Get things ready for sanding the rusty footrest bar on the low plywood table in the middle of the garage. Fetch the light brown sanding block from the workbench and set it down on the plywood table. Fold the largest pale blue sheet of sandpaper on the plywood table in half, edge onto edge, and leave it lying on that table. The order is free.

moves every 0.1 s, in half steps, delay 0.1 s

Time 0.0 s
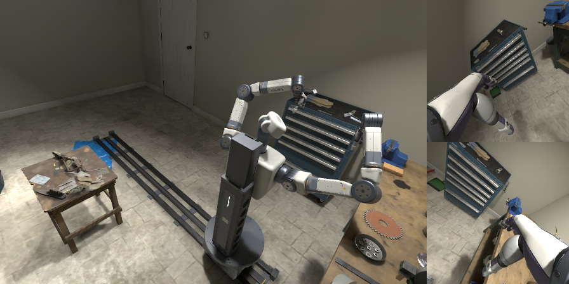C534 R705652492500600500569500573096t515488623i521606624m504606625r487607622l472604602e681662416 L653647578500600500431500427096t515512623i521394624m504394625r487393622l472396602e566632591

hold
B500500498
B500499493
B500498485
B500496477
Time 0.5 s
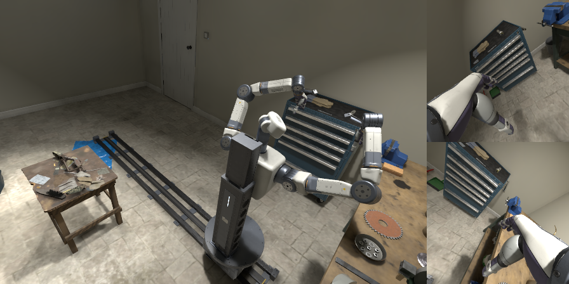C534 R705652488500600500571500571096t515488623i521606624m504606625r487607622l472604602e679662414 L656647575500600500429500429096t515512623i521394624m504394625r487393622l472396602e568632591

B500495470
B500494463
B501493456
B501491449
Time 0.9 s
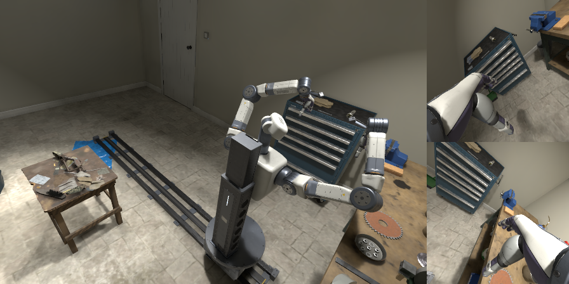C534 R706652474500600500577500564096t515488623i521606624m504606625r487607622l472604602e672662402 L665647565500600500423500436096t515512623i521394624m504394625r487393622l472396602e580632589

B501490443
B502489438
B503488432
B503487428
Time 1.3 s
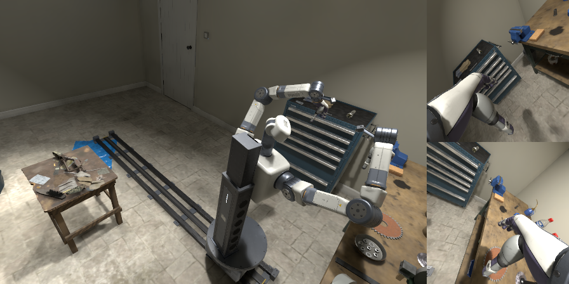C534 R703652444500600500589500546096t515488623i521606624m504606625r487607622l472604602e657662383 L682647542500600500411500454096t515512623i521394624m504394625r487393622l472396602e601632584

B504487424
B505486421
B506485418
B508485415
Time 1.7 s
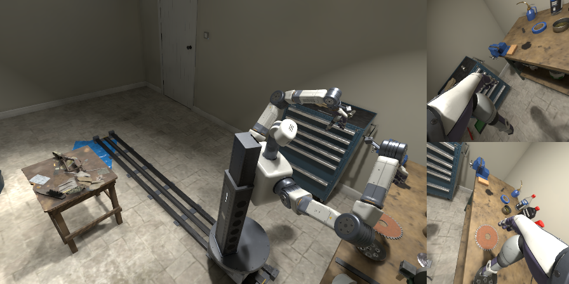C534 R695652416500600500596500527096t515488623i521606624m504606625r487607622l472604602e635662364 L694647517500600500404500473096t515512623i521394624m504394625r487393622l472396602e626632572

B509486415
B509486413
B510487414
B512488414
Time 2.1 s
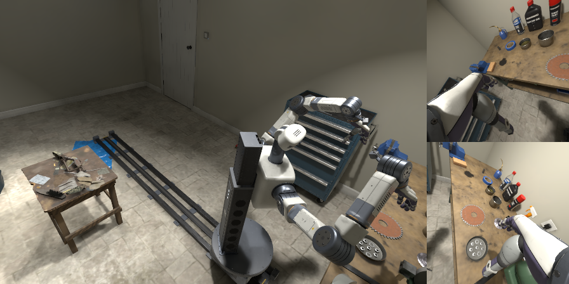C534 R676652383500600500600500499096t515488623i521606624m504606625r487607622l472604602e608662350 L704647479500600500400500501096t515512623i521394624m504394625r487393622l472396602e652632555

B512488416
B512489418
B512491421
B511492424
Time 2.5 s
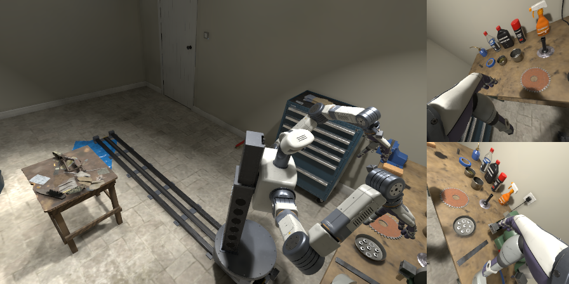C534 R658652362500600500598500478096t515488623i521606624m504606625r487607622l472604602e581662345 L706647451500600500402500522096t515512623i521394624m504394625r487393622l472396602e673632533

B511494428
B511495432
B509495438
B508496444
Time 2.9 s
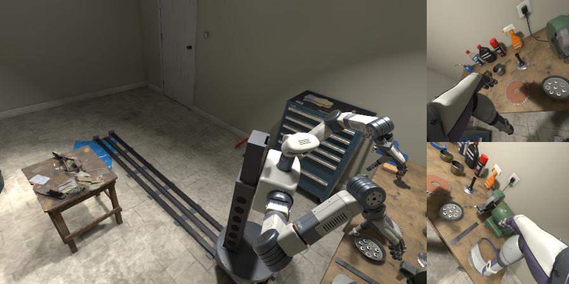C534 R638652349500600500591500459096t515488623i521606624m504606625r487607622l472604602e558662348 L702647426500600500409500541096t515512623i521394624m504394625r487393622l472396602e686632513

B508498449
B507498455
B506498462
B505499470
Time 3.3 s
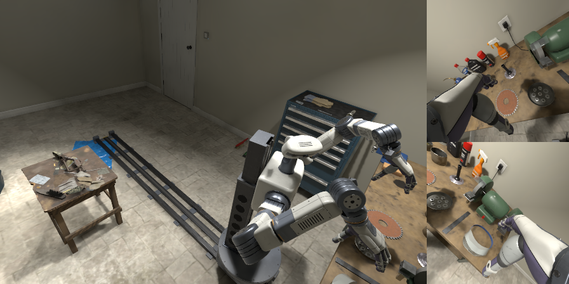C534 R623652343500600500585500447096t515488623i521606624m504606625r487607622l472604602e544662352 L697647411500600500415500553096t515512623i521394624m504394625r487393622l472396602e693632499

B503500477
B502500484
B501500492
hold
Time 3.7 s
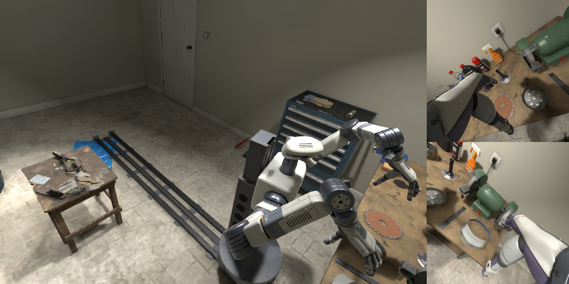C534 R617652341500600500582500443096t515488623i521606624m504606625r487607622l472604602e539662355 L694647405500600500418500557096t515512623i521394624m504394625r487393622l472396602e695632493

hold
hold
hold
hold
L523510522500490500500t500494501i500506501m500507500r500507500l500505503
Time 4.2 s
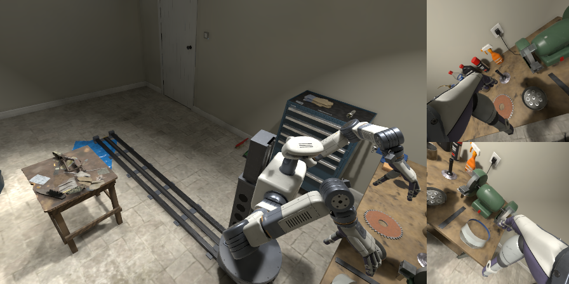C534 R617652341500600500582500443096t515488623i521606624m504606625r487607622l472604602e539662355 L694647405500600500418500557096t515512623i521394624m504394625r487393622l472396602e695632494

L550520547500480500500t500496501i500503501m500501500r500506500l500504502
L573528570500470500500t500481504i500510503m500507501r500508500l500506503
L580532577500468500500t500494500i500506500m500505500r500505500l500504502e526514565
L581532578500466500500i500503500m500504500r500504500
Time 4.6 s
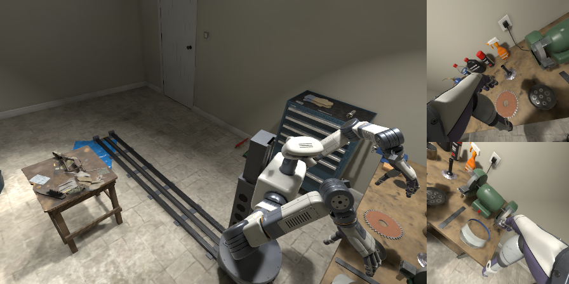C534 R617652341500600500582500443096t515488623i521606624m504606625r487607622l472604602e539662355 L704651415500600500411500545084t515500626i521402627m504400626r488401622l472404606e700634503

L581532578500466500500i500499498m500504499
L581532578500466500500t500497500i500501500
L583534580502466501500t500481501i500510501m500507500e520524557
L581534578503466500500t500501500i500501500m500500501e515522554
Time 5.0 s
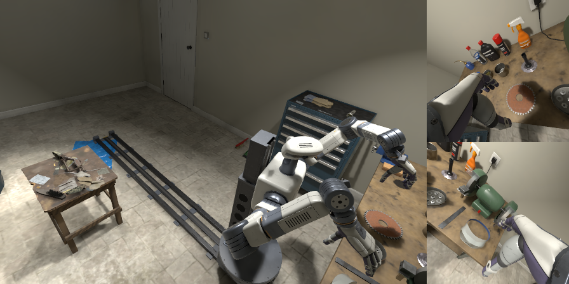C534 R617652341500600500582500443096t515488623i521606624m504606625r487607622l472604602e539662355 L721657430500600499403500523078t515499625i521405626m504405625r488404622l472404607e705639516

L581532578501466498500m500499500e514524551
L580532577501466498500e517528548
L581534578500464500500e515528546
L582534577500466500500e513528542
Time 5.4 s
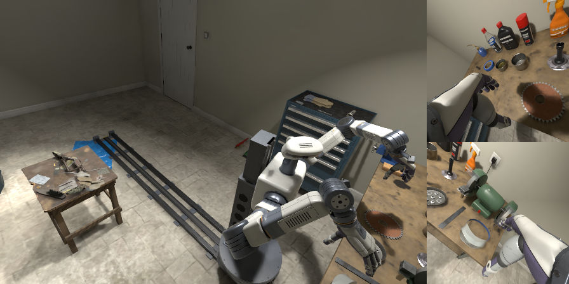C534 R617652341500600500582500443096t515488623i521606624m504606625r487607622l472604602e539662355 L737664446500600500400500500080t515501625i521405626m504405625r488404622l472404607e708644526

L581534578500466500500
L581532578501466498500
L583532580501464498500
L583532580501466498500e510526527
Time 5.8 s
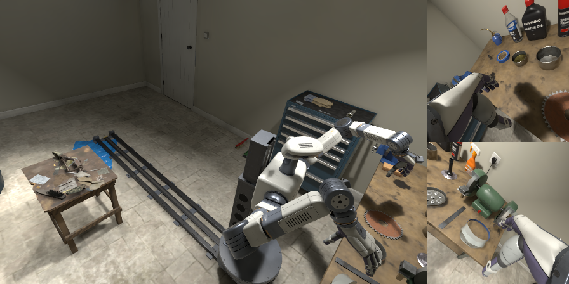C534 R617652341500600500582500443096t515488623i521606624m504606625r487607622l472604602e539662355 L755671463500600500404500474081t515501624i521405626m504405625r488404622l472404607e711651533

L581532578500466500500e509524524
L581532578500466500500e510524520
L581534578500466500500e512524514
L581536578501466498500e512524511
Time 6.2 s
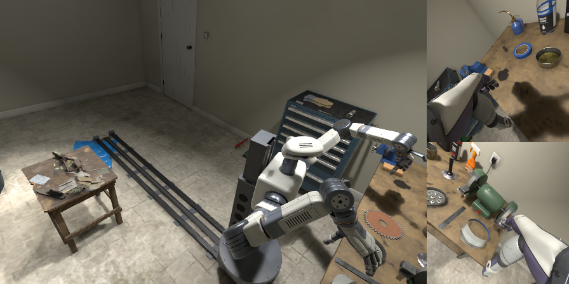C534 R617652341500600500582500443096t515488623i521606624m504606625r487607622l472604602e539662355 L769677477500600499411499454081t515501624i521405626m504405625r488404622l472404607e713656537

L581534578501466498500e514522505
L580532577501466498500e514518498
L581534576500466500500e515518494
L580538577500468500500e517520490
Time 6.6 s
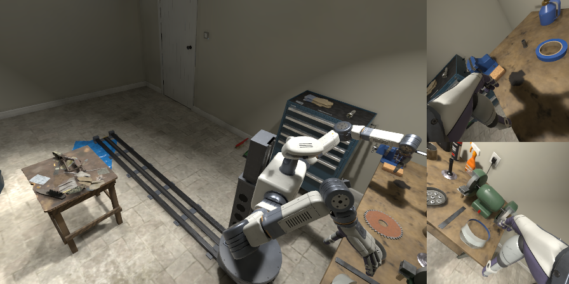C534 R617652341500600500582500443096t515488623i521606624m504606625r487607622l472604602e539662355 L785683492500600500424500435081t515501624i521405626m504405625r488404622l472404607e716660538

L578544576501472498500e517524490
L575550576501484498500e517528498
L574552575501494498500e516530502
L570556573e518538506
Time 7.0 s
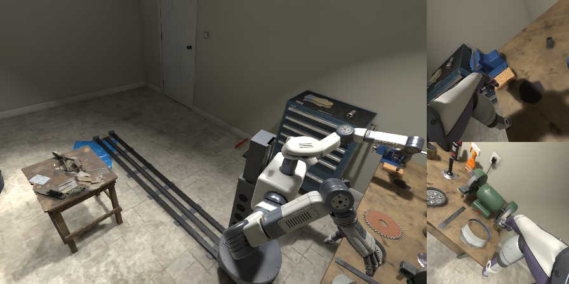C534 R617652341500600500582500443096t515488623i521606624m504606625r487607622l472604602e539662355 L801692507500600500435500424081t515501624i521405626m504405625r488404622l472404607e719665536

L567558570e520544503
L554548558
L539534542
L522518521
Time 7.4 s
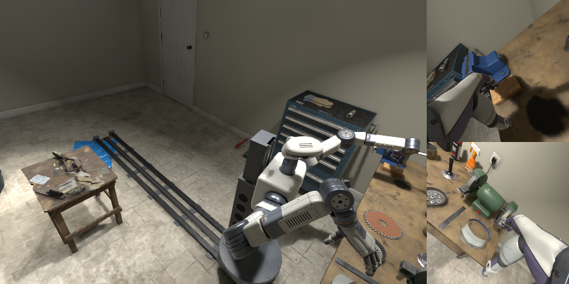C534 R617652341500600500582500443096t515488623i521606624m504606625r487607622l472604602e539662355 L813703520500600500435500424081t515501624i521405626m504405625r488404622l472404607e723672536

L510508510
L503502502
hold
hold
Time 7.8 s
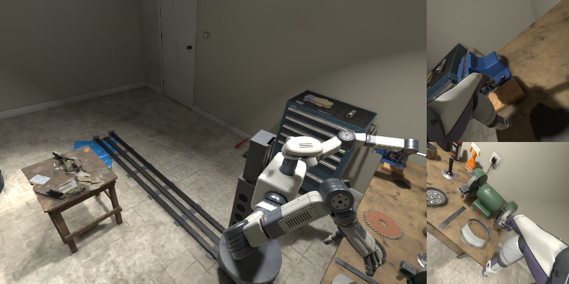C534 R617652341500600500582500443096t515488623i521606624m504606625r487607622l472604602e539662355 L815704522500600500435500424081t515501624i521405626m504405625r488404622l472404607e723672536

L516502505500498500500t500497500i500501500m500501500r500503500l500502501
L532504511500496500500t500491501i500504500m500503500r500505500l500503501
L537510510t500498500i500501500m500501500
L528514509t500491500i500505500m500504500
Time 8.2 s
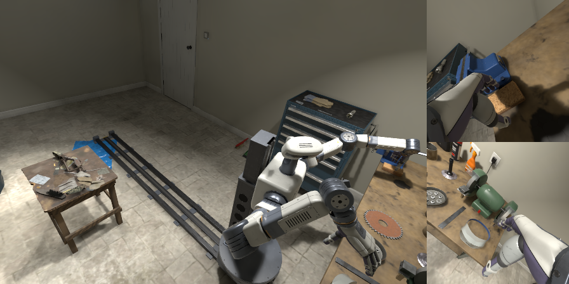C534 R617652341500600500582500443096t515488623i521606624m504606625r487607622l472604602e539662355 L820706524500600500436500423074t515496625i521408626m504407625r488408622l472407608e725673530

L516522505t500499500i500501500m500501500
L506530502t500491500i500506500m500504500
L502536501t500505500i500499500m500501501l501502501
L502536501m500500501
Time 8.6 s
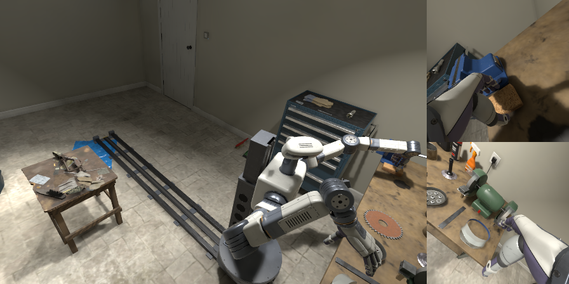C534 R617652341500600500582500443096t515488623i521606624m504606625r487607622l472604602e539662355 L821711524500600500436500423068t515493625i521410626m504410626r488409622l472408608e727676530

L500530500m500499500l501500500
L500520500l500499500
L498510499
hold
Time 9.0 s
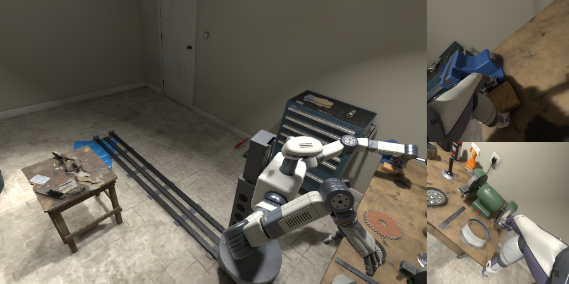C534 R617652341500600500582500443096t515488623i521606624m504606625r487607622l472604602e539662355 L822715524500600500436500423073t515497625i521409626m504409625r488409622l473408608e727678531

hold
Lt500498500i500504500m500505500r500505500l500507501
Ll500508501
Lt500498500i500504500m500505500r500505500l500507501
Lt500497500i500504500m500505500r500505500l500505500
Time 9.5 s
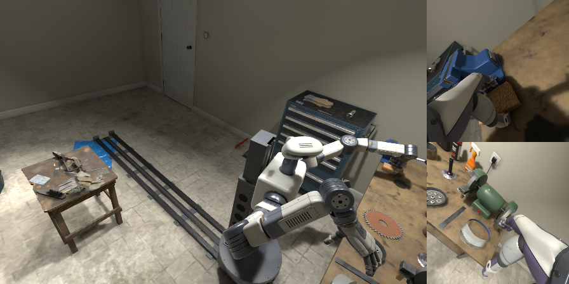C534 R617652341500600500582500443096t515488623i521606624m504606625r487607622l472604602e539662355 L821715524500600500436500423068t515496625i521413626m504413625r488413622l473415609e727678532

Li500504500m500505500r500505500l500505500
Li500504500m500505500r500505500l500504500
Lt500497500i500504500m500505500r500505500l500505500
Lt500502500i500505500m500502500r500505500l500505500
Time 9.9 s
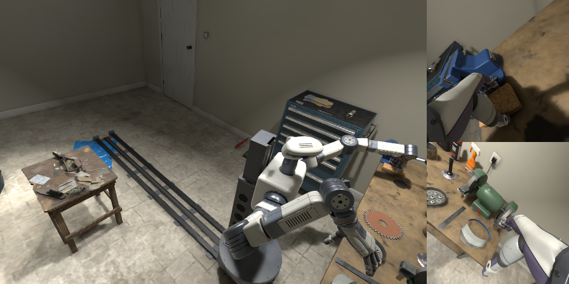C534 R617652341500600500582500443096t515488623i521606624m504606625r487607622l472604602e539662355 L821715524500600500436500423061t515494625i521417626m504419626r488419622l473420609e727678532

Li500505500m500499500r500499500l500505500
Li500505500m500499500r500499500l500505500
Lt499500500i500501500m500501500r500501500l500499500
Lt500491500i500503499m500504499r500501500
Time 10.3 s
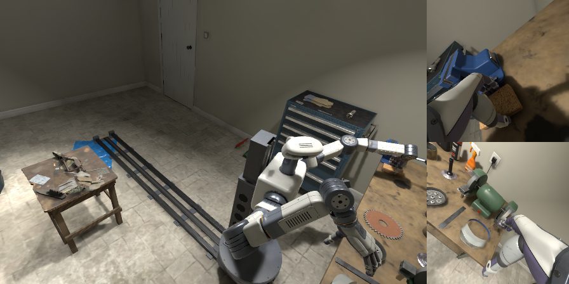C534 R617652341500600500582500443096t515488623i521606624m504606625r487607622l472604602e539662355 L821715524500600500436500423061t516497625i521422626m504419626r488420622l472426609e727678531

Lt500482500i500506499m500505499r500502500
Lt501478499i500510499m500505499r500503500l500501500
Lt501481499m500505499
Lt501480498i500512498m500507499l500502500
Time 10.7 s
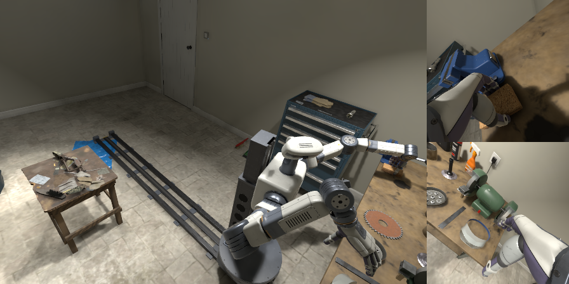C534 R617652341500600500582500443096t515488623i521606624m504606625r487607622l472604602e539662355 L821715524500600500436500423057t516494625i521421626m504421625r488421622l472424609e727678531

Lr500503499l500502500
Lt500480498
hold
hold
L490466490
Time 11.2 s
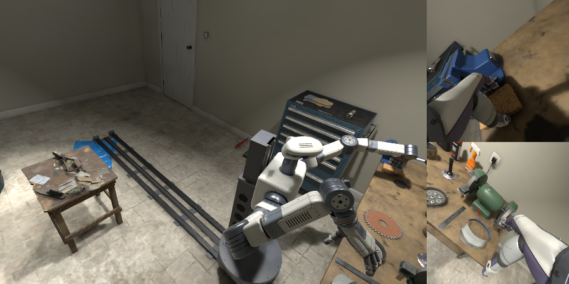C534 R617652341500600500582500443096t515488623i521606624m504606625r487607622l472604602e539662355 L821715524500600500436500423057t516494625i521422625m504422625r487422621l472425609e727678531

L478434479e488464496
L464412468500504500500
L455420464500510500500
L454444468500522500500
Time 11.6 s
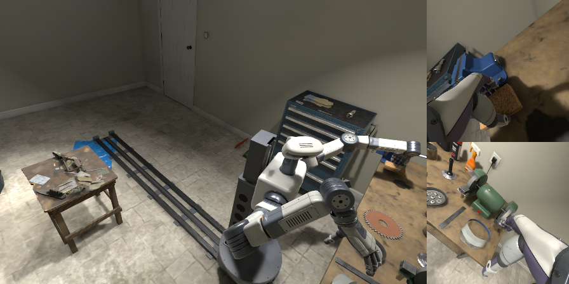C534 R617652341500600500582500443096t515488623i521606624m504606625r487607622l472604602e539662355 L815701519500600500434500425056t516494625i521422625m504422625r487422621l472425609e724671533

L456468475500534500500t499479499m500505499r500502500l501502500
L457484478499540502500
L454490475499542502500
L450492473500542500500
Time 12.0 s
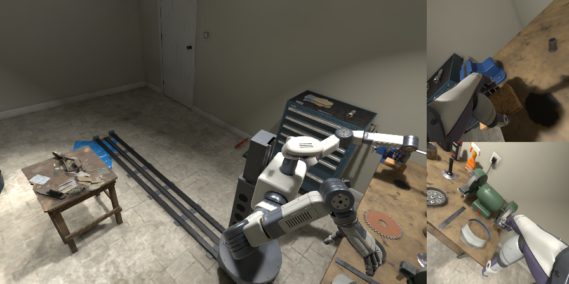C534 R617652341500600500582500443096t515488623i521606624m504606625r487607622l472604602e539662355 L808697515500600500420500440057t516494625i521423625m504422625r487422622l473426609e719671544

L450492473500542500500
L451494476499540502500l499500500
L449494474499542502500e476512542
L449494474500542500500e478514539
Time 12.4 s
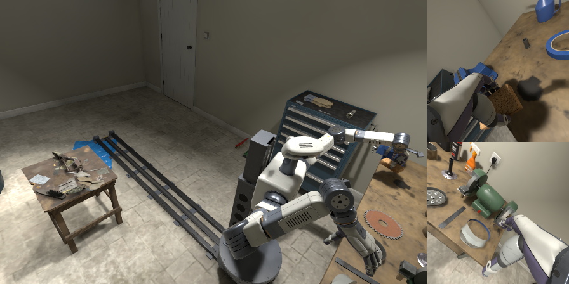C534 R617652341500600500582500443096t515488623i521606624m504606625r487607622l472604602e539662355 L798695509500600500406500465057t516494625i521423625m504422625r487422622l473426609e714675554

L450494473500542500500
L452494474499540502500
L450494473499540502500
L449494474499542502500
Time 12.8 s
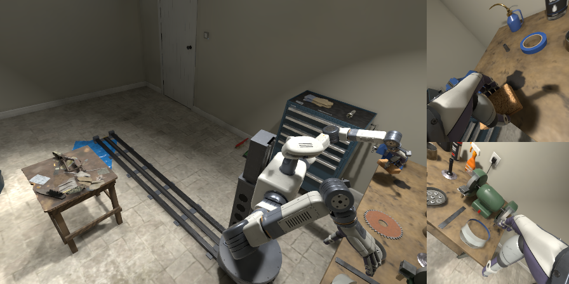C534 R617652341500600500582500443096t515488623i521606624m504606625r487607622l472604602e539662355 L787694503500600500400500496057t516494625i521423625m504422625r487422622l472426609e711679560

L449492474500542500500
L449492474500542500500
L450492473500540500500
L452494474500540503500
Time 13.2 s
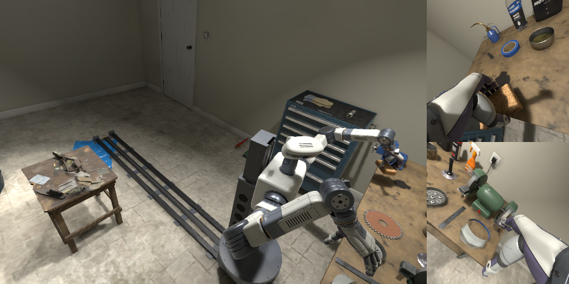C534 R617652341500600500582500443096t515488623i521606624m504606625r487607622l472604602e539662355 L778693499501600500402501521057t516494625i521423625m504422625r487422622l472426609e709682564

L450494473500542503500
L450494473500542500500
L449494474500542500500
L451494476500540500500
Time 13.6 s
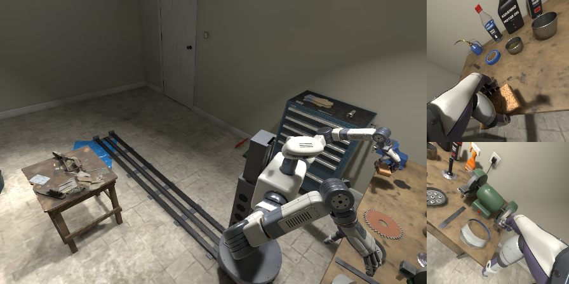C534 R617652341500600500582500443096t515488623i521606624m504606625r487607622l472604602e539662355 L768691494501600500412500548057t516494625i521423625m504422625r487422622l472426609e708685566

L450494473499542502500
L450494473499542502500e494498505
L450494473499542502500
L451492476500540500500
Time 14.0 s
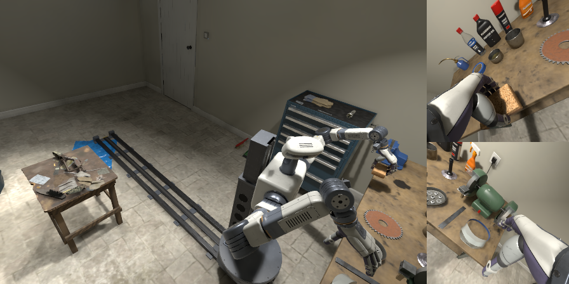C534 R617652341500600500582500443096t515488623i521606624m504606625r487607622l472604602e539662355 L758690489500600500429500570057t516494625i521423625m504422625r487422622l472426609e707685567

L454494475500538500500
L464496481500530500500
L475496486499520502500
L486498495499510502500
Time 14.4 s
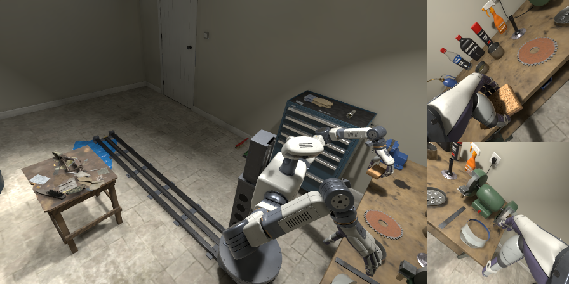C534 R617652341500600500582500443096t515488623i521606624m504606625r487607622l472604602e539662355 L750689484500600500448500586057t516494625i521423625m504422625r487422622l472426609e707685567

L494498498
hold
hold
B499500499
B496500494
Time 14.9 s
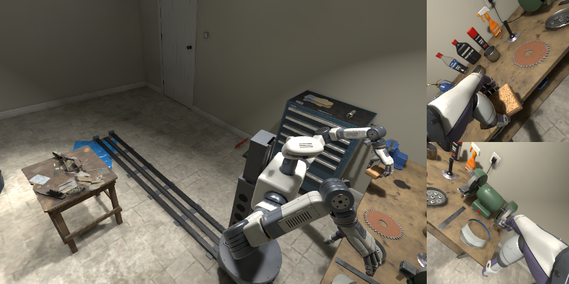C534 R617652341500600500582500443096t515488623i521606624m504606625r487607622l472604602e538662355 L749689484500600500450500586057t516494625i521423625m504422625r487422622l472426609e707685566

L500500500 B491501486
B486502478
B482502471
B477503465
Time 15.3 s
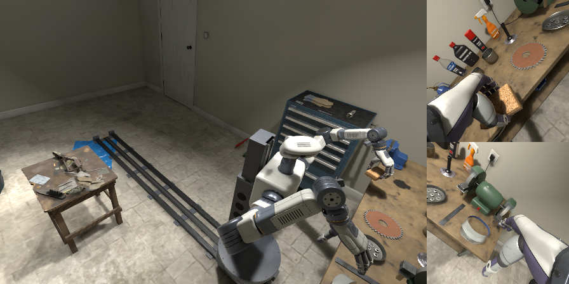C534 R608652344500600500579500439096t515488623i521606624m504606625r487607622l472604602e528662362 L746689480500600500454500589057t516494625i521423625m504422625r487422622l472426609e708685564

B472503457
B466502451
B461501445
B456499439
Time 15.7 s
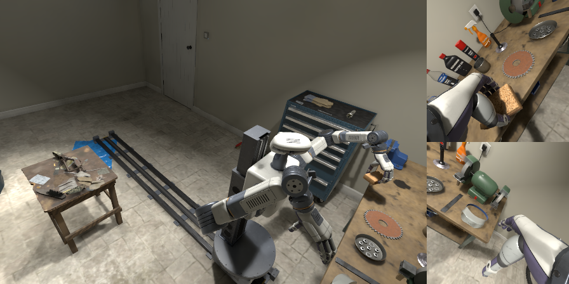C534 R582652352500600500570500429096t515488623i521606624m504606625r487607622l472604602e503662383 L737689469500600500466500594057t516494625i521423625m504422625r487422622l472426609e710685557

B452497434
B446495429
B443491426
B439487423
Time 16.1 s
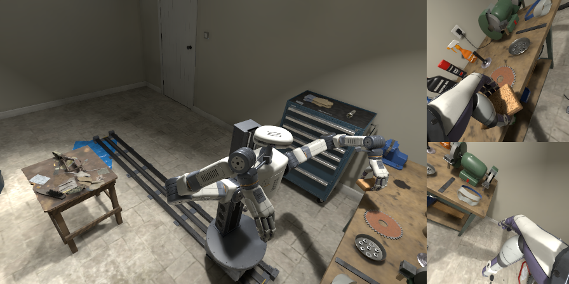C534 R541652371500600500555500417096t515488623i521606624m504606625r487607622l472604602e468662417 L716689455500600500485500599057t516494625i521423625m504422625r487422622l472426609e706685546

B436484418
B434479415
B435473415
B435469414
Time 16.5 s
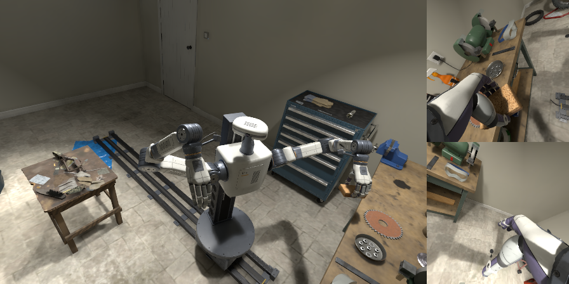C534 R491652402500600500534500406096t515488623i521606624m504606625r487607622l472604602e431662464 L681689442500600500509500600057t516494625i521423625m504422625r487422622l472426609e693685532

Lt499479499i499511499r501503500l501500500 B435465413
B438461414
B442457414
B446455415
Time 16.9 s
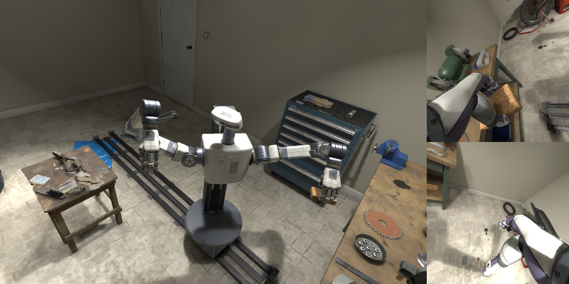C534 R442652443500600500509500400096t515488623i521606624m504606625r487607622l472604602e398662518 L636689433500600500534500594057t515494625i520422626m504422625r488422622l473426609e669685517

B451454418
B456453421
B462454424
B468456429
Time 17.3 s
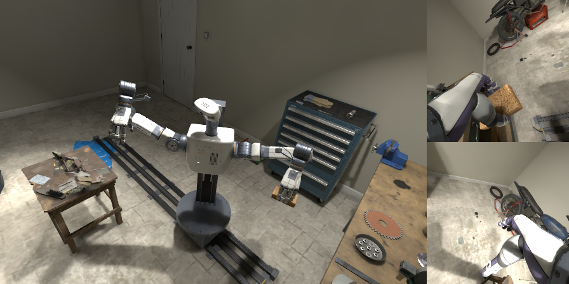C534 R402652486500600500485500401096t515488623i521606624m504606625r487607622l472604602e377662568 L588689431500600500555500583057t515494625i520422626m504422625r488422622l473426609e640685504

B472457433
B477460438
B482465445
B485468449
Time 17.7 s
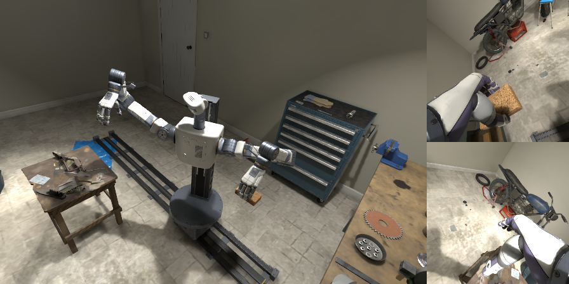C534 R373652527500600500464500407096t515488623i521606624m504606625r487607622l472604602e367662605 L543689433500600500571500570057t515494625i520422626m504422625r488422622l473426609e613685494

B488472456
Lt500479498l499501500 B491476463
B494481471
B496486478
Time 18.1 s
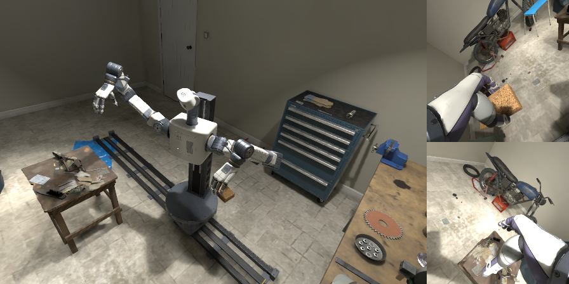C534 R361652547500600500455500411096t515488623i521606624m504606625r487607622l472604602e363662627 L521689436500600500578500562057t515494625i520422626m504422625r488422622l472426609e595685489

B497491485
B498496492
B500498496
B500496493
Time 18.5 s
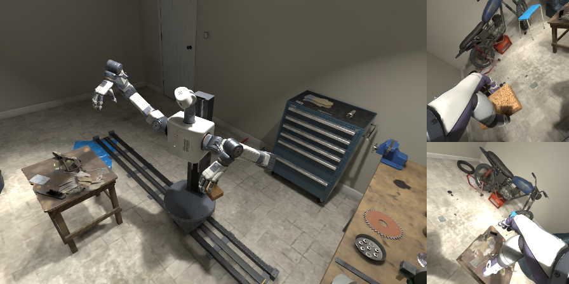C534 R358652554500600500451500413096t515488623i521606624m504606625r487607622l472604602e363662633 L513689437500600500581500559056t515494625i520422626m504422625r488422622l472426609e591685487

B497491486
B496486478
B496481470
B495476463
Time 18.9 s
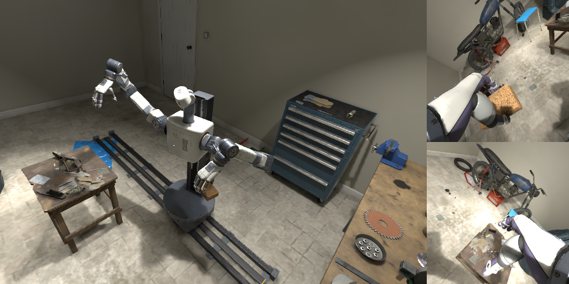C534 R354652563500600500447500415096t515488623i521606624m504606625r487607622l472604602e362662644 L503689439499600500583500555057t515494625i520422626m504422625r488422622l472426609e581685485

B494471457
B494466451
B495461444
B496456439
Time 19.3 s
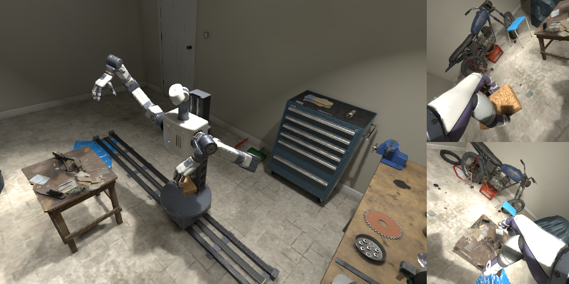C534 R343652589500600500437500423096t515488623i521606624m504606625r487607622l472604602e362662670 L474689446500600500590500544057t515494625i520422626m504422625r488422622l472426609e556685481

B498451434
B500446429
B503443426
B506439423
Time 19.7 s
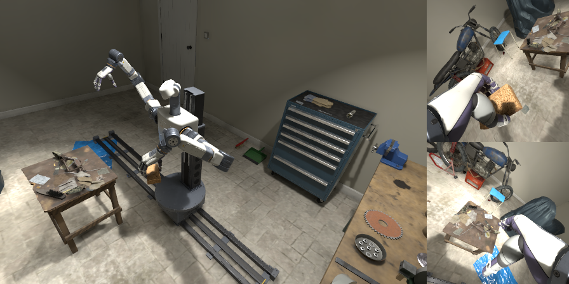C534 R328652629500600500422500437096t515488623i521606624m504606625r487607622l472604602e363662706 L429689463500600500597500525056t515494625i520422626m504422625r488422622l472426609e514685482

B510435419
B515434417
B519433416
B524432413
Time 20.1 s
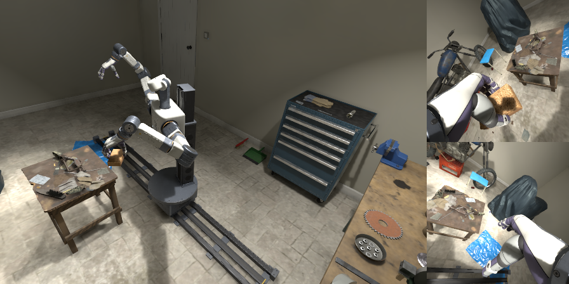C534 R316652684500600500408500460096t515488623i521606624m504606625r487607622l472604602e368662745 L369689498500600500600500498056t515494625i520422626m504422625r488422622l472426609e461685491

B529434413
B532436412
B535438413
B538443416
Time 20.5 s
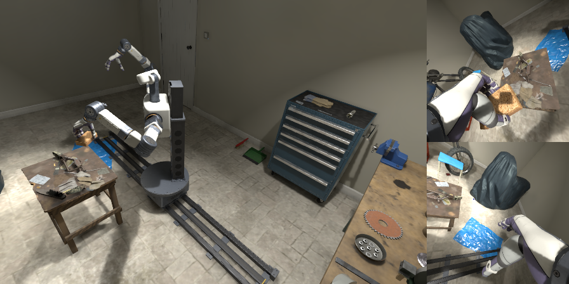C534 R311652728500600500402500482096t515488623i521606624m504606625r487607622l472604602e377662779 L321689534500600500597500476056t515494625i520422626m504422625r488422622l472426609e402685509

B540449420
B541454421
B541458423
B540464429
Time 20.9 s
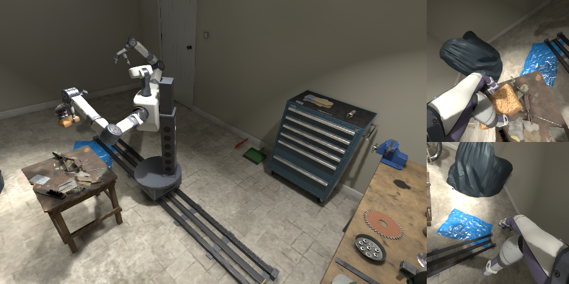C534 R313652769500600500400500505096t515488623i521606624m504606625r487607622l472604602e389662801 L277689578500600500588500453056t515494625i520422626m504422625r488422622l472426609e351685533

Lt501479499i500511498m501506499r499503499l500499500 B539469433
B537474437
B533478443
B529482449
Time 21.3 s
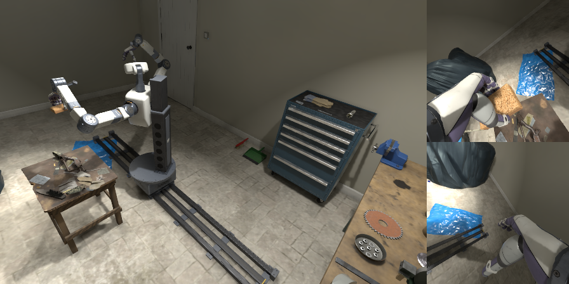C534 R319652797500600500403500524096t515488623i521606624m504606625r487607622l472604602e399662813 L247689617500600500578500437056t516494625i521422625m504422625r487422621l472426609e312685557

B526486455
B523490461
Lt499479499l500501500 B518492469
B513494476
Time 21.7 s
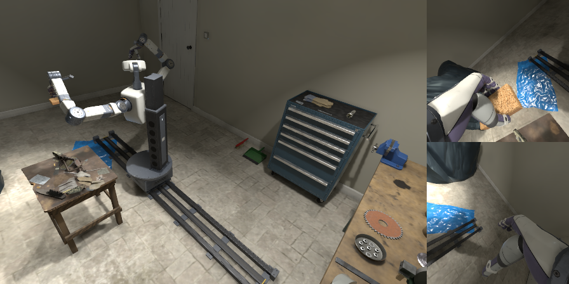C534 R326652811500600500407500536096t515488623i521606624m504606625r487607622l472604602e406662817 L231689642500600500569500428056t516494625i521422625m504422625r487422621l472426609e290685573

B509496483
B505498491
hold
hold
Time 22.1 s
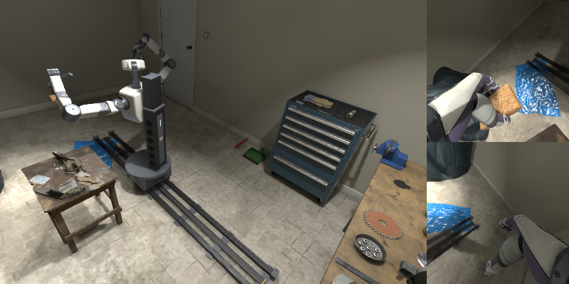C534 R329652816500600500409500540096t515488623i521606624m504606625r487607622l472604602e408662818 L227689651500600500566500425057t516494625i521423625m504422625r487422621l472426609e284685577

hold
hold
hold
hold
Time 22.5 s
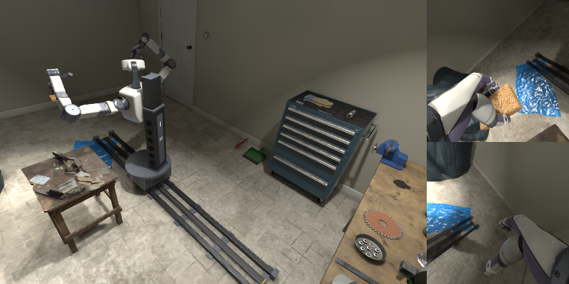C534 R329652816500600500408500540096t515488623i521606624m504606625r487607622l472604602e408662818 L227689650500600500566500425057t516494625i521423625m504422625r487422621l472426609e284685577

hold
L492524477
L486550452500498500500
L480572430500496500500
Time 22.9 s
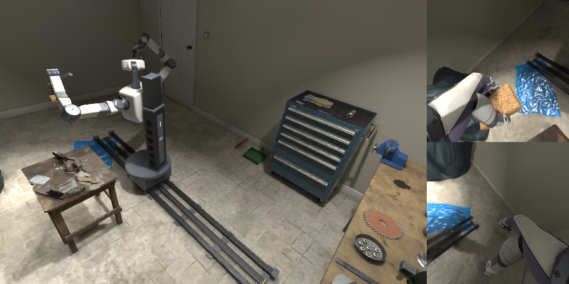C534 R329652816500600500409500540096t515488623i521606624m504606625r487607622l472604602e408662818 L226692648500600500566500425057t516494625i521423625m504422625r487422621l472426609e286689575

L478578423500496500500
L478580423
L478580423500496500500
L476582422
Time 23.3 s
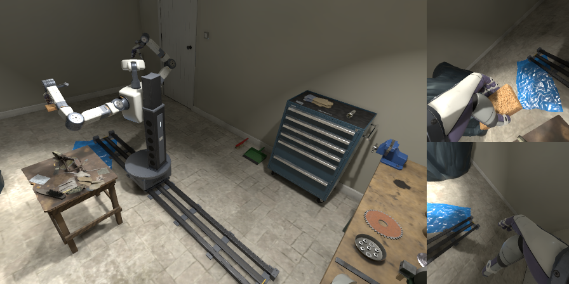C534 R329652816500600500408500540096t515488623i521606624m504606625r487607622l472604602e408662818 L222707633500600501568500427057t516494625i521423625m504422625r487422621l472426609e293702571

L474582421500496500500
L474582421e533546490
L478580423497496500500e528544493
L478580423499496502500
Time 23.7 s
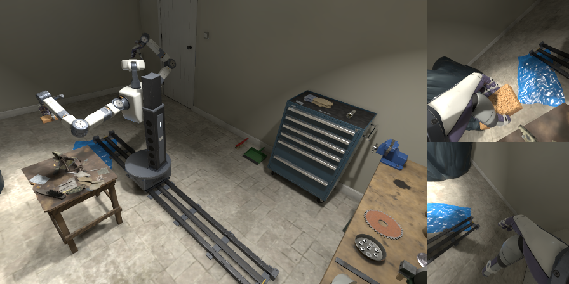C534 R329652816500600500408500540096t515488623i521606624m504606625r487607622l472604602e408662818 L217723618500600501570500428057t516494625i521423625m504422625r487422621l472426609e299711568

L476582422
L476582419500496500500
L476582422
L476582422500496500500
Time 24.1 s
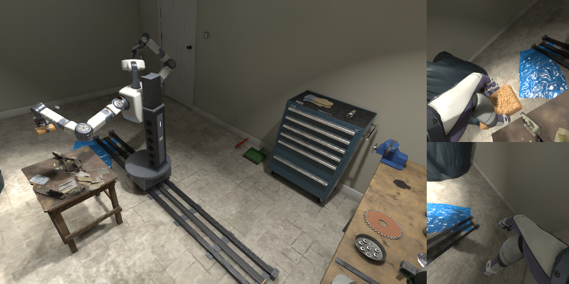C534 R329652816500600500409500540096t515488623i521606624m504606625r487607622l472604602e408662818 L212741600500600501572500430057t516494625i521423625m504422625r487422621l472426609e304715567

L476580422499496502500e503506500
L476580422499496502500e496506502
L478580423499496502500e487486500
L476580422e482464501
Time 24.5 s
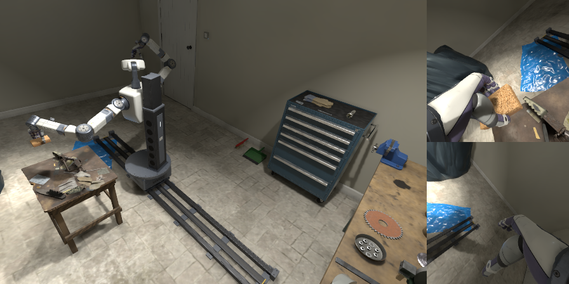C534 R329652816500600500409500540096t515488623i521606624m504606625r487607622l472604602e408662818 L207755587500600501573501432057t516494625i521423625m504422625r487422621l472426609e303715567

L478582423498496499500e466450505
L479590434e456454512
L483596450e446460519
L490600467499498502500
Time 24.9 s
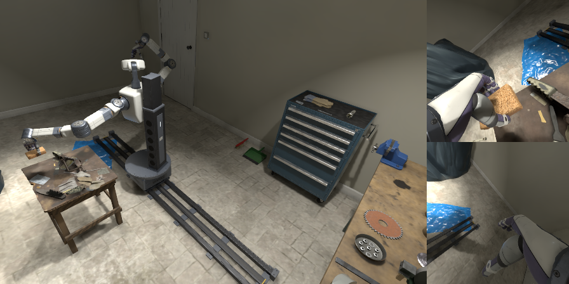C534 R329652816500600500409500540096t515488623i521606624m504606625r487607622l472604602e408662818 L203772573501600500574500433057t516494625i521423625m504422625r487422621l472426609e295706570

L495598484
Re499500502 L498580496e458500523
L499558502e470510517
L500542503e482516514
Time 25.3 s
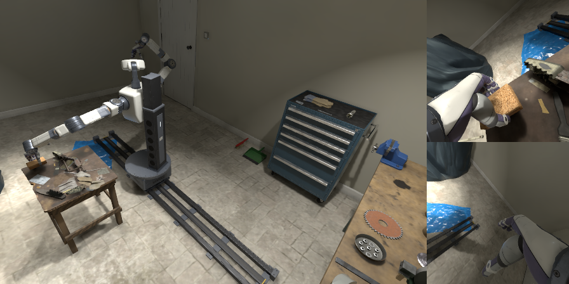C534 R329652816500600500408500540096t515488623i521606624m504606625r487607622l472604602e408662818 L202791570500600500575500434057t516494625i521423625m504422625r487422621l472426609e286705574

L502536501e484516511
L500520500e495510506
hold
hold
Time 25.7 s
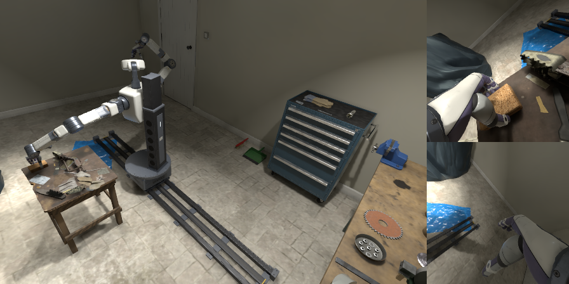C534 R329652816500600500408500540096t515488623i521606624m504606625r487607622l472604602e408662818 L202795570500600500575500434057t515494625i521422625m505423625r487423621l472426609e284707576

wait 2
Lt500489500i500505500m500502500r501501500
Lt501500500i500501500m500501500r500501500l500501500
Lt500502500i500498500m500498500r500498500l500498500
Lt500504500i500496500m500496500r500495500l500495500
Lt499509500i500484500m500485500r500484500l500487500
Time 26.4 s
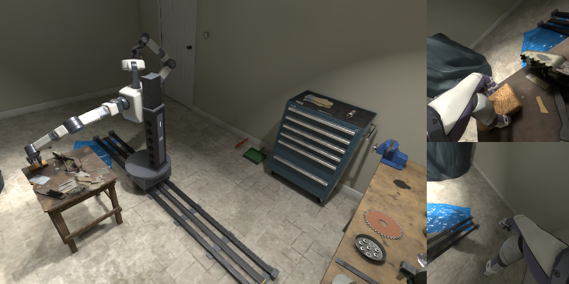C534 R329652816500600500409500540096t515488623i521606624m504606625r487607622l472604602e408662818 L202795570500600500575500434062t516497625i521420626m505420626r487421621l472423609e284707576

Li500486500m500486500r500485500l500484499
Lt500501500l501488498
Lt500495500i500499500
Lm499499500l500497499
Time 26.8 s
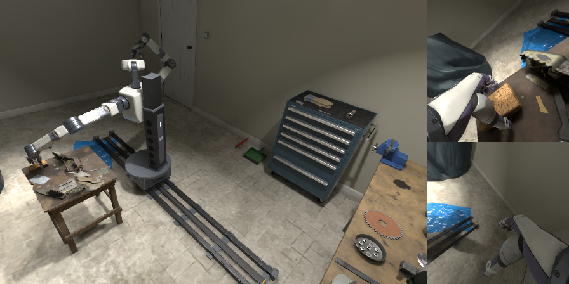C534 R329652816500600500409500540096t515488623i521606624m504606625r487607622l472604602e408662818 L202795570500600500575500434081t515503625i521406626m505407626r487407621l473408608e284707576

hold
hold
hold
L500486500
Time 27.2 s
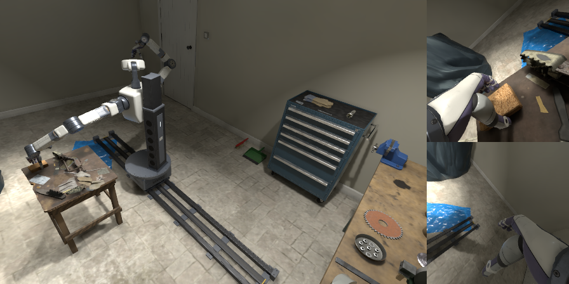C534 R329652816500600500409500540096t515488623i521606624m504606625r487607622l472604602e408662818 L202795570500600500575500434077t515499625i521407626m504406626r487406621l472405607e284707576

L500460500
L502438497
L506428492
L516442475500494500500
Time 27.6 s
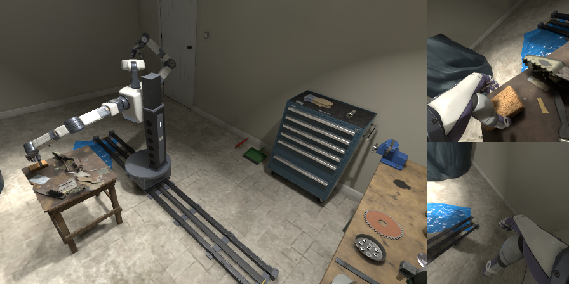C534 R329652816500600500409500540096t515488623i521606624m504606625r487607622l472604602e408662818 L203785569500600500575500434077t515499625i521407626m504406626r487406621l472405607e290705572

L528464453500480500500
L540488430500468500500
L550504413500462500500
L558514403500462500500
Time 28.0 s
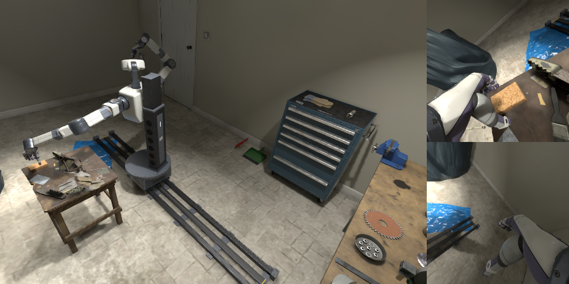C534 R329652816500600500408500540096t515488623i521606624m504606625r487607622l472604602e408662818 L208781560500600500584500445077t515499625i521407626m504406626r487406621l472405607e300704568

L559516402500460500500
L553514412500466500500
L543510430500472500500
L526506455500482500500
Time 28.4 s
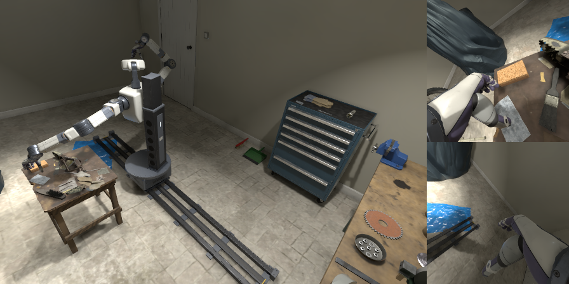C534 R329652816500600500409500540096t515488623i521606624m504606625r487607622l472604602e408662818 L219784541500600500595500468077t515499625i521407626m504406626r487406621l472405607e308704565

L511504478
hold
hold
hold
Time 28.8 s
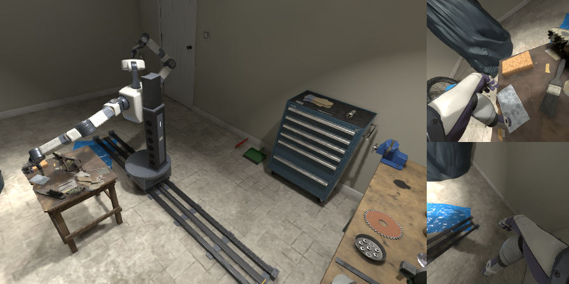C534 R329652816500600500409500540096t515488623i521606624m504606625r487607622l472604602e408662818 L221784537500600500596500473077t515499625i521407626m504406626r487406621l472405607e309704565

hold
Lt500502500i501498500r500501500
Lt500506500i502494500m501496500r500516498l501508503
Lt500509499i502490499m502492500r501544481l504534501
Lt500510499i502490499m502489500r503550456l507554480
Lm502491500r503531451l506544454
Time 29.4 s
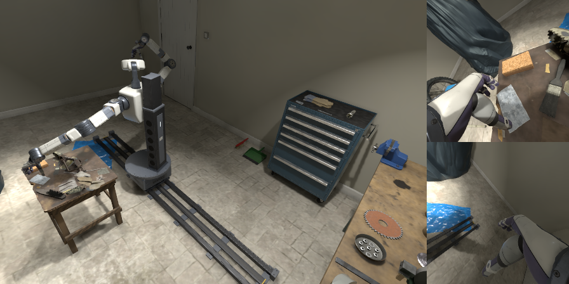C534 R329652816500600500409500540096t515488623i521606624m504606625r487607622l472604602e408662818 L221784537500600500596500473096t515509624i523396625m505398626r488451600l476443606e309704565

Lr502510471l502518455
Ll499500474
Lt500501500r500500498l500499494
L500502500t500495501i500506500m500506499r500499495l501500498
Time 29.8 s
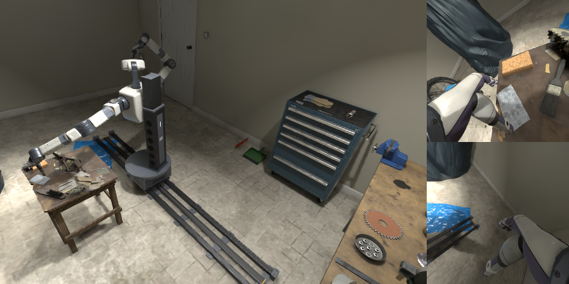C534 R329652816500600500409500540096t515488623i521606624m504606625r487607622l472604602e408662818 L221784537500600500596500473096t515512623i523396625m507394626r490461571l478461561e309704565

L500512497500496500500t500489501i500512500m500512499r500499496
L500524497500492500500t500486501i500512500m500511500
L500530497500490500500t500489501i500505500m500512501
L500530497500492500500i500504500m500505500
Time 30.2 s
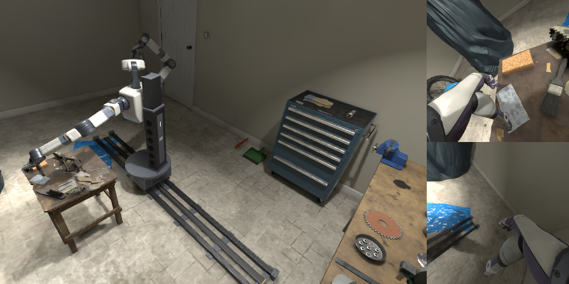C534 R329652816500600500409500540096t515488623i521606624m504606625r487607622l472604602e408662818 L221787537500600500597500476079t515501624i523408625m507405625r490460567l479461560e307705565

L500526497m500505500
L498524499500498500500t500499498
L498522499t500502500i500503500m500504500r500500499l500499499
L500520500t500499499i500501500m500501500
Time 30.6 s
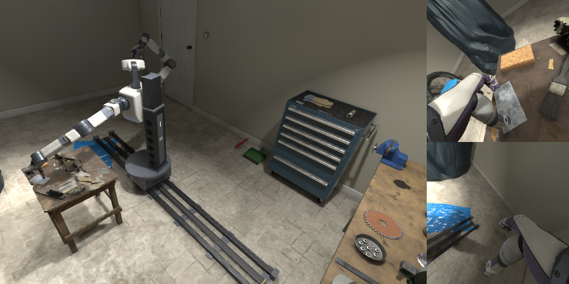C534 R329652816500600500409500540096t515488623i521606624m504606625r487607622l472604602e408662818 L221792537500600500598500479069t515495625i523411625m507412625r490460566l479461560e305706566

L500518500t500498500i500502500m500501500
L500516500t500499499i500499500m500499500
L500514500l500500501
L500514500
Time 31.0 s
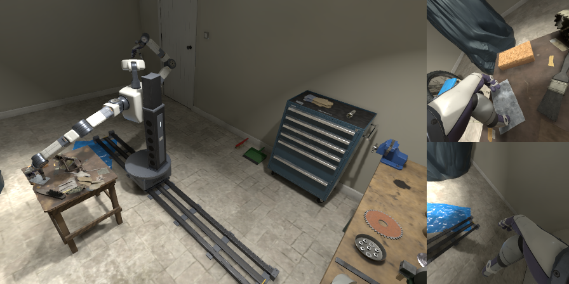C534 R329652816500600500409500540096t515488623i521606624m504606625r487607622l472604602e408662818 L221796536500600500598500480067t515495624i523413625m506413625r490460566l479461559e302707567

Lm500499500
Lt500499500
hold
hold
L500504500
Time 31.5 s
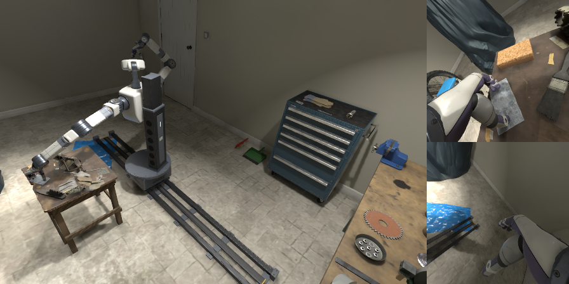C534 R329652816500600500409500540096t515488623i521606624m504606625r487607622l472604602e408662818 L221797537500600500598500480068t515495624i523412625m507412625r490460566l479461560e302707567

L500508500
hold
L501506498
hold
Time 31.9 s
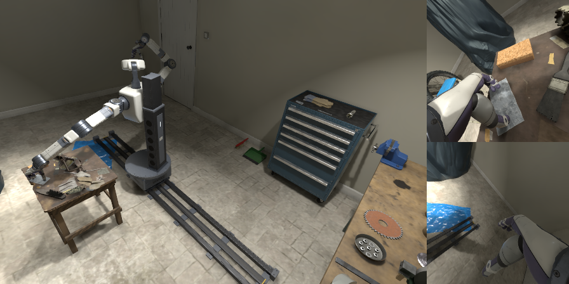C534 R329652816500600500409500540096t515488623i521606624m504606625r487607622l472604602e408662818 L221798537499600500598501480067t515495624i523412625m507412625r490460566l479461560e302708567

hold
L503506500
Lm499498501
L503506500500500497500t500500501
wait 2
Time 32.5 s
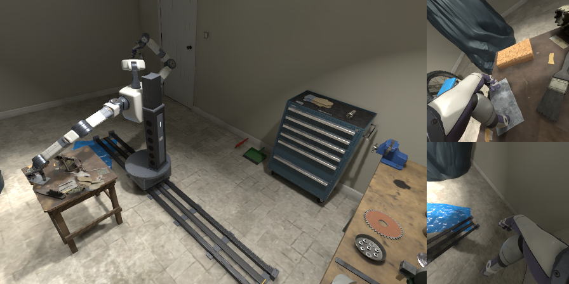C534 R329652816500600500409500540096t515488623i521606624m504606625r487607622l472604602e408662818 L221798537500600500598500479067t515494625i523412625m506412625r490460566l479461560e302708567

L504508498500500497500t500497500i500502500m500501500
L507508498t500492500i500504500m500503500r500500499l500500498
L510508497t501488499i500506500m500506500r500500497
L510506497l501500497
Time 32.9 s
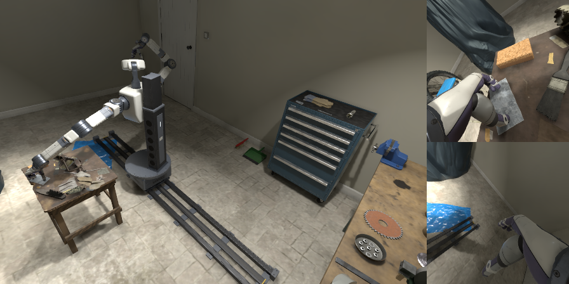C534 R329652816500600500409500540096t515488623i521606624m504606625r487607622l472604602e408662818 L222798536500600500598500479060t515490625i523415625m506414625r490460564l479460558e302708567

L510506497t500489499i500506500m500507500r500500497
L510502497t500491499i500508500m500508499r500500497l501499498
L511500498500500497500t500492499i500509500m500508499r500500497l500500498
L510498497t500493499i500508499m500507499r500500497l500500498
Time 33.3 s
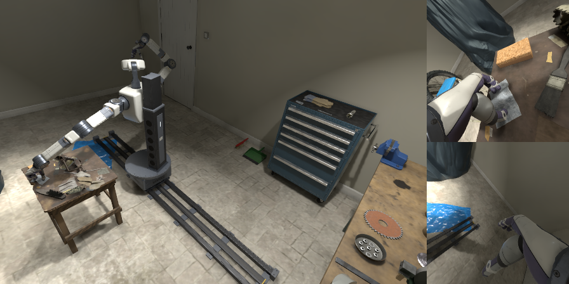C534 R329652816500600500409500540096t515488623i521606624m504606625r487607622l472604602e408662818 L223797536500600500598500479042t516478624i523421625m506422624r490460561l479460556e304708566

L508496499t500494499i500507499m500506500r500500497l500500498
L507494498t500495499i500506499m500505500l500499498
L507492500t500495500i500505500m500504500r500499498l500499498
L508492499t500496500i500504500m500504500l500499498
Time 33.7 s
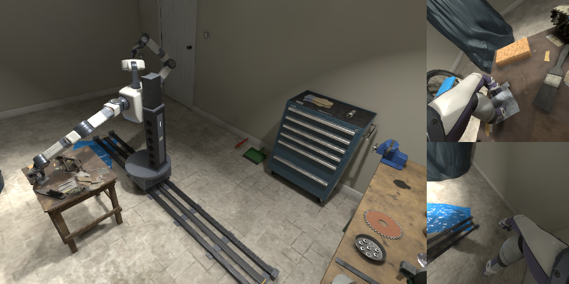C534 R329652816500600500409500540096t515488623i521606624m504606625r487607622l472604602e408662818 L224797536501600500598499479026t516471622i523430624m506429624r491460558l479459553e306707566

L508494499t500496500i500504500m500504500
L506492499t500496499i500504500m500504500r499499499l500499499
L506492499t500496499i500504500m500504500
L507494498t500496500i500503500r499499499
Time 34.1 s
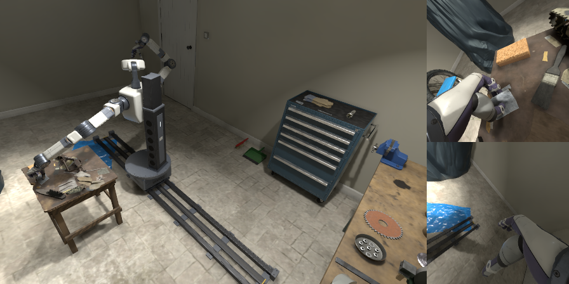C534 R329652816500600500409500540096t515488623i521606624m504606625r487607622l472604602e408662818 L226795536501600500598499479017t516467622i523435624m506434624r490459557l478458551e309707565

L507494498t500497500i500503500m500503500r500498499
L507494498t500496500i500503500m500503500
L506492499t500496499i500503499m500503499
L506492499t500496499i500503499m500503499
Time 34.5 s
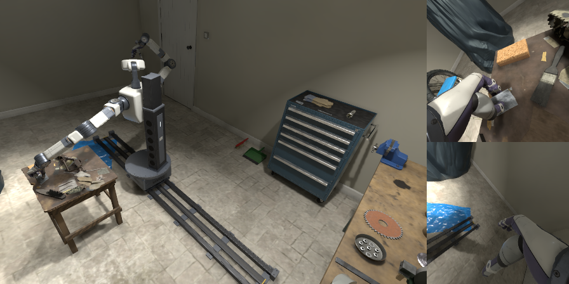C534 R329652816500600500409500540096t515488623i521606624m504606625r487607622l472604602e408662818 L227794535501600500598499479009t516462622i523438624m506438624r490457556l478458551e311706565

L506496499i500503500m500503500
L503498500
Lt500498500i500502500m500502500
Lt500498500i499502500m500502500
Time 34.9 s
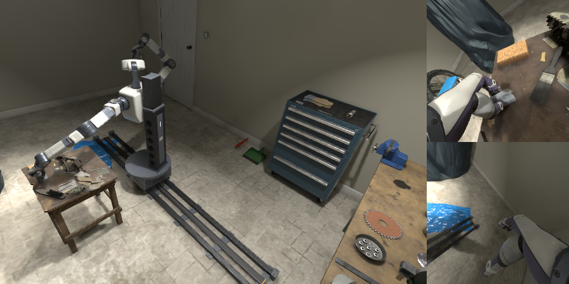C534 R329652816500600500409500540096t515488623i521606624m504606625r487607622l472604602e408662818 L228793535501600500598499479001t516458621i523443624m506443624r490457556l478458551e312706564

Lt500498500
Li500502500
Lt500501501i500501500
Lt500503501i501500500r500501501
L499498502498500493500t500499500i500501500m500501500l501501501
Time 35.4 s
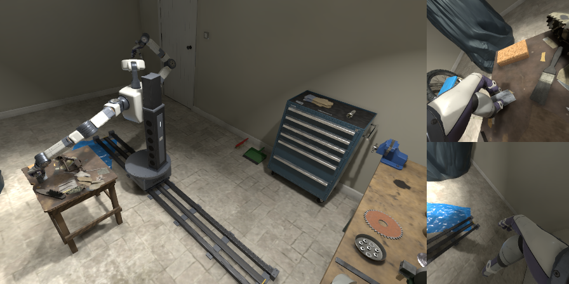C534 R329652816500600500409500540096t515488623i521606624m504606625r487607622l472604602e408662818 L228793535502600500598498479001t516460622i523443624m506443624r490457556l478458551e312706564

L498496503496500482500t500496499i500502500m500503500
L498494509494500471500l500500499
L498496513493500462500t500496499i500503499m500502499r500499499
L500498517493500460500t500498500i500502500m500501500
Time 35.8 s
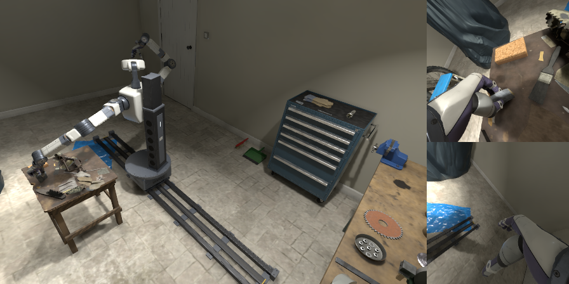C534 R329652816500600500409500540096t515488623i521606624m504606625r487607622l472604602e408662818 L228792536518598496596481480000t516458622i523445624m506445624r490457557l478458551e305703566

L498502519492500461500t500500501i500501500
L500506517490500463500t500501500m500500501r500501501l501501502
L497510518492500464500t500501500r500501503l501501503
L494514515494500465500t500502500r500501504l501501503
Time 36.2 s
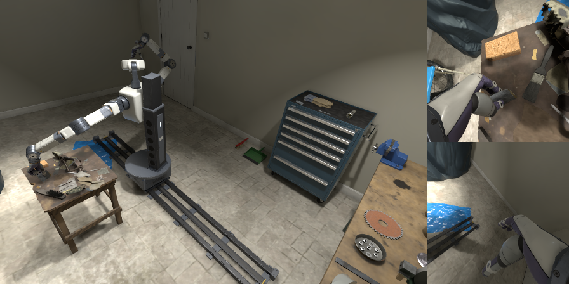C534 R329652816500600500409500540096t515488623i521606624m504606625r487607622l472604602e408662818 L229793540543590491588457482000t516459623i523445625m506444625r490458557l479459552e295704570

L488514509494500471500t499502501i500499500r500501504l500501503
L488514503496500479500l500501503
L489512502m500499500r500501502
L488510503501500506500t500501500r500500502l501500502
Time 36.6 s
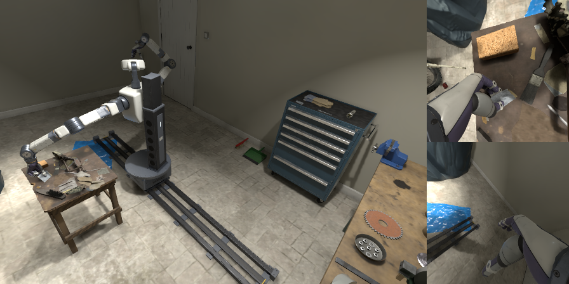C534 R329652816500600500409500540096t515488623i521606624m504606625r487607622l472604602e408662818 L228795541556582489581443483002t515461624i523444625m506444625r490459562l478461556e284708576

L488506503505500524500t500503500i500498500m500497500
L489502502508500536500t500507501i500494501m500494501r500501503l500500502
L493500500507500540500t500507501i500493501m500494501r500501503
L494500501507500540500t500508500i500492500m500493500l500500502
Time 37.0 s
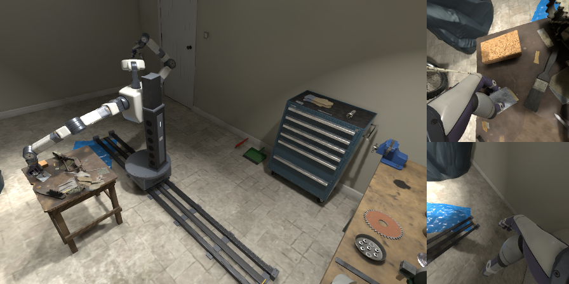C534 R329652816500600500409500540096t515488623i521606624m504606625r487607622l472604602e408662818 L225796541538592492590461481013t515467624i523439625m506439626r490460565l479461558e291705571

L496502502509500542500
L497504500508500539500t500506500i500493500m500494500
L498504499508500536500m500496500
L497504500508500533500t500505500i501493501m500494500
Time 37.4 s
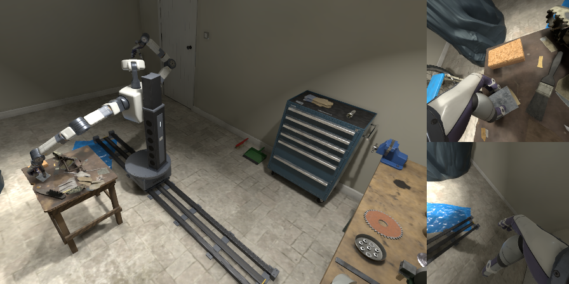C534 R329652816500600500409500540096t515488623i521606624m504606625r487607622l472604602e408662818 L223797542510599498597490479028t515475624i523431625m506432625r490460566l479460559e300703567

Re500500500 L497506500506500529500m500495500e533512490
L496506499505500524500t500506500i500492500m500494500
L493504502504500515500i500493500
L496502502502500514500t500506500i500493500m500496500
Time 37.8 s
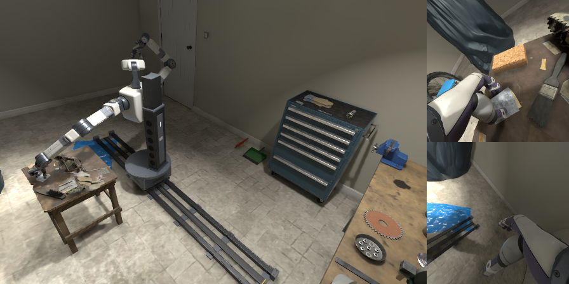C534 R329652816500600500408500540096t515488623i521606624m504606625r487607622l472604602e408662818 L222797542497600501598504480040t515480624i524424625m506425625r490460566l479460559e305705566

L497500500504500518500i500499500
L503498500506500525500t501502500i500502500m500499500
L507498498507500530500m500501500
L511500498506500532500t501497500i500501500e568566496
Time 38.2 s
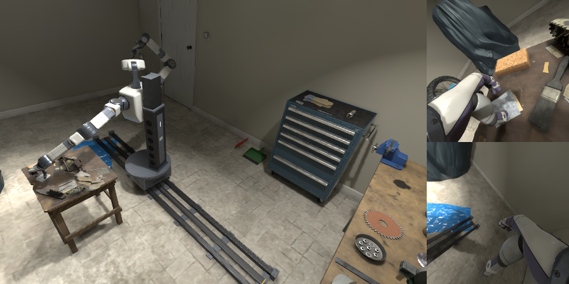C534 R329652816500600500408500540096t515488623i521606624m504606625r487607622l472604602e408662818 L221796542479598504596522480045t515485624i524424625m506424625r490460566l479460559e314712564

L511502498505500526500t501493500i500502500m500503500r500500499l500500499e560566503
L510506500504500518500t501489499i499503499m500504499r500500497l500500497e544554505
L506506499503502512500t501488499i499505500m500505499l501500497e530540507
L504504498t501491499i500505500m500505499r500500497
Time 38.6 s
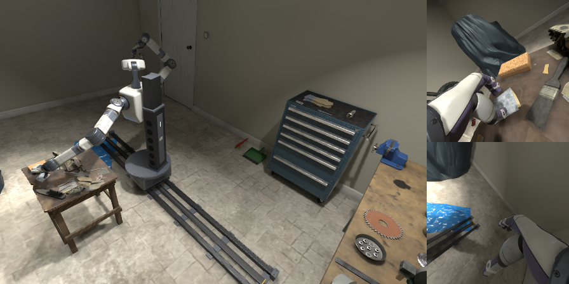C534 R329652816500600500409500540096t515488623i521606624m504606625r487607622l472604602e408662818 L222796542469595506593532481031t515474623i523427625m506428625r491460563l479460557e323722565

L502502497t500494499i500505499m500505499r500500497l501499498
Lt499507502i501500500m500499501r500500502l500500502
Lr500500502
Lt499509502l500500503
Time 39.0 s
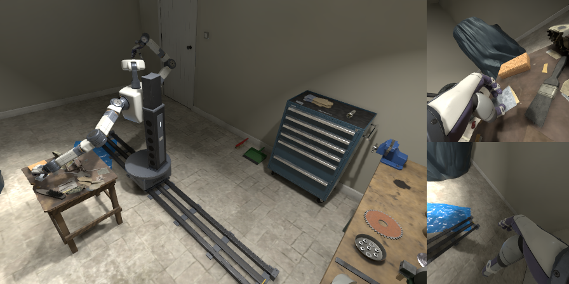C534 R329652816500600500409500540096t515488623i521606624m504606625r487607622l472604602e408662818 L222796542467594507592534480028t515473624i524429625m506429625r491460564l479460558e324723565

Lt500508501r500500502l500500502
L501504498500500497500t500506501i500502500m500501500
L497504500498500489500t500506501l500501501e488486499
L492506501496500479500t500504501i500499500
L490506500493500470500t500503501i500501500m500501500e457458498
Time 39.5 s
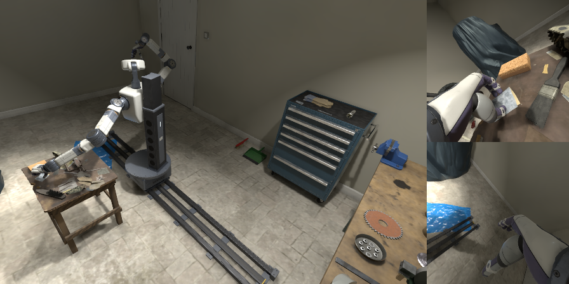C534 R329652816500600500408500540096t515488623i521606624m504606625r487607622l472604602e408662818 L222796542473596506594528480029t515474624i524430625m506430625r491460566l479461560e321720565

L493506500491500466500e447452498
L493504500492498464500t500503500
L493504502493500462500
L492508504494500465500
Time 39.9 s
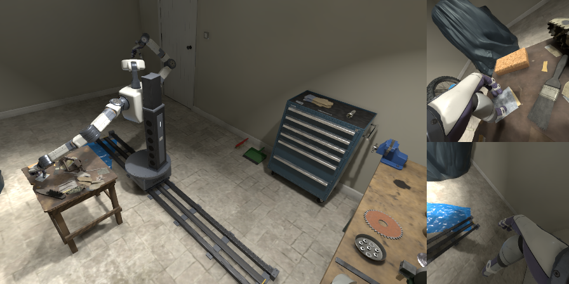C534 R329652816500600500409500540096t515488623i521606624m504606625r487607622l472604602e408662818 L221797542497600501598503480030t515477624i524431625m506430625r491460566l479461560e310710565

L493510502493500470500t500499500
L497504500494500481500
L501498498t500497499i499500500m500501500
L503488500t500493499i499503500m500503499r499499498l500500498
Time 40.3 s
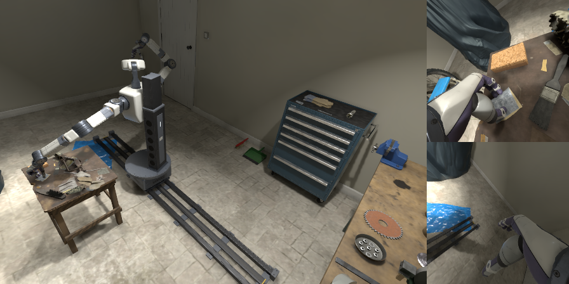C534 R329652816500600500409500540096t515488623i521606624m504606625r487607622l472604602e408662818 L221797542511599497597489480029t515475624i524432625m506431625r491460566l479461560e302707567

L501476498t500493499r500500497l501500497
L500466500r500500497
L500466500t500505501i501497501m500497501r500500502l500500502
L500476500m500497501r500500502l500500502
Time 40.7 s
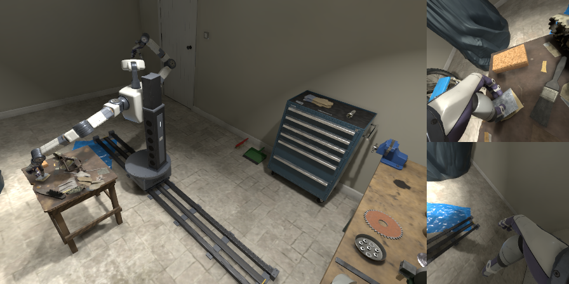C534 R329652816500600500409500540096t515488623i521606624m504606625r487607622l472604602e408662818 L221792542511599497597489480021t515470623i523434625m506433624r490460563l479461558e306706566

L500488500r500500502
Lr500500501
hold
hold
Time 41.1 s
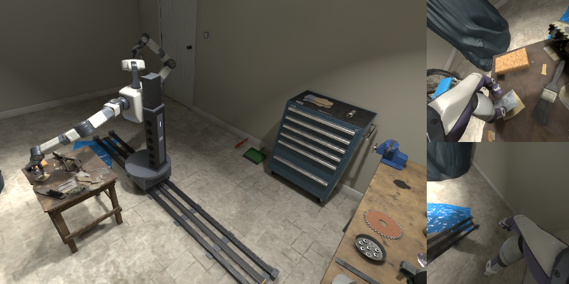C534 R329652816500600500409500540096t515488623i521606624m504606625r487607622l472604602e408662818 L221790542511599497597489480029t515475624i524431626m506431625r490460566l479461559e307706566

hold
L502500501
hold
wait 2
L500502497503494512500
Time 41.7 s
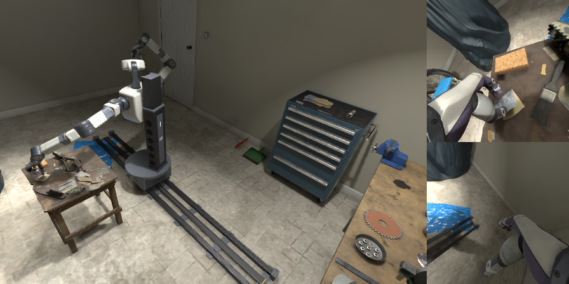C534 R329652816500600500409500540096t515488623i521606624m504606625r487607622l472604602e408662818 L221790542511599497597489480029t515475624i524431626m506431625r490460566l479461559e307706565

L501504496505490526500
L508510496506492532500
L511514498506498529500
L512520497505500526500
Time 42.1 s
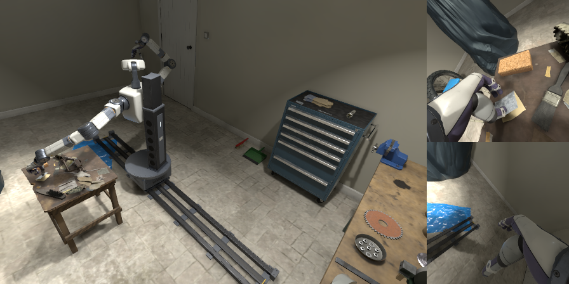C534 R329652816500600500408500540096t515488623i521606624m504606625r487607622l472604602e408662818 L222792542493600501598507484029t515475624i524431626m506431625r490460566l479461559e316710564

L511520498505500526500
L511518498504500525500e550574507
L510516500505500524500e548578513
L506512499504500518500e534566515
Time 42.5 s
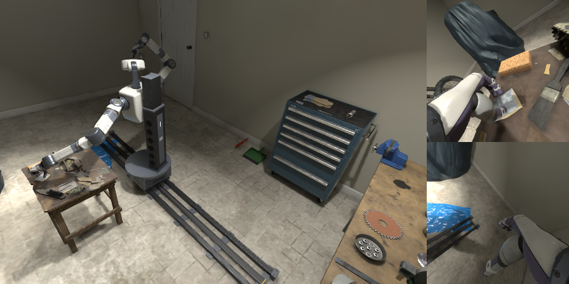C534 R329652816500600500408500540096t515488623i521606624m504606625r487607622l472604602e408662818 L223795542476597504596524484029t515475624i524431626m506431625r490460566l479461559e325723565

L503508500502500511500e519544512
hold
hold
L500504500
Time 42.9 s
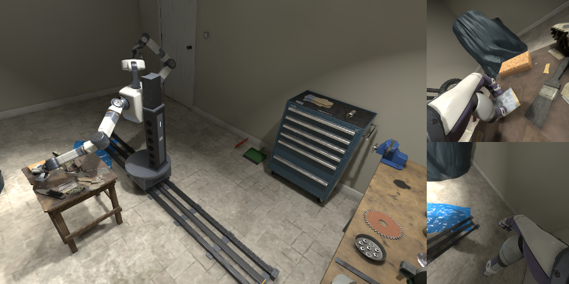C534 R329652816500600500409500540096t515488623i521606624m504606625r487607622l472604602e408662818 L223796542471596505594529484028t515475624i524431626m506431625r490460566l479461559e327729566

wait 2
L496504499499500494500t500504500i500497499m500497500
L492504501500500487500t500508500i500494499m500494500
L489506502497500480500t500509500i500494500
L489508502496500479500t500510500i500495500m500495500
L489508502495500476500t500510500
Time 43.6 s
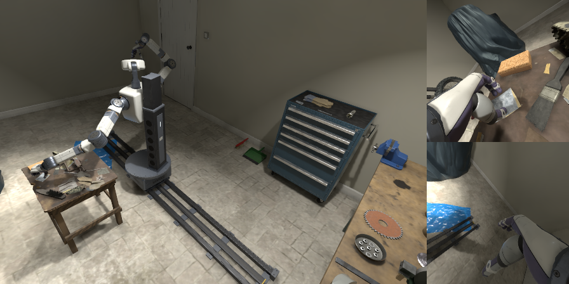C534 R329652816500600500409500540096t515488623i521606624m504606625r487607622l472604602e408662818 L222796542481598503597519484040t515480624i524425625m506425625r490460566l479461559e321723565

L492510501495500476500
L494510501497500478500t500507501
L498508499497500480500t500503501
L504508498t501495500i500502500m500502500
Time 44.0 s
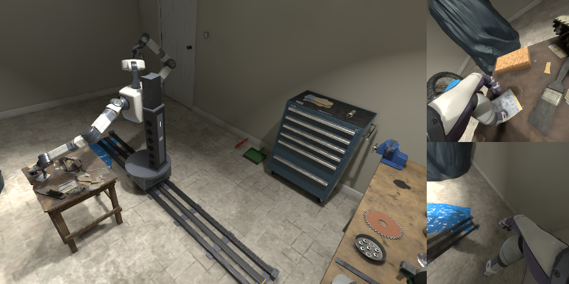C534 R329652816500600500409500540096t515488623i521606624m504606625r487607622l472604602e408662818 L221797542496600501599504484046t515485624i524424625m506423625r490460566l479461559e313716565

L507506498t501490499i499504500m500504499r500500497l500500498
L508504499502500504500t501488499i499505500m500505499l501500497
L506502499501500508500t500492500i500503500r500500497
L506502499502500511500t500491499i500504500m500504500r500500497l501499497
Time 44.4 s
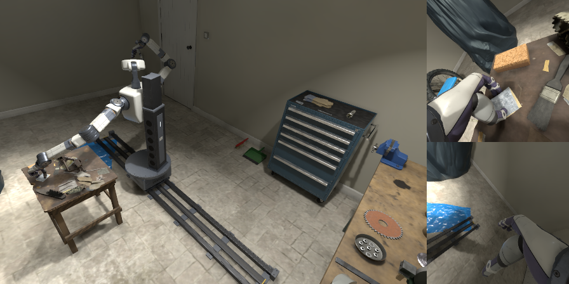C534 R329652816500600500408500540096t515488623i521606624m504606625r487607622l472604602e408662818 L222797542497600501599503484035t515477624i523427625m506427624r490460563l479461557e314716565

L507502500502500514500t500491498i500505499m500504499
L508502499504498518500t501491498i500505499m500505499r500500497l500500498
L508500499504500521500t501494499i500505499r500500497l500500498
L508498499503500522500t500496500m500503500l500500498
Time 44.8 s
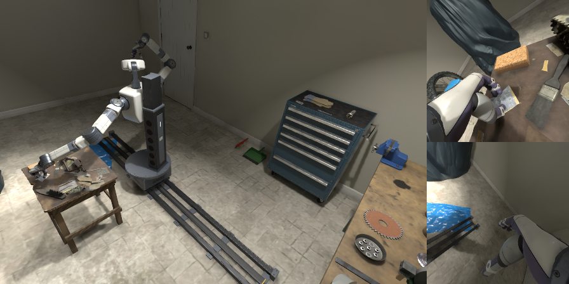C534 R329652816500600500409500540096t515488623i521606624m504606625r487607622l472604602e408662818 L223797542487599502598513484021t516469622i523432624m506432623r491460560l479461554e321721565

L508498499502500524500t500497500i500503500m500503500r499499498l500499498
L506498499502500517500t500497500i500503500m500503500
Lt500497500m500503500l500499499
Lt500499500r500499499l500499499
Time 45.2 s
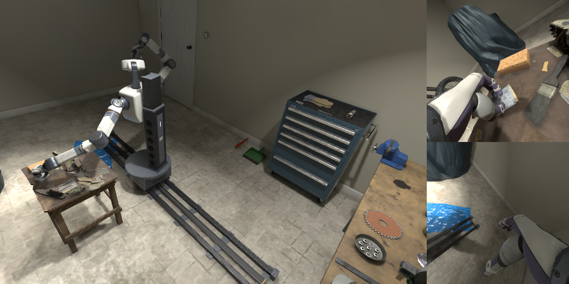C534 R329652816500600500409500540096t515488623i521606624m504606625r487607622l472604602e408662818 L223797542474597504595526484013t516465622i523437624m506436623r490459557l479459552e327728566

Lt500502501m500501501r500498499
Lt499503501i500500501m500500501r500499500l500500501
L497500500t499503501i500499501m500499501r500500501
L492498501500500503500t500505501i500497501m500497501r500501504l500500503
L489496502t500508501i500495500m500495500l501503504
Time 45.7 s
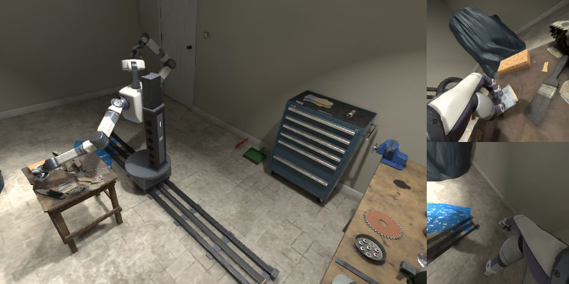C534 R329652816500600500409500540096t515488623i521606624m504606625r487607622l472604602e408662818 L223797542474596504595526484017t515468623i523436625m506436625r490459558l478459553e326728566

L492498501t500508501i500495500m500495500r500501507l501502505
L493500500t500507501l500501504
L494500501t500506501r500500504l500499503
Lr500500502l500500502
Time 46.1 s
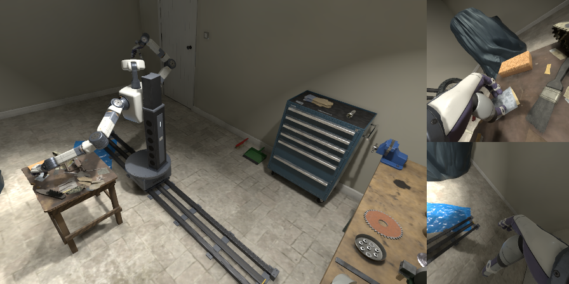C534 R329652816500600500409500540096t515488623i521606624m504606625r487607622l472604602e408662818 L221796542473596504595527484028t516474624i523431625m506431625r490460565l478461558e325728566

Lt499504500
hold
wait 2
L497504500500500503500t500500501
L494504501t500495500i500502500m500502500r500500498l501500499
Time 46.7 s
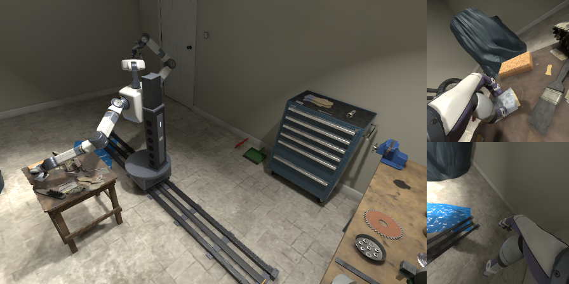C534 R329652816500600500409500540096t515488623i521606624m504606625r487607622l472604602e408662818 L221796542473596504595527484030t515476624i523431625m506431625r490460566l478461560e325728566

L496504499500500497500t501490498i500504499m500504499r500500497l501500497
L496506499498500489500t501489498i500506499m500505499r500500497
L497502500498500486500t500503501i500499501m500499501r500500502l500500501
L499500502498500486500i500497501r500500502
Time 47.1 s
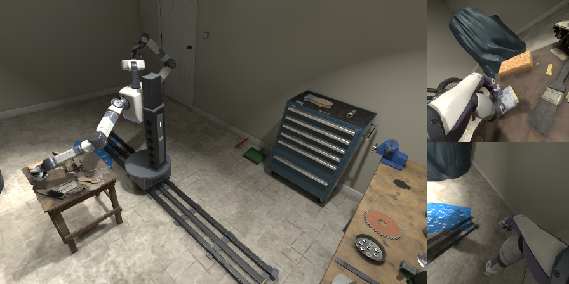C534 R329652816500600500409500540096t515488623i521606624m504606625r487607622l472604602e408662818 L220797542477597504596523484016t516467623i523436624m506435624r490460563l479461557e322725566

L496500502497500478500r500500502
L493504500496500469500t500504500
L492504501495500466500t500504500
L493504502494500468500
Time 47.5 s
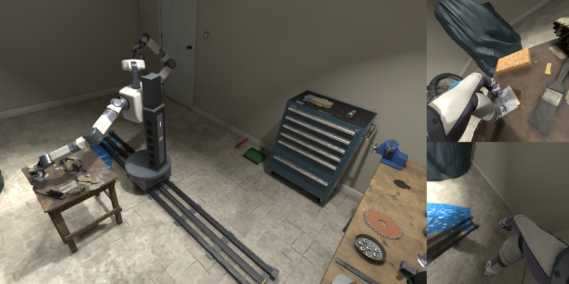C534 R329652816500600500409500540096t515488623i521606624m504606625r487607622l472604602e408662818 L220797542493600502598507484026t515473624i523432625m506432626r490460566l479461559e313717565

L496508502495500474500
L496510499496500479500t500499500
L498510499498500486500
Li501499500
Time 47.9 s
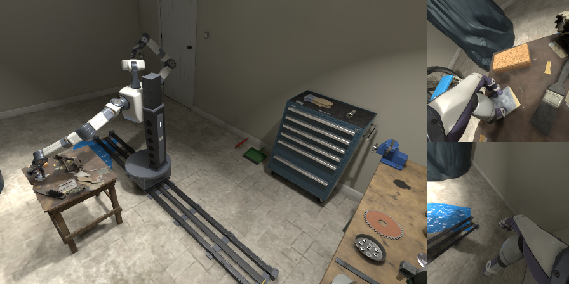C534 R329652816500600500409500540096t515488623i521606624m504606625r487607622l472604602e408662818 L219797542509600499598491484027t515475624i523433625m506433625r490460566l479461559e304711567

hold
Li501498501
Lm500497501
L506504499i501497501
L506494499
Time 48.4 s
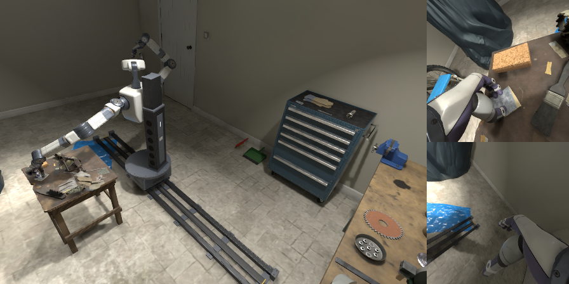C534 R329652816500600500409500540096t515488623i521606624m504606625r487607622l472604602e408662818 L219797542510599498598490484025t515474624i524434625m507433625r490460566l479461559e304711567

L504474501i500497501
L502448501
L500424500499500504500t500506500i499494500m500494500
L501412498502500511500
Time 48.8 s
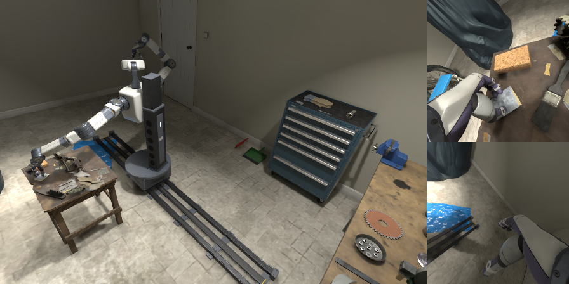C534 R329652816500600500409500540096t515488623i521606624m504606625r487607622l472604602e408662818 L220791542511599498598489484029t515474624i524430626m506431626r490460566l479461559e309710565

L502414497504500515500i500497499
L504432498504500515500m500499500
L503456500502500511500t500501500
L500478503
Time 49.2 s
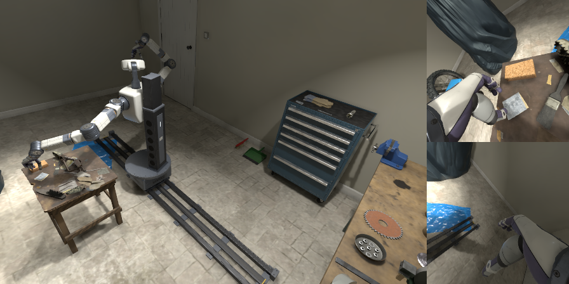C534 R329652816500600500409500540096t515488623i521606624m504606625r487607622l472604602e408662818 L220775542501600500599499484039t515480624i524426625m507425626r490460566l479461559e318710563

L499490502
hold
hold
hold
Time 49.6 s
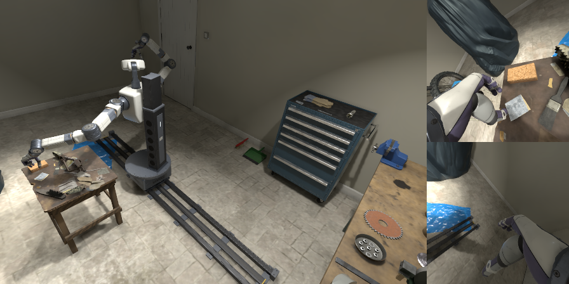C534 R329652816500600500409500540096t515488623i521606624m504606625r487607622l472604602e408662818 L220773542500600500599500484039t515480624i524426625m507425626r490460566l479461559e319710563

L508480513t500512500i500488500m500488499
L516458529t500519500i500481500m500481499
L525438544t500517500m500484500
L527430550i500492500
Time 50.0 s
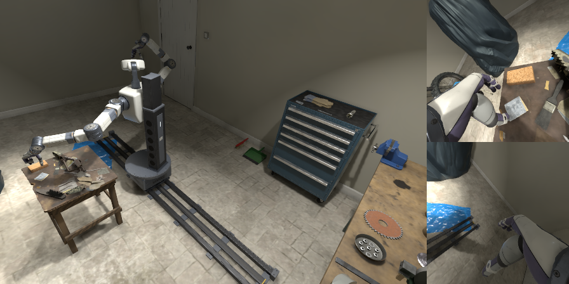C534 R329652816500600500409500540096t515488623i521606624m504606625r487607622l472604602e408662818 L223767547500600500599500484072t515497624i524409625m507409625r490460566l479461559e324709563

L526430552
L524434548
L520446540
L514460528
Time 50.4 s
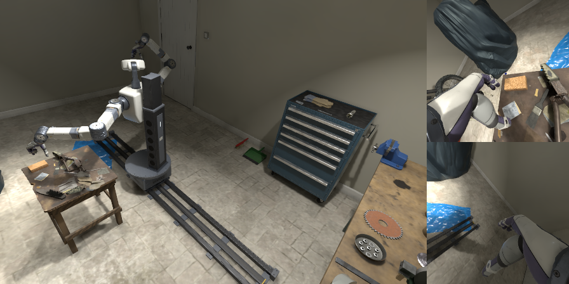C534 R329652816500600500409500540096t515488623i521606624m504606625r487607622l472604602e408662818 L227754556500600499599500484078t515500624i524407625m507407625r490460566l479461559e332706562

L508480516
hold
hold
hold
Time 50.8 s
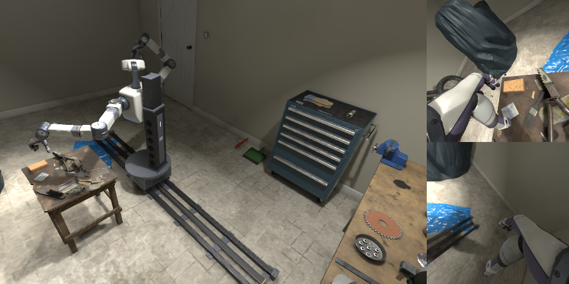C534 R329652816500600500409500540096t515488623i521606624m504606625r487607622l472604602e408662818 L228751558500600500599500484078t515500624i524407625m507407625r490460566l479461559e333705562

hold
hold
hold
hold
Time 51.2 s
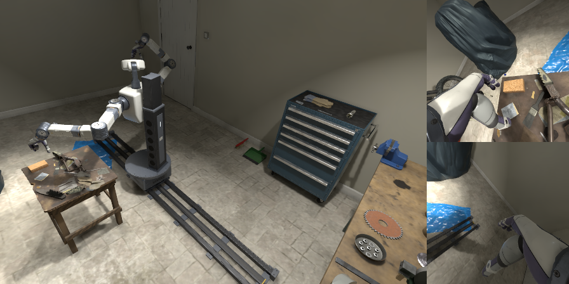C534 R329652816500600500409500540096t515488623i521606624m504606625r487607622l472604602e408662818 L228751558500600500599500484078t515500624i524407625m507407625r490460566l479461559e333705562

hold
hold
hold
hold
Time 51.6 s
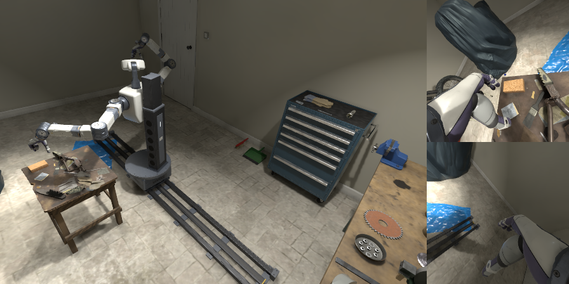C534 R329652816500600500409500540096t515488623i521606624m504606625r487607622l472604602e408662818 L228751558500600500599500484078t515500624i524407625m507407625r490460566l479461559e333705562

done
